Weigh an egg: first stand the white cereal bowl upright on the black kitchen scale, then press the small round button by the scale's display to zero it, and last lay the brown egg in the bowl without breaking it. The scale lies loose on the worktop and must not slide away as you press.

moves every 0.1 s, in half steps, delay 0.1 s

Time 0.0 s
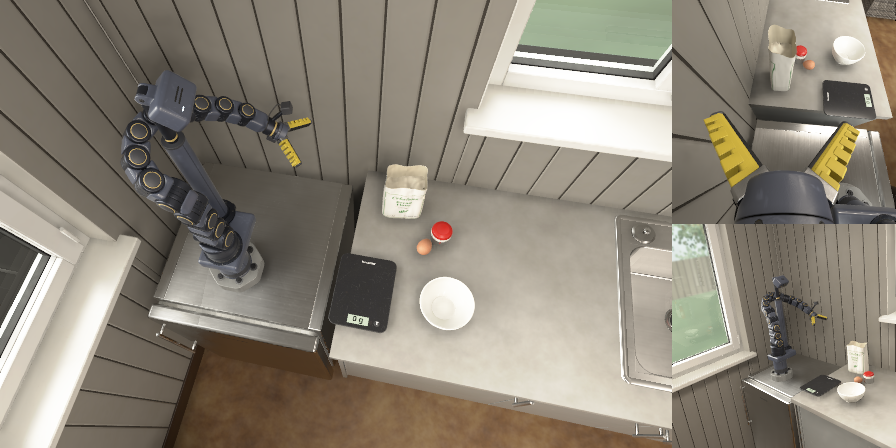C565 R466746422582556486481503402088e387697408

hold
R492478501502502498500
R480444503508506495500
R472416502513508491500
R468402500513510489500
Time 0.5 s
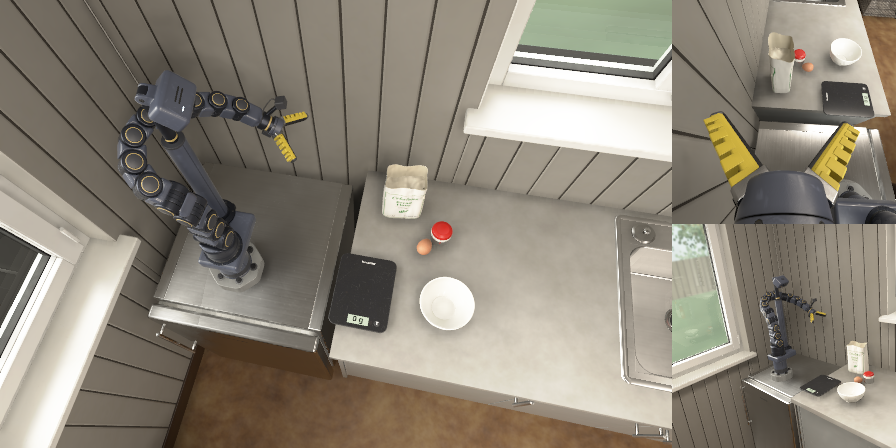C565 R462735422583554486478509403088e383693403

R466396502513512489500
R466394500515512491500
R468392498517510491500
R470394498517510491500
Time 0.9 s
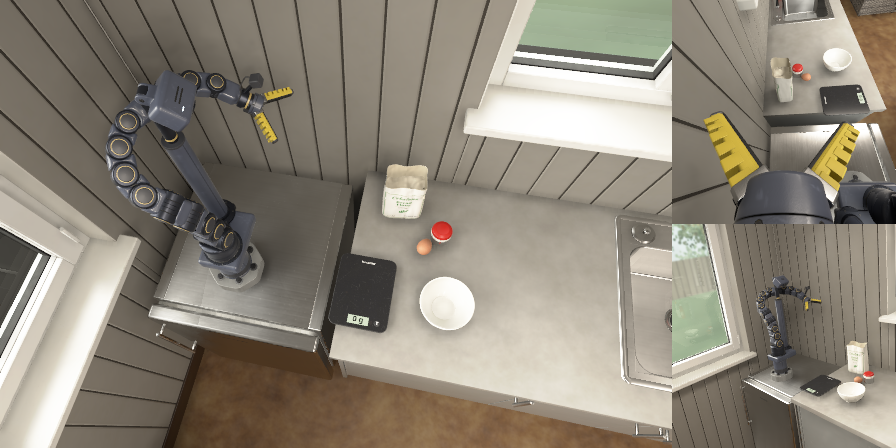C565 R455712422586549485471522407088e378686395

R470394496517510491500
R472394492517510491500
R475394488519508489500
R477394484521506489500
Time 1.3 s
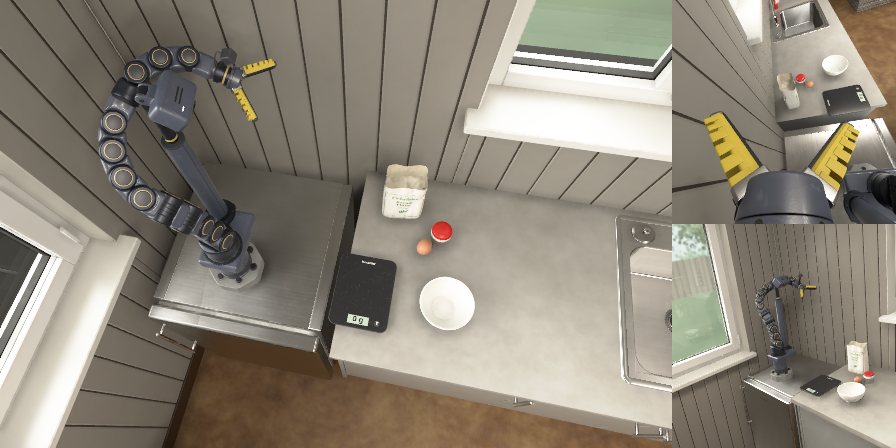C565 R448689420588546486467536413088e376679391

R479394479522504493500
R486392473524504494500
R493396461526502494500
R497402448528502496500
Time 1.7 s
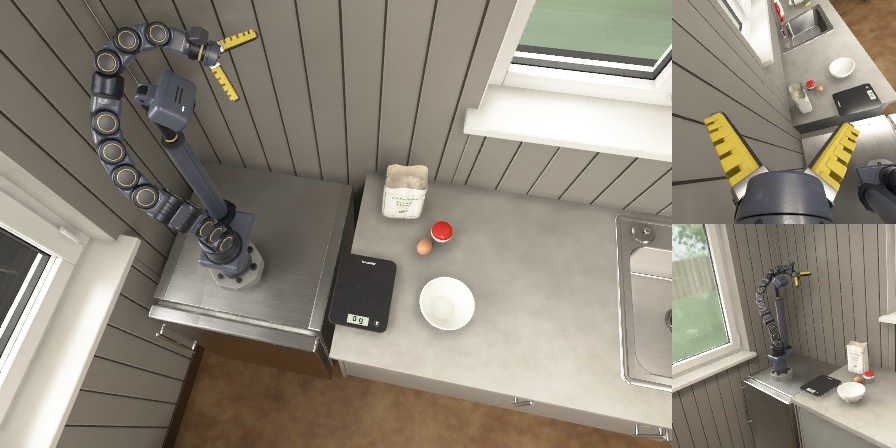C565 R445666413590544492467553422088e378671385

R501420430532500498500
R504446410534498498500
R511472400534498500500
R523498397532500504500
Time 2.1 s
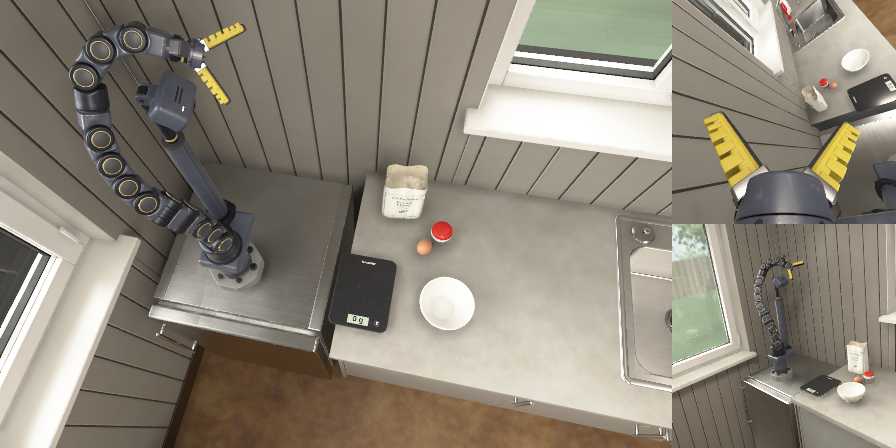C565 R446653394590544504467571438088e379666370

R538524404530506508500
R554544417525510510500
R563558430519514511500
R564566438517516513500
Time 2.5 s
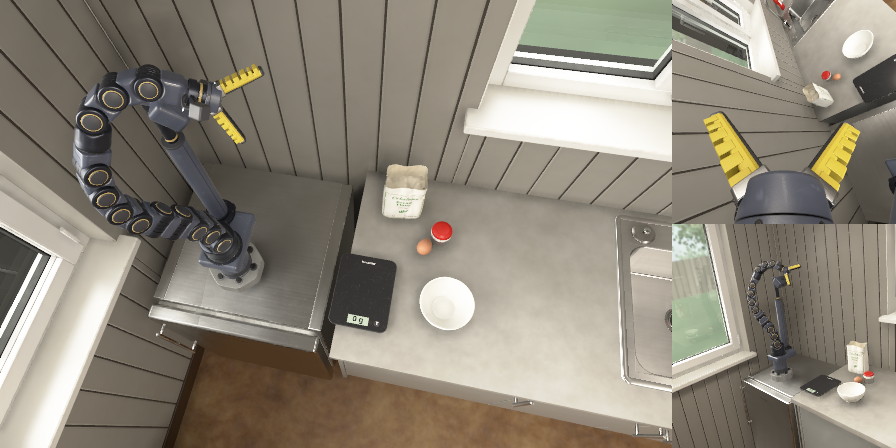C565 R457661376587549507459579455088e382667354

R564574446515516513500
R563580452513516511500
R563582458513516509500
R561586464511518511500
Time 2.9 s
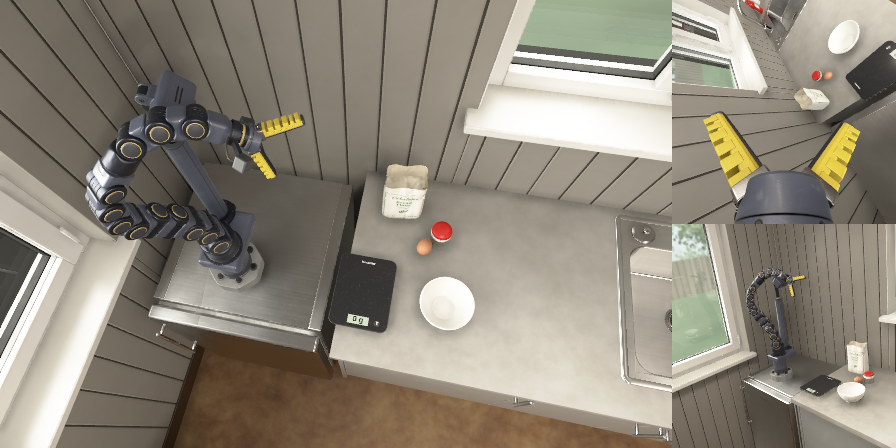C565 R471678366583556503447579469088e390671348

R560588468509520511500
R560590472509520509500
R558592474507520509500
R558594476507520509500
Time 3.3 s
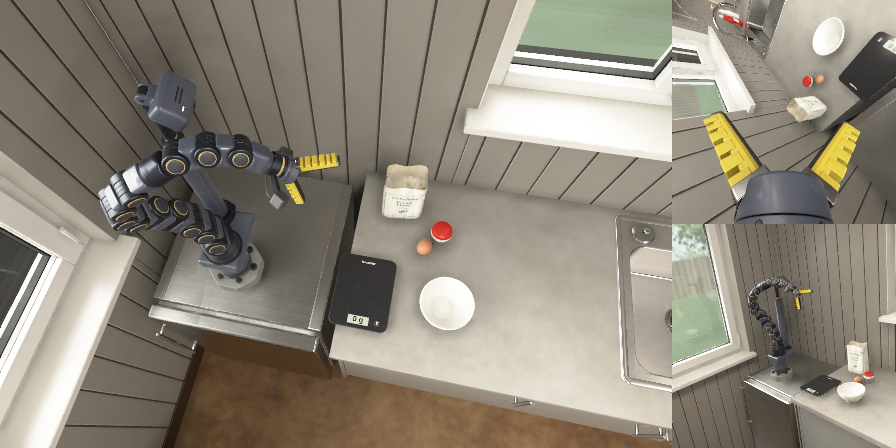C565 R484698360578562494438577483088e399674350

R556596478507520509500
R555594480507520509500
R555596480507518509500
R553596480508518507500
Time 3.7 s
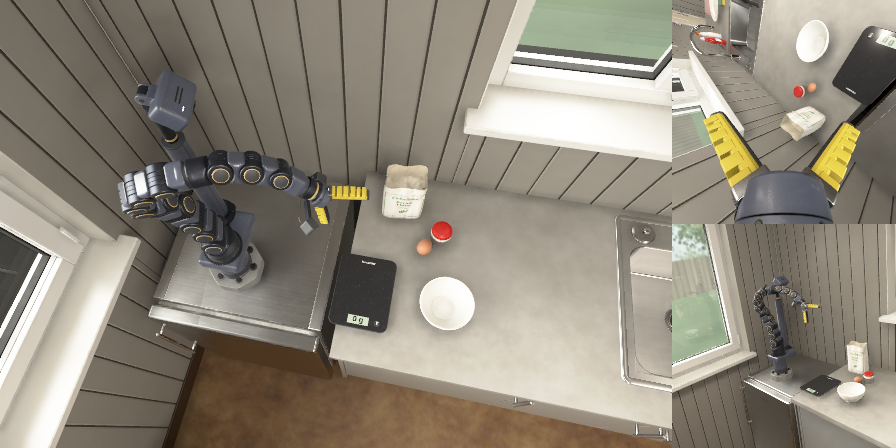C565 R497718355572568487432573497088e414676355

R553594482508520507500
R553598483506520506500
R551596483506518506500
R549598481508516507460
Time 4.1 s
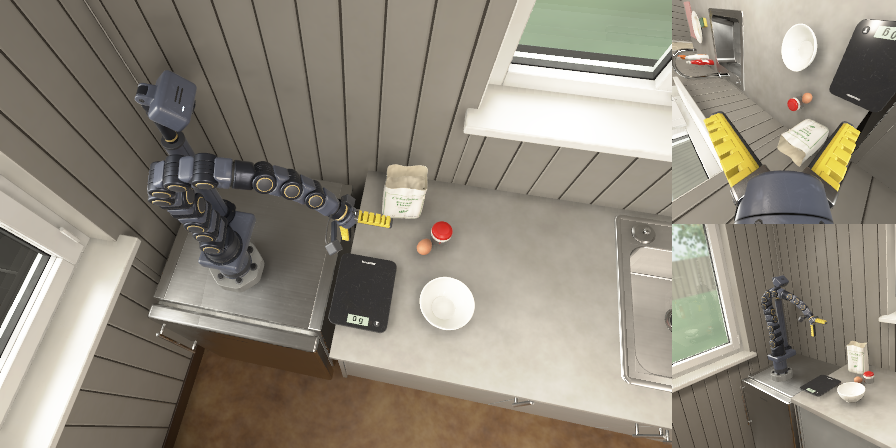C565 R509739351567572480429569511088e433681362

R549598481506516504460
R549596483506516504460
R549598485506518504461
R547600485506520504500
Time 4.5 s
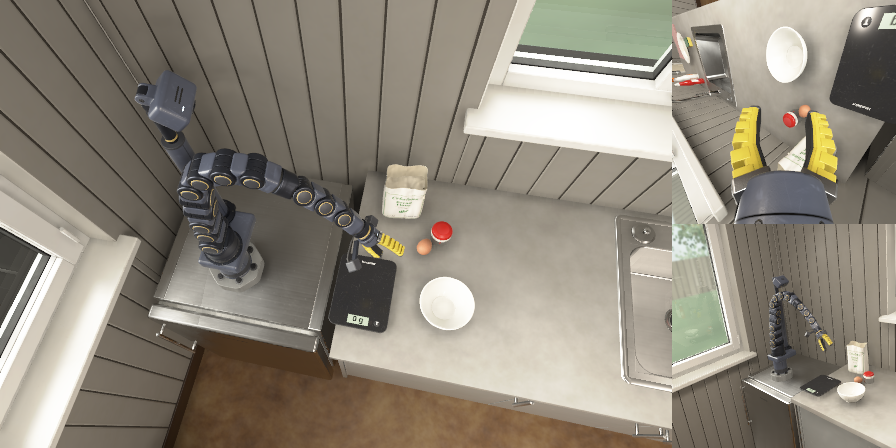C565 R520761348561575475428565523034e454691367

R547600485508520505500
R547598487508520505500
R545596485506516504500
R543596483504510502500
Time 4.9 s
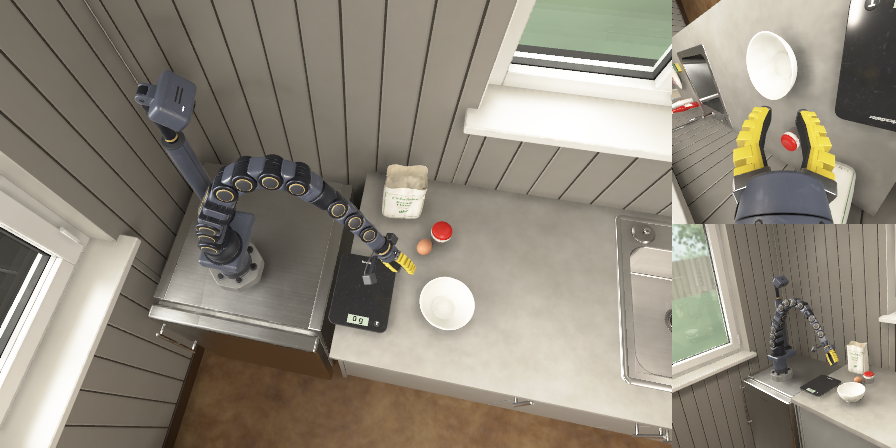C565 R531783345554579471430561537030e473708370

R537582482502506500500
R527564486
R517542489
R510520495
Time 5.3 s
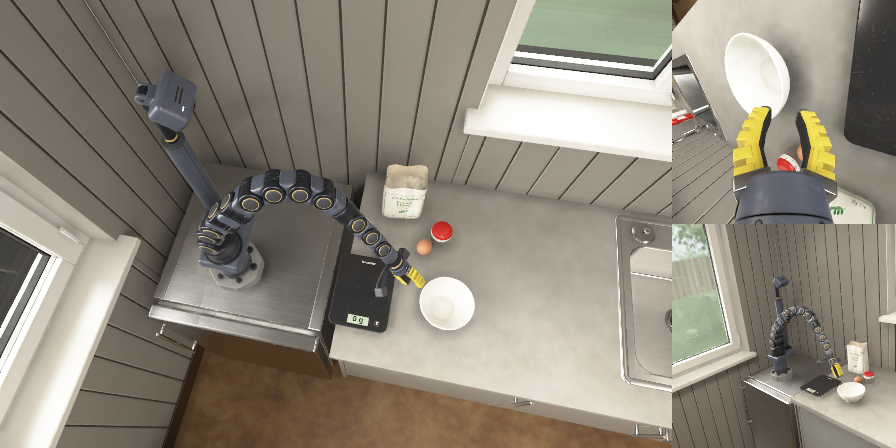C565 R537797341553580470431560539030e482721368

R504506498
hold
hold
R502502498
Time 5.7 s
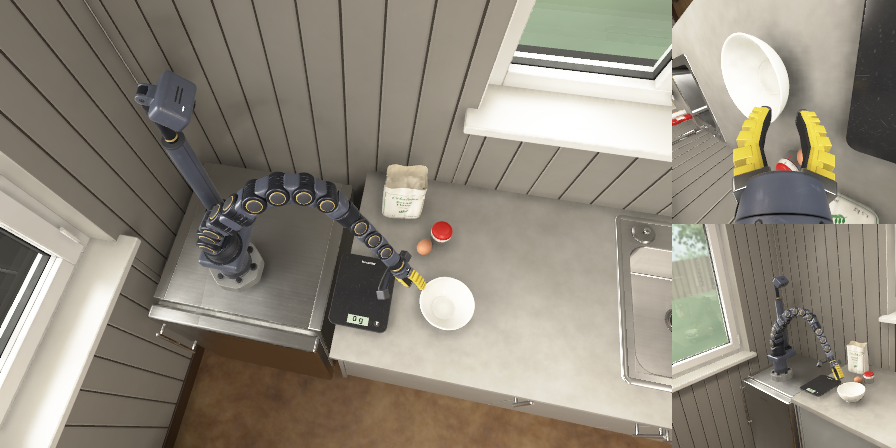C565 R538798341553579470431561539030e483722368

R516520493
R529540486
R529552484
R527550486
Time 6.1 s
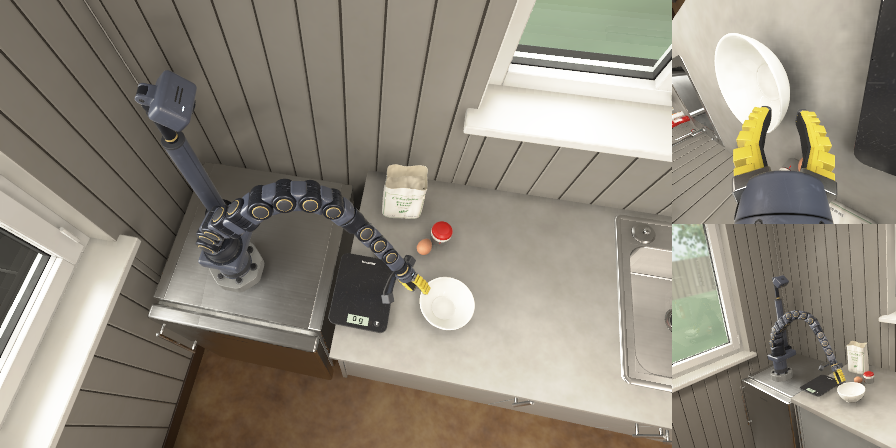C565 R543805338553579470431561539030e487729365

R521546489
R517534491
R508518495
hold
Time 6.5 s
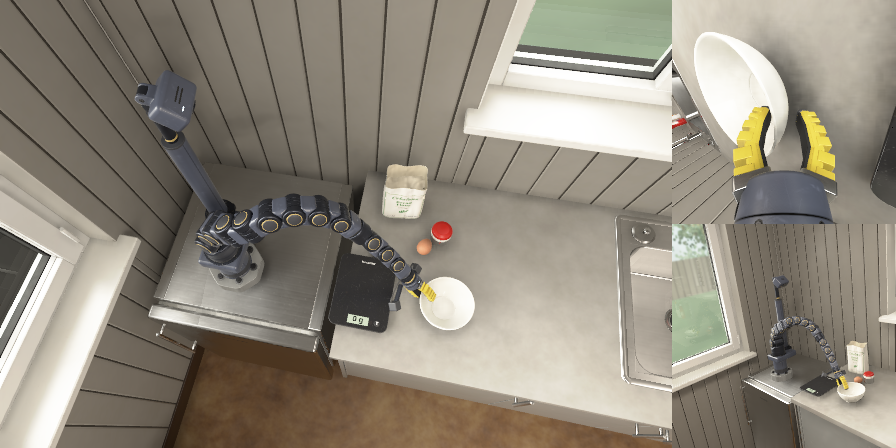C565 R546813337553579470431561539030e489737362

hold
R500500500500500500470
hold
hold
hold
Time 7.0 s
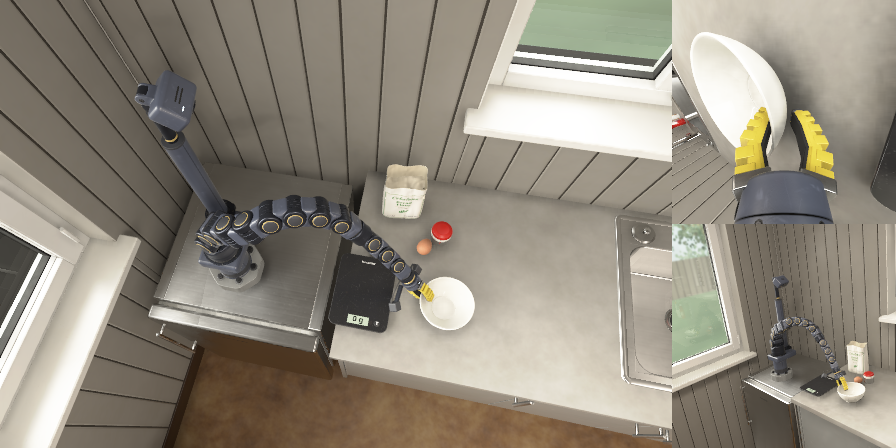C565 R546813336553580470431561539002e489737362

hold
hold
R500476500500502500500
R494452504500504500500
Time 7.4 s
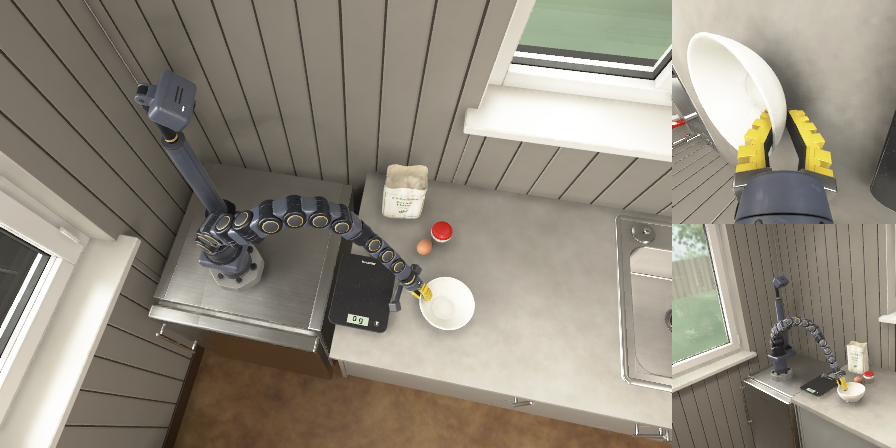C565 R546812336552580470430560539001e490735362

R473436514498510498500
R448434525498518498500
R427448535498524498500
R409474540498526500500
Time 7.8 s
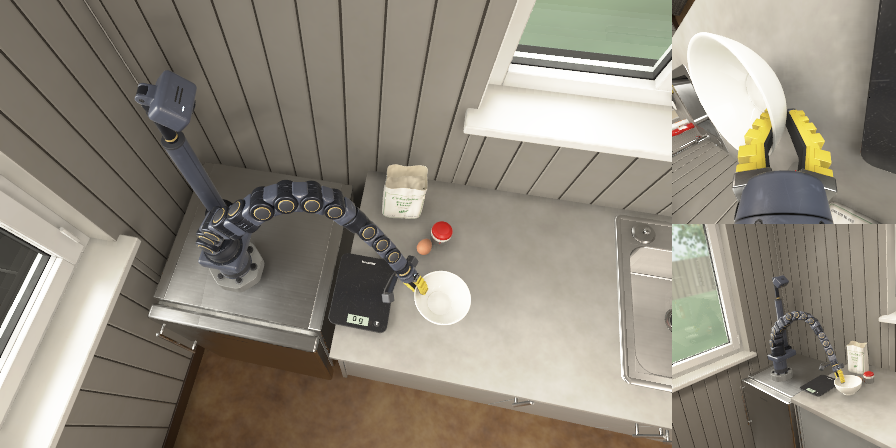C565 R538800341549580465435560546001e482723373

R401488542498526500500
R401488544498528500500
R401488542498528500500
R405490542498526498500
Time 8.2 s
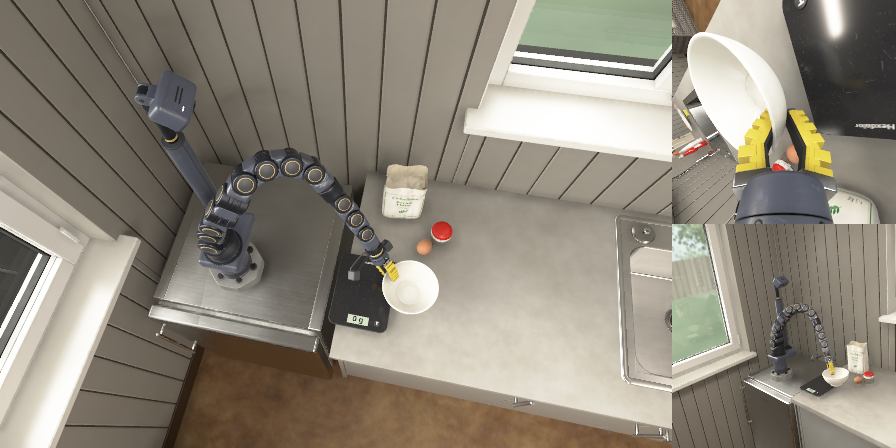C565 R517797350541580456445560558001e469720392

R411500540498524498500
R424508535498520498500
R446518524498514500500
R467526514498510500500
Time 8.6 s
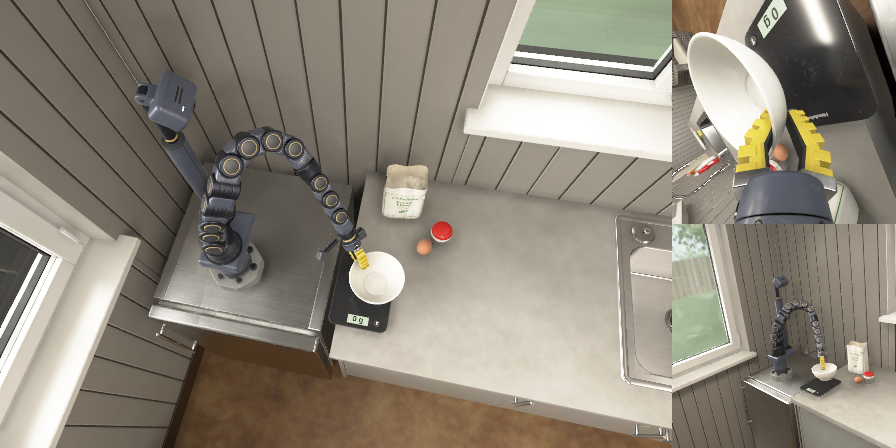C565 R499798359534580450455561566001e459721405

R481522509
R492510505
R498502504
R500500502498502500500
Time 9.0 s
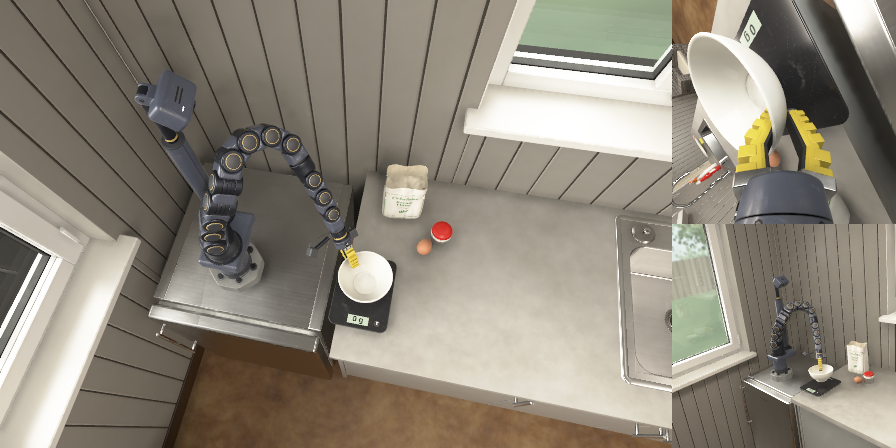C565 R495802360532580449457560567001e459725407

hold
hold
R500514500502500500500
R500530500506500500500
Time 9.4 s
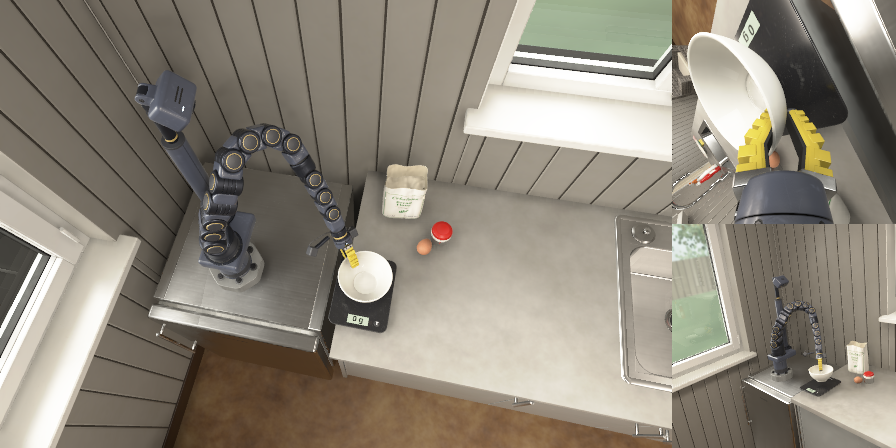C565 R495803361532580449458560568001e460725407

R498528500506500500500
R498518500
R500510500
R500506500498500500500
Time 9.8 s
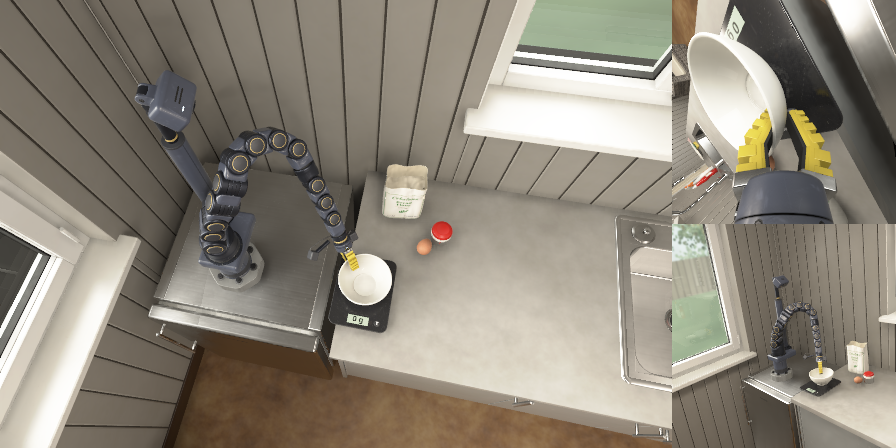C565 R495809360531582452457557570001e462729406

hold
hold
hold
R500500500
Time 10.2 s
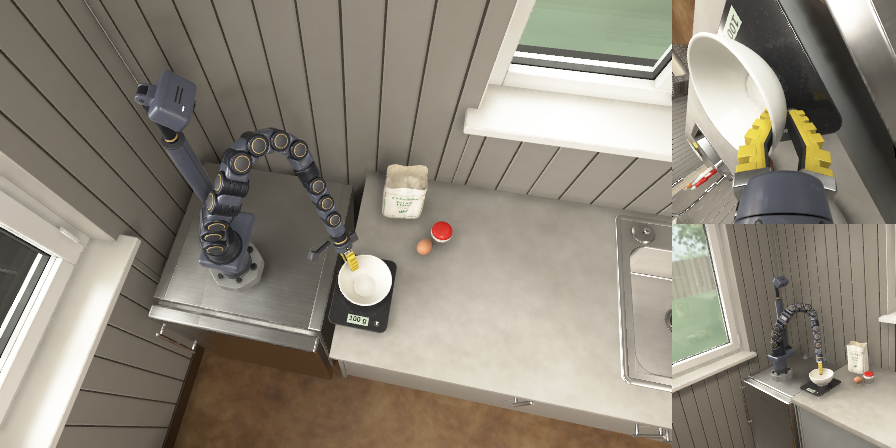C565 R495809360531582452457557570001e462729406

R500502500
R500498500
hold
hold
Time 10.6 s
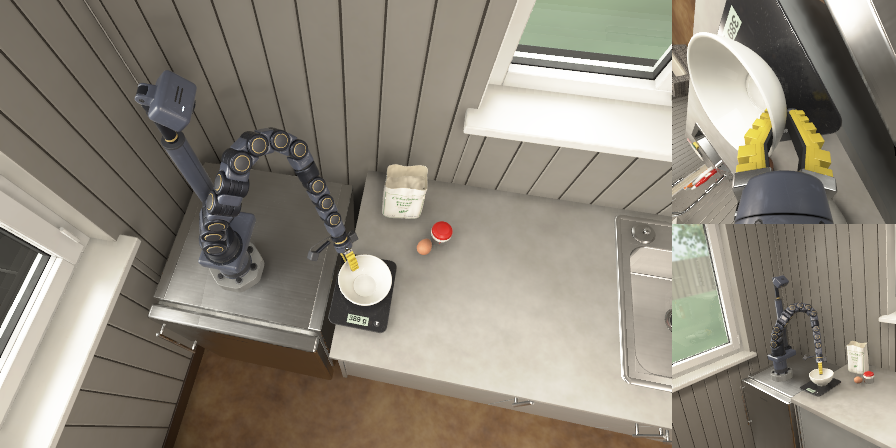C565 R495809360531582452457558570001e462729406

hold
hold
hold
R500500500500500500523
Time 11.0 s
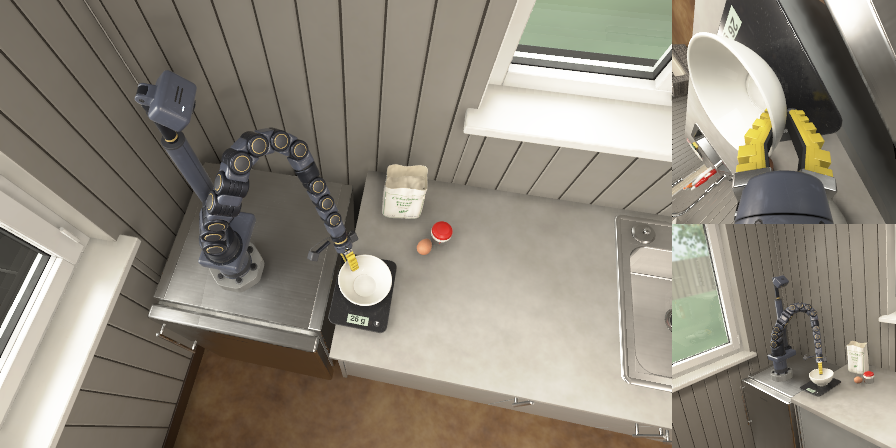C565 R495809360531582452457557570001e462729406

hold
hold
hold
R500494504
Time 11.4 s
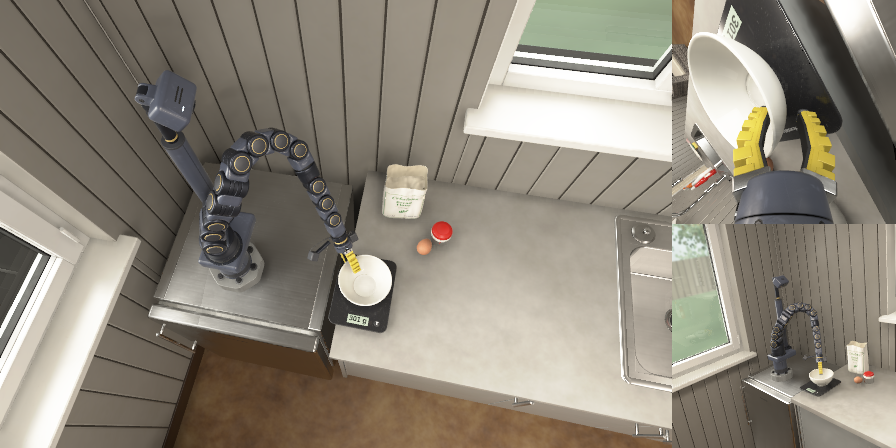C565 R495809360531582452457557570031e462729406

R493466514
R489440517502498498500
R496432498508492495500
R508438472515486491500
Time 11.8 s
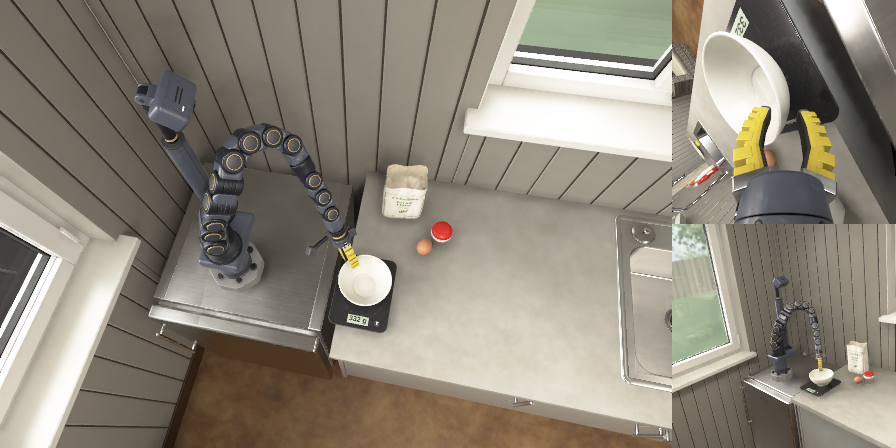C565 R494800363533582453457557570031e457718404

R518458447521482489500
R524474433525480488469
R529480430525478486500
R531482432525478484500
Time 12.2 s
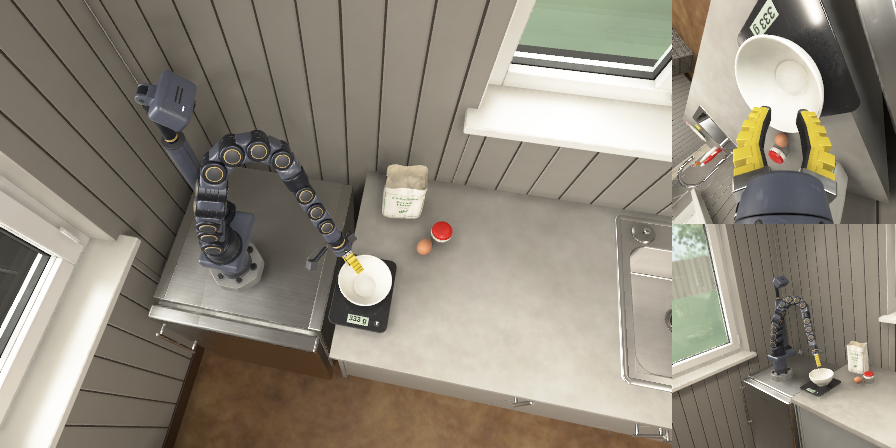C565 R498791351545585472451549572019e459706376

R530486436523480484500
R528490442521482487500
R523494449519484489500
R517500459515488491500
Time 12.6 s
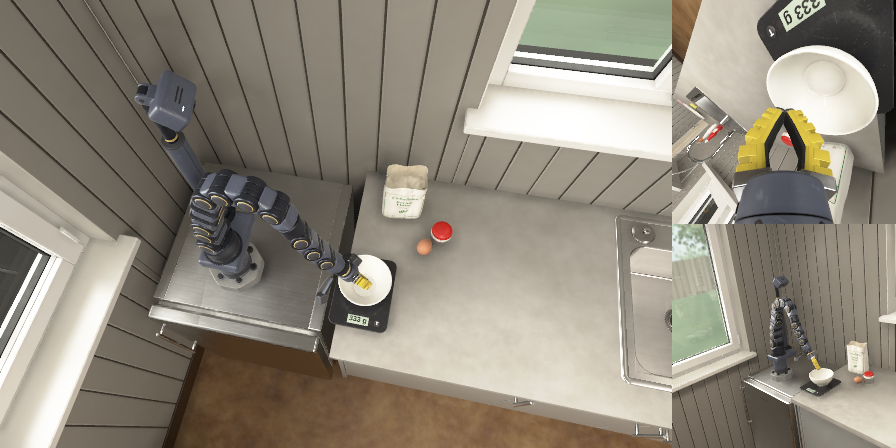C565 R505788336556582493446543572000e455705341

R516502465511490491500
R516502469511490491500
R514506469511490493500
R516514469509490493500
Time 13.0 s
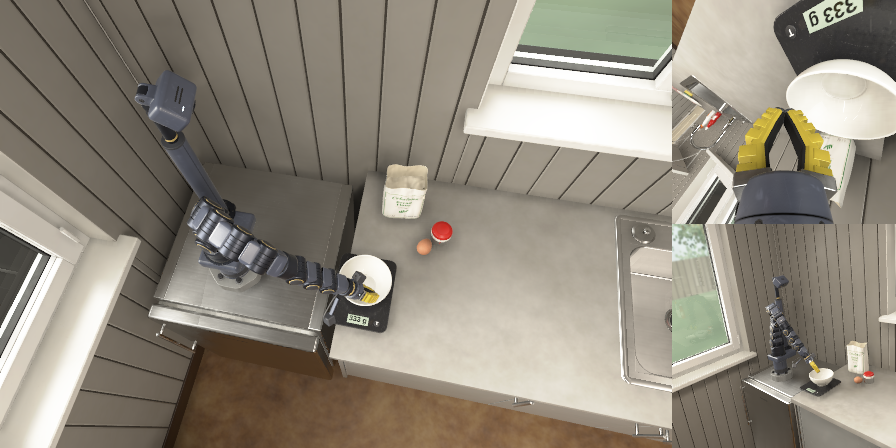C565 R508789328562579505443540571000e447713321

R514520473508492495500
R514522475508494495500e469568458
R512526473508494495500e480562473
R508532474508492497500e495548482
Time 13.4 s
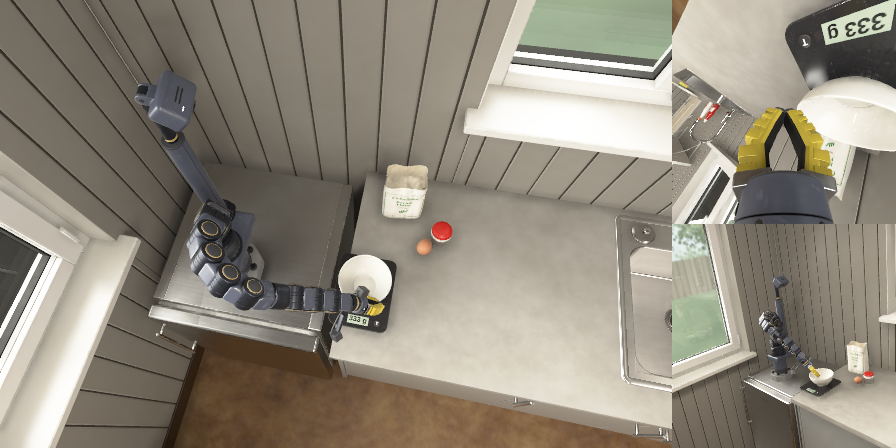C565 R511794322564575514440538571000e441727311

R508538474506492496500e511536485
R508544476506492496500e523530487
R510548477506494496500e527532488
R507546482502496496500e525532492
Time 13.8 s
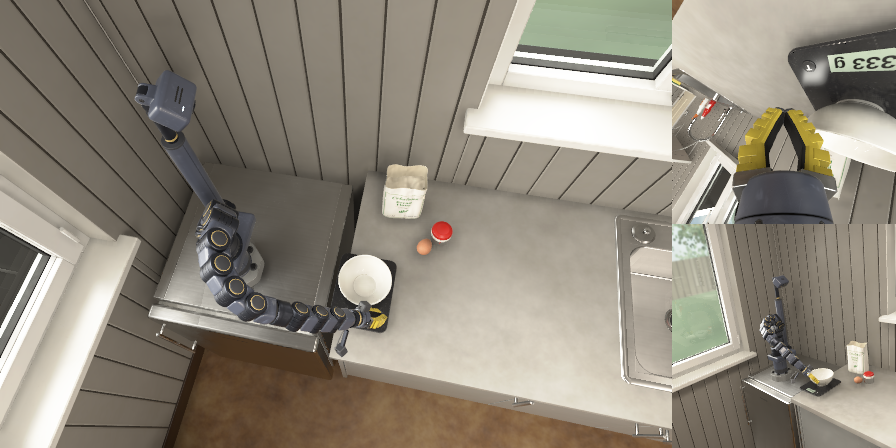C565 R512802317565572523437535570000e445735308

R503540490500498498500e518528495
R502528496e512520499
R502516498e506510500
R500506498500500500500
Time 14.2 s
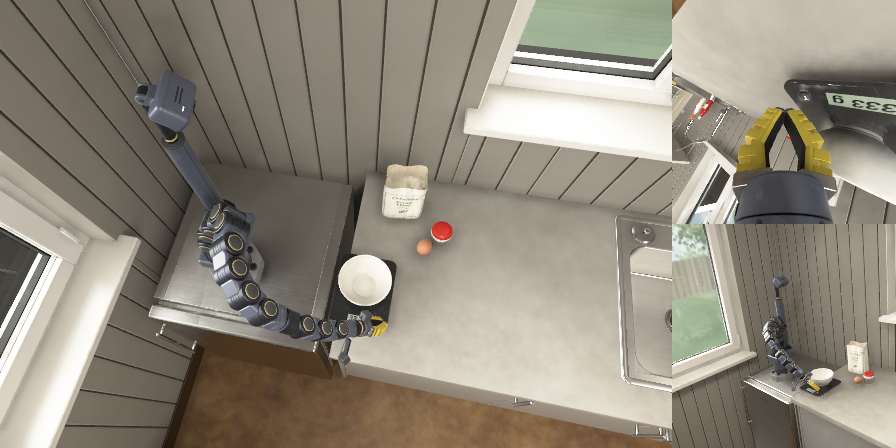C565 R514810315566571524437535569000e447740308

R498502498
hold
R500500500
R500500500
R500508502
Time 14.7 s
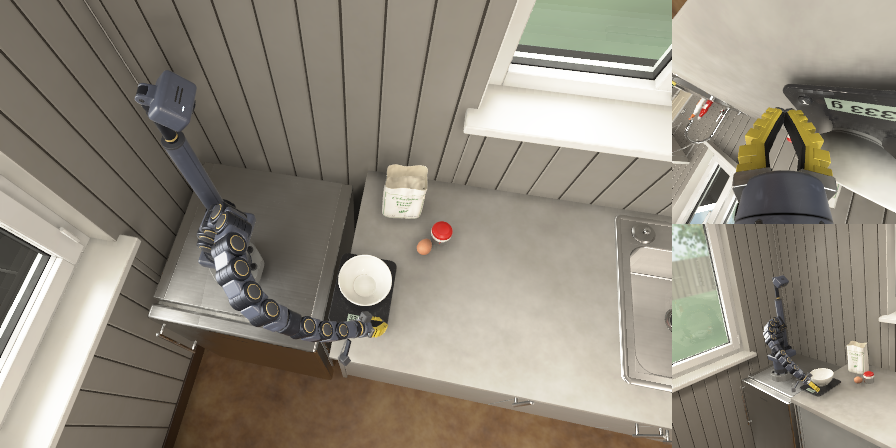C565 R514810315566571524437535569000e447740308

R500516502
R500518502
R500514502
R500510500
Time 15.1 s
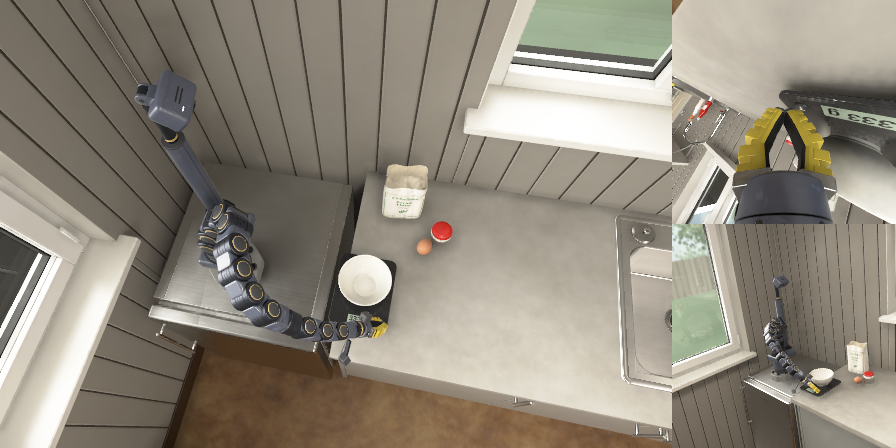C565 R513813315566571524437535569000e448742308

R502508500
R500506500
R500506500
hold
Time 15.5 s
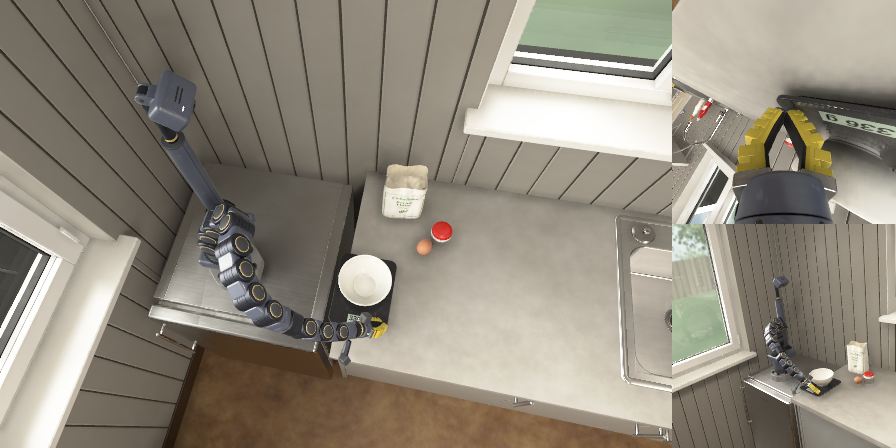C565 R514814315567571524437535569000e449743308

hold
R502476500e504474494
R504446502e506444494
R513424519502496504500e513426509
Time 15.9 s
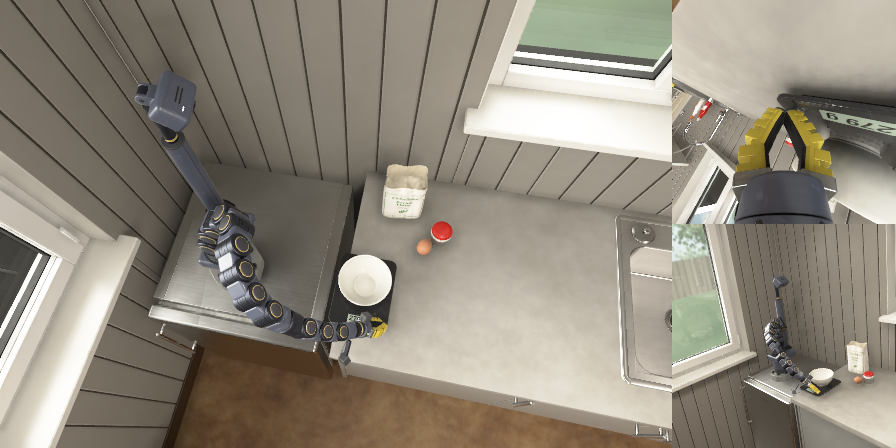C565 R514810315566571524437536569000e449737307

R524418538506492506500
R534424554507492509500
R544438567509490511500
R549464579511488513500
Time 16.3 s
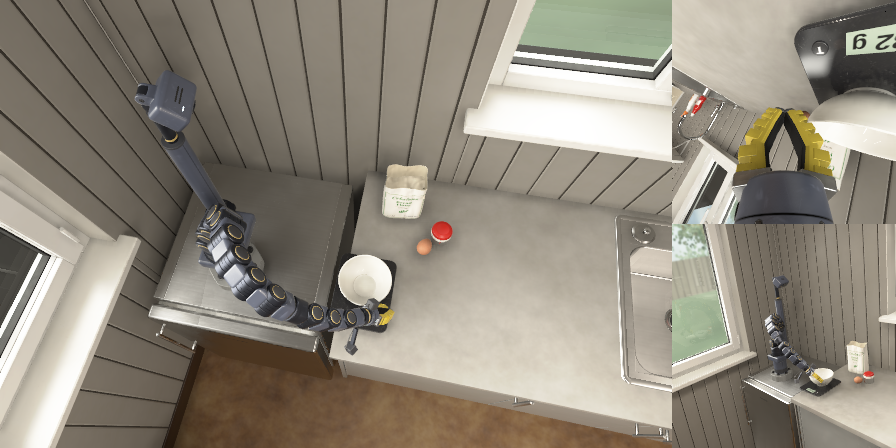C565 R520794325561573530432529567000e458721315

R552490586511486515540
R554508590511486515540
R556516586511486515540
R552522588511486515537
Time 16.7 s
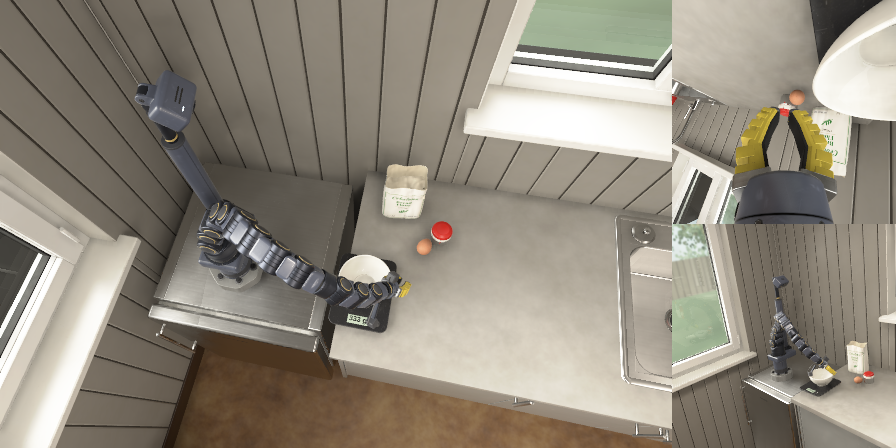C565 R531792343549576542422516561035e475721329

R552526586511488513500
R551530584511488511500
R547536575509488511500
R534538554
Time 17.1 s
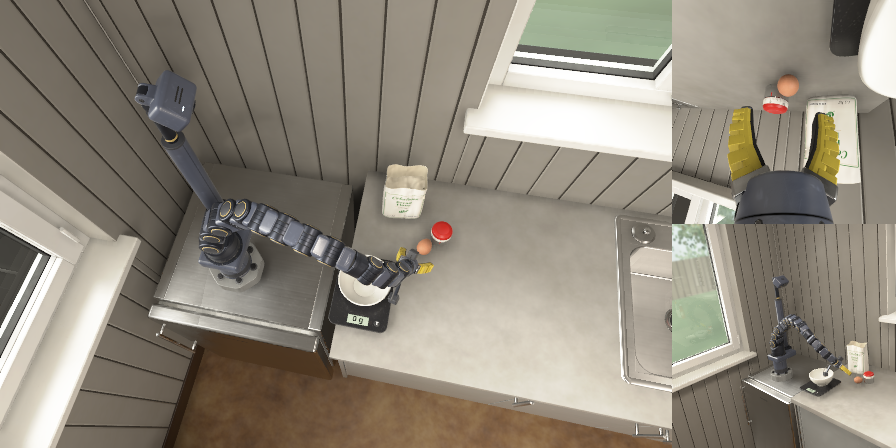C565 R543798362536577553416503553061e489730342

R520536535502498502500
R511524519
R505512508
R502504502500500500500
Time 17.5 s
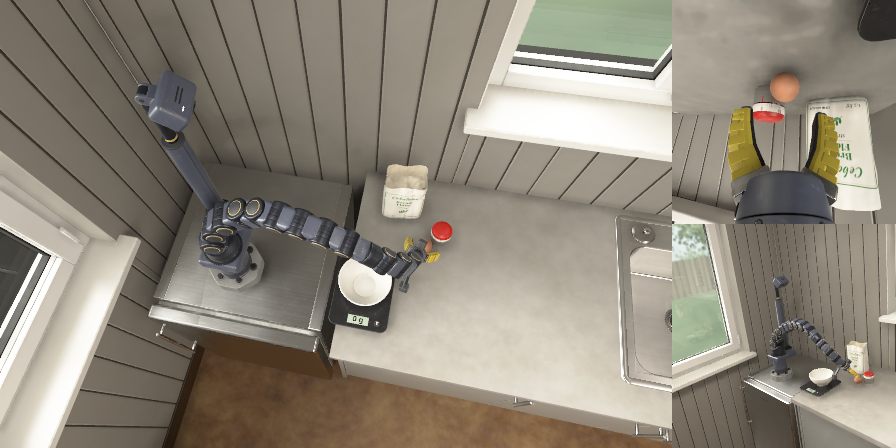C565 R547804369534577555414500552061e493736346

hold
hold
R505518508
R511538517
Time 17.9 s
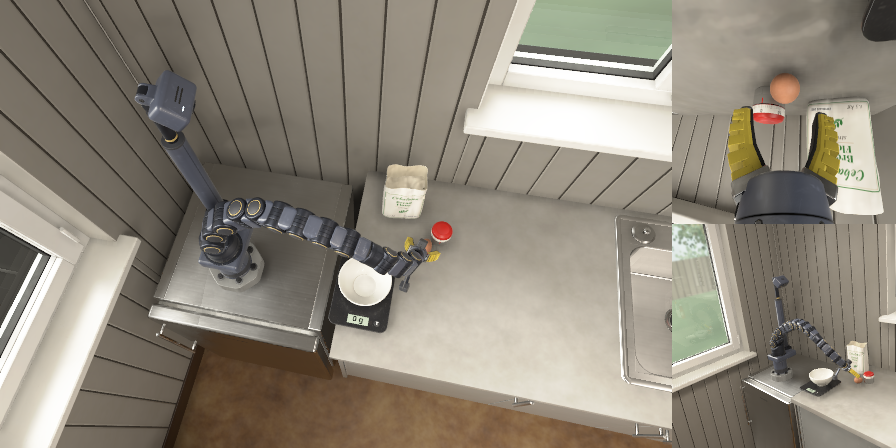C565 R547805369534577555414500552061e494737347

R511546521
R511542519
R511532515
R507524511
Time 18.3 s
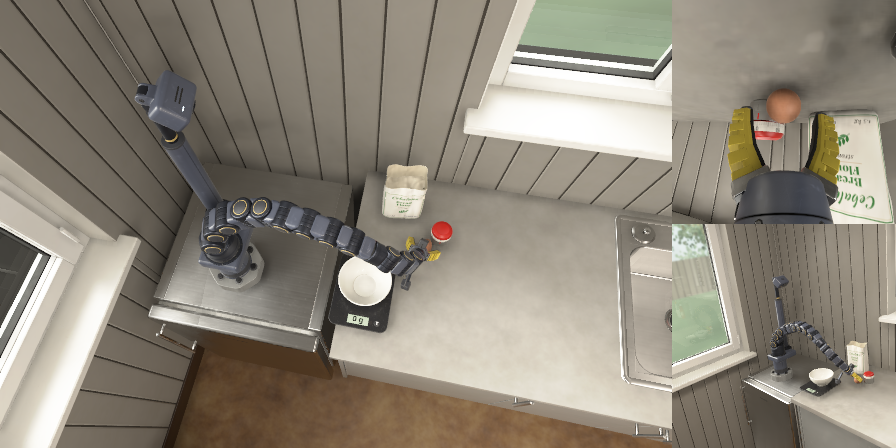C565 R550814373533577555414500552061e497745351

R502514506
hold
R500500500
R500500500500500500475
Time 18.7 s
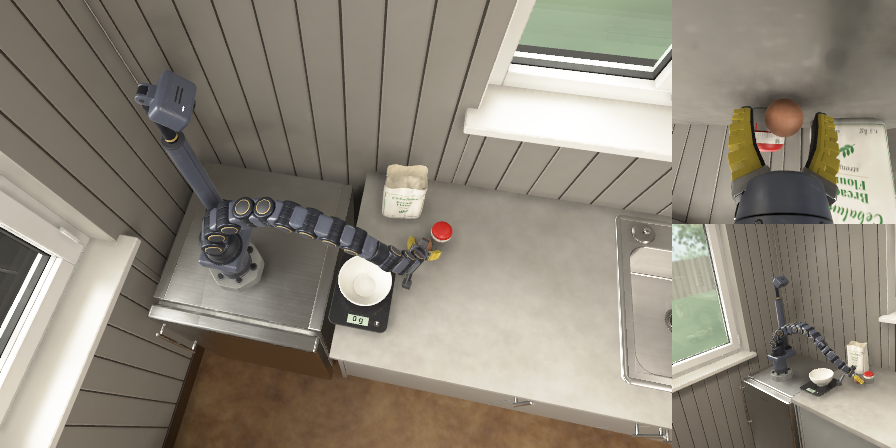C565 R550816375533577555414500552061e497747352

hold
hold
hold
hold
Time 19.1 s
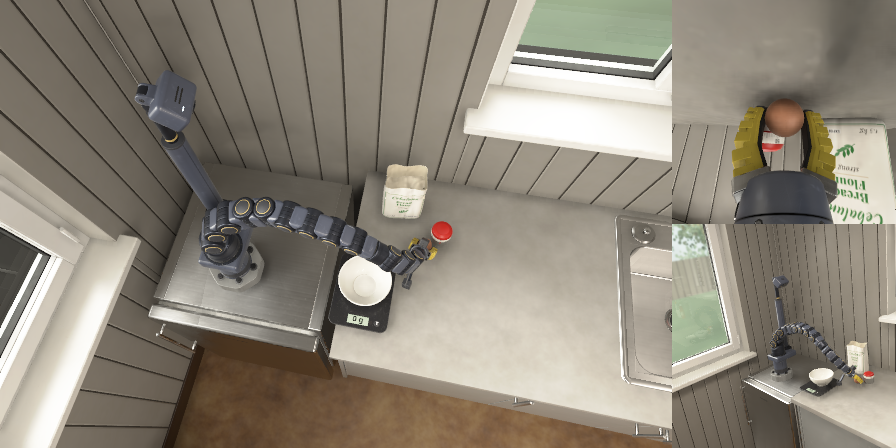C565 R550816375533577555414500552039e497747352

hold
R498476496500504502500
R499448492500510502500
R504426474498516502500
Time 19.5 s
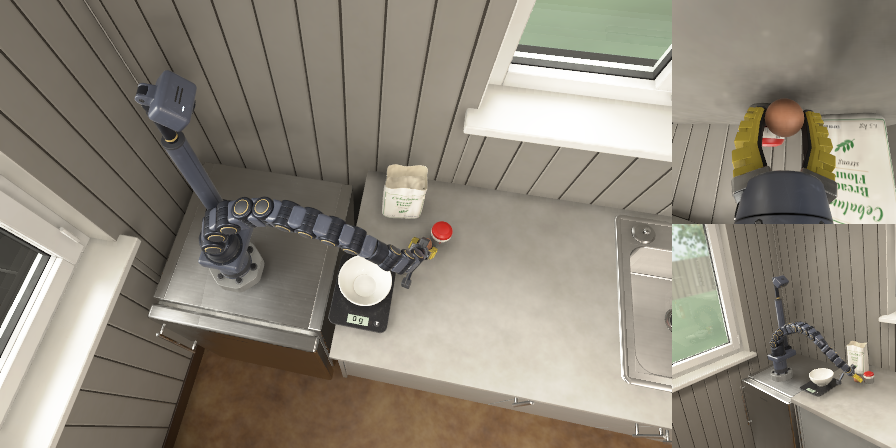C565 R550811374534577554416499555039e496742351

R507416454496520504500
R498430434496520506500
R485448419498522504500
R453466429496526506500
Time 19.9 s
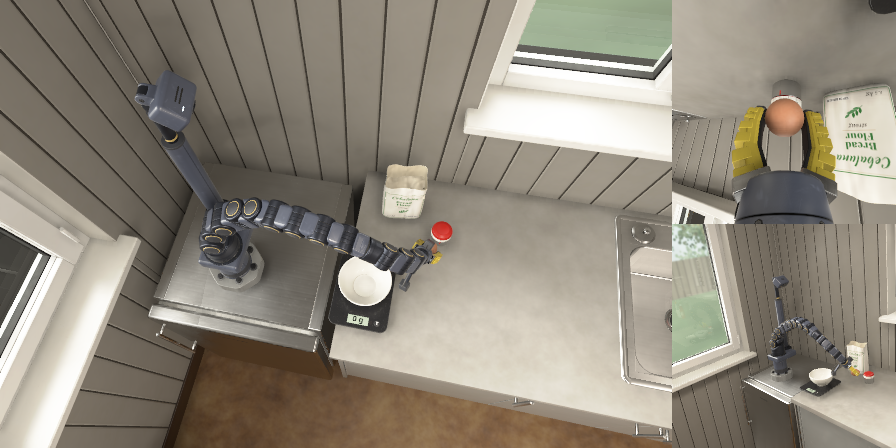C565 R549796360540579546426499567039e490729344

R421470449494532506500
R402474467496534506500
R395478475495534508500
R393480479493534508500
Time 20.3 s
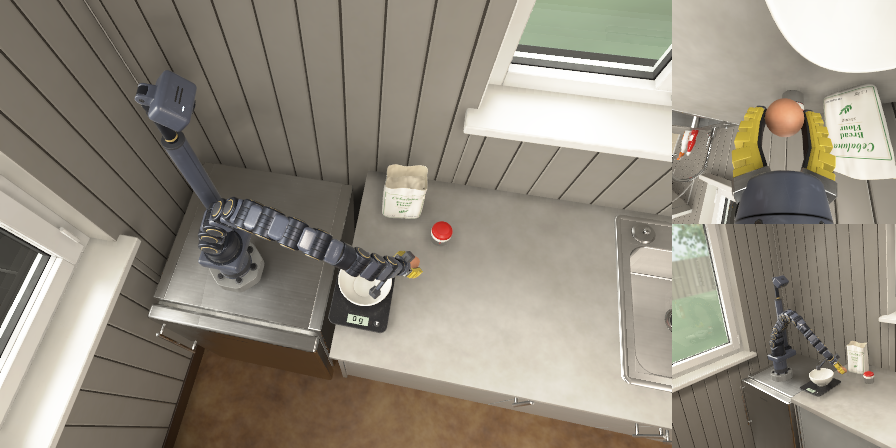C565 R530791352546583532445498583039e474715338

R393484479493534508500
R401496477495530508500
R415508478496526506500
R437522482498520506500
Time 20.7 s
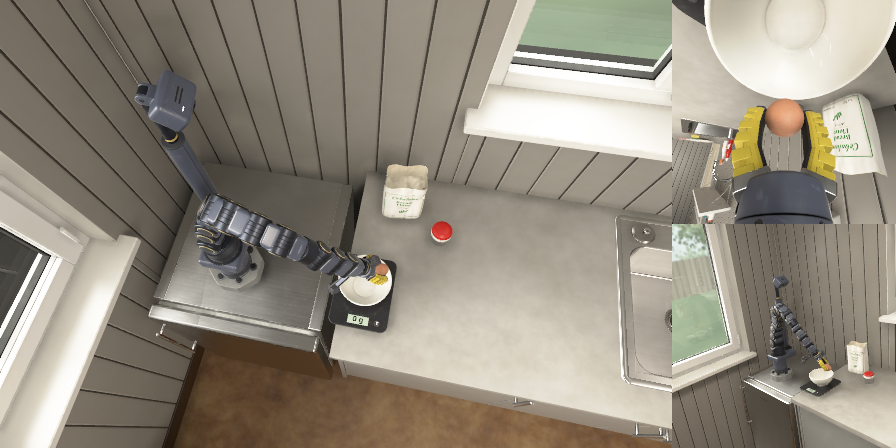C565 R509790347548586518465500594039e458707336

R461526485498512504500
R479522491498506502500
R490512495
hold
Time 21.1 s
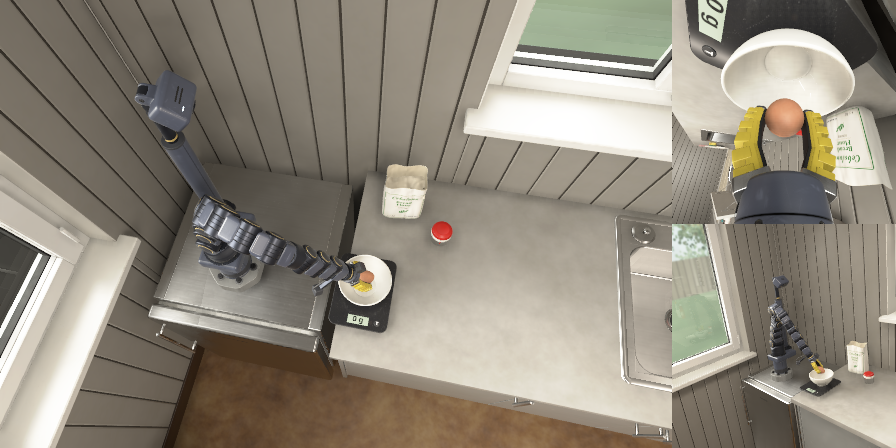C565 R503794345548587514471500596039e455710333

hold
hold
R506528504
R512556507
R510564505
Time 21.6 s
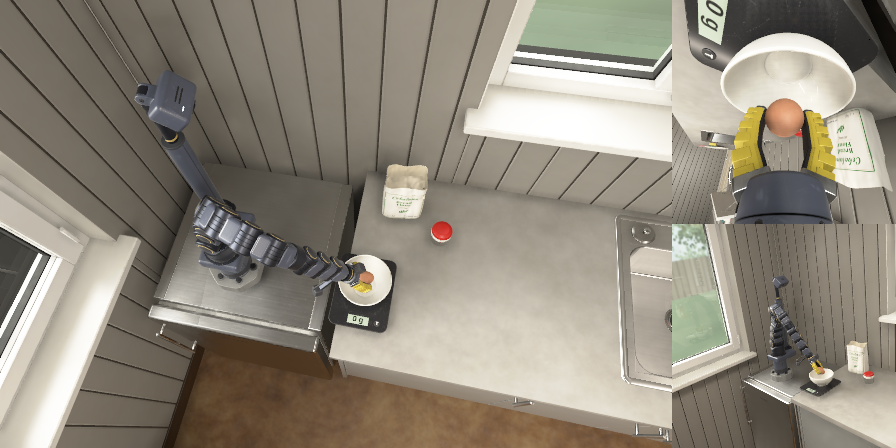C565 R504799345548587515471500596039e458715331

R504556504
R502538500
R500522500
R500512500
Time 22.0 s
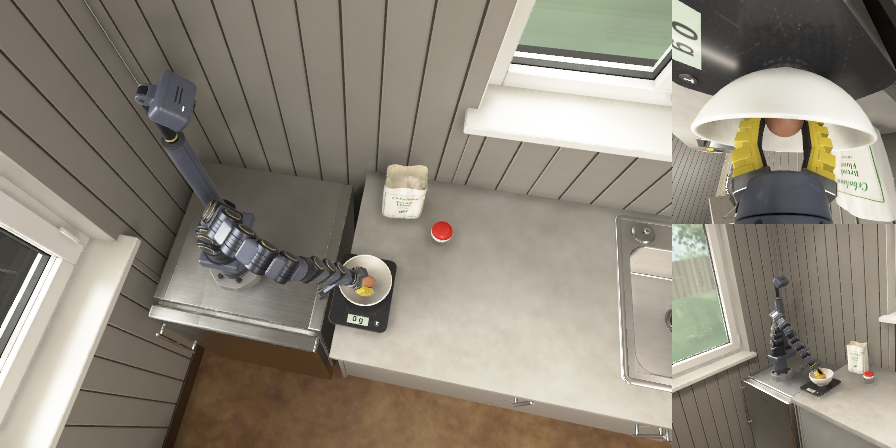C565 R505809345548587514471500596039e460724327

R500506500
hold
hold
R500500500500500500510
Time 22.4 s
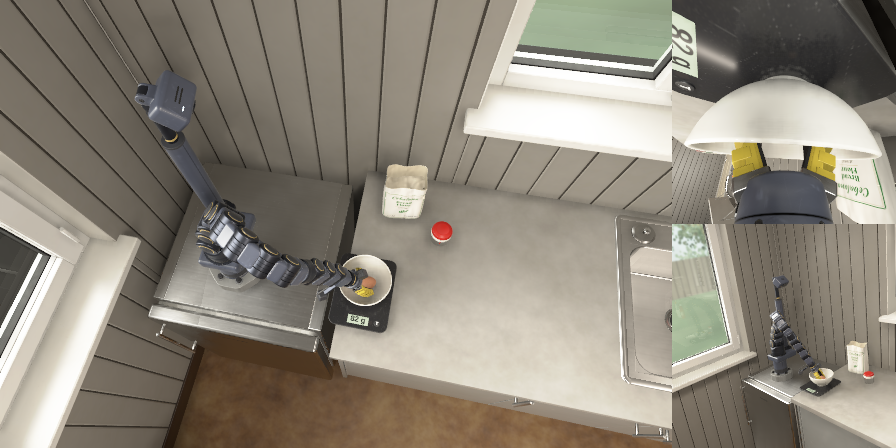C565 R505810345548587514471500596039e460725326

R500500500500500500505
hold
hold
R500496500
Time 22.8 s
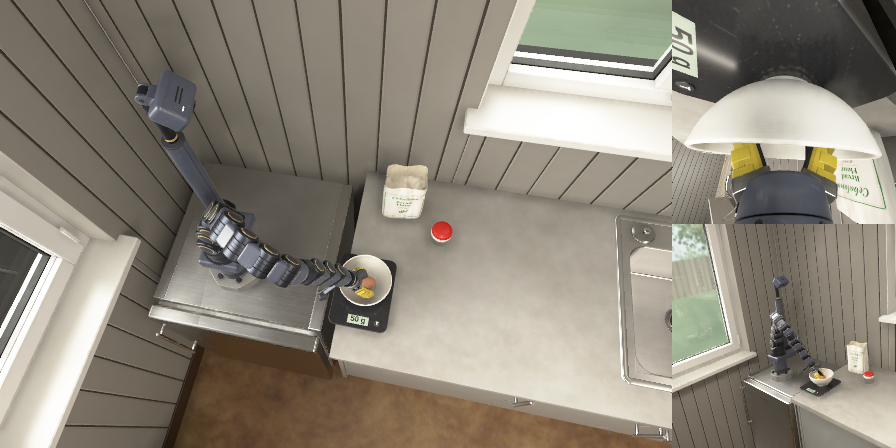C565 R505810345548587514471500596046e460725326

R496470498
R492440497
R488416495
R484402493500502500540
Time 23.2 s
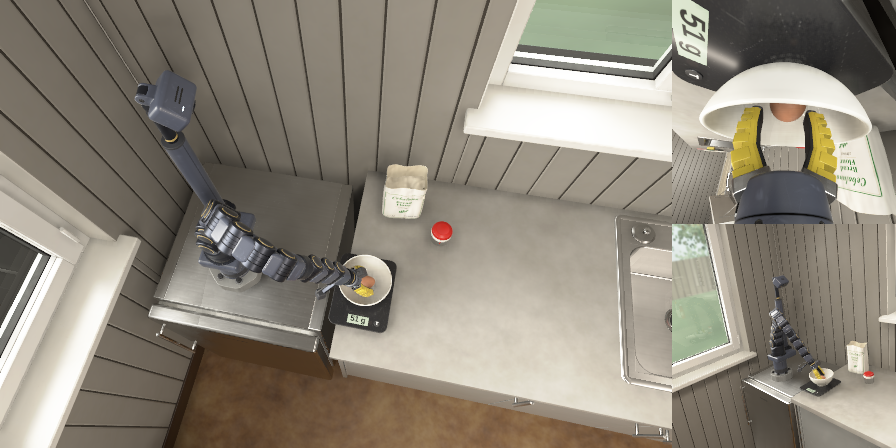C565 R504801345548587514471500596046e456714331

R478400493500502500540
R476406492500500500538
R480424493
R484444495e472456532
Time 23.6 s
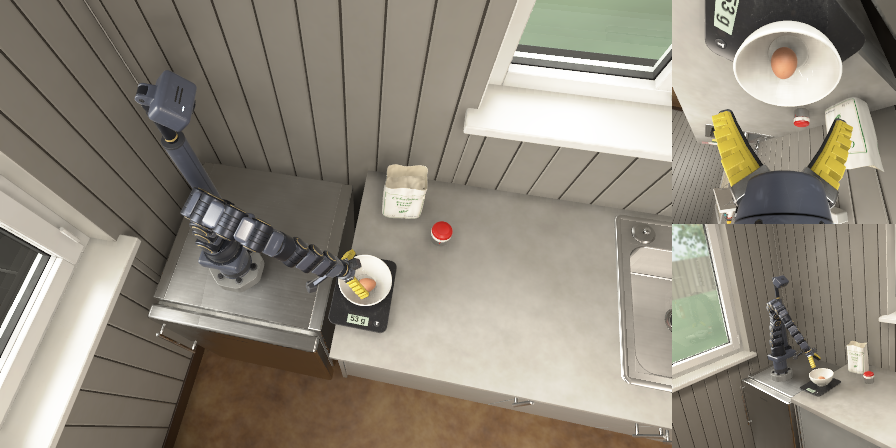C565 R499780344548586514472501596088e446697340

R490470497
R498490498
hold
R500500500
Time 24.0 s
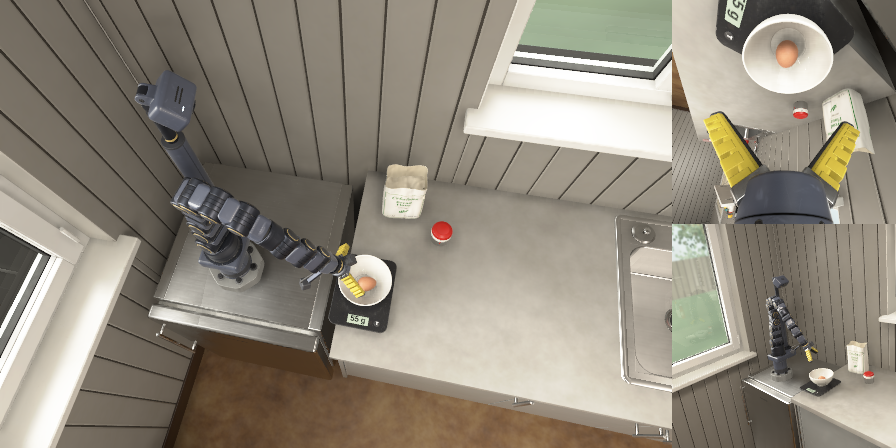C565 R497775343548586514471500596088e444694342

hold
hold
hold
hold
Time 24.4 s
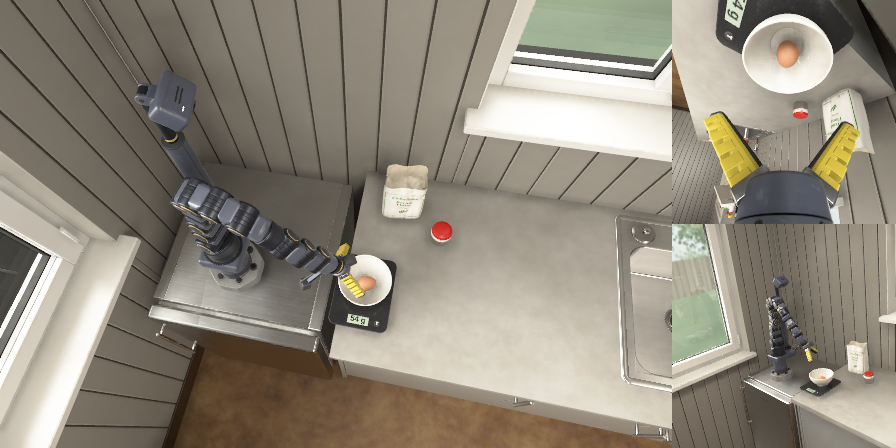C565 R497775343548586514471500596088e444694342

hold
hold
hold
hold
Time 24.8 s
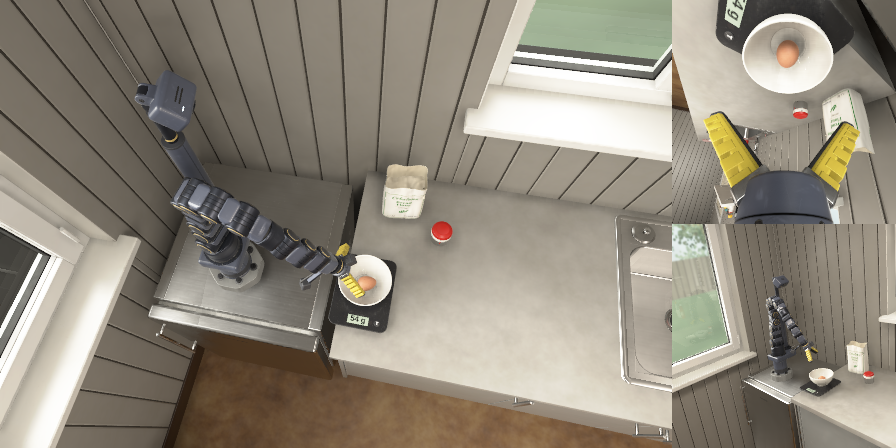C565 R497775343548586514471500596088e444694342

hold
hold
hold
hold
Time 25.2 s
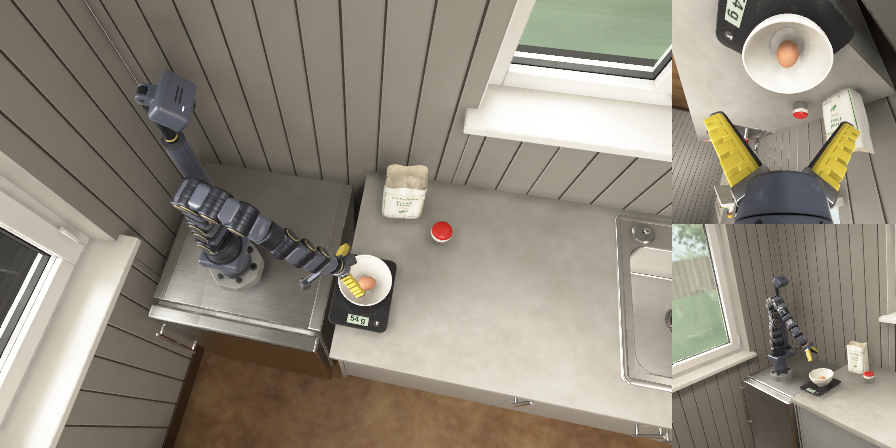C565 R497775343548586514471500596088e444694342

done
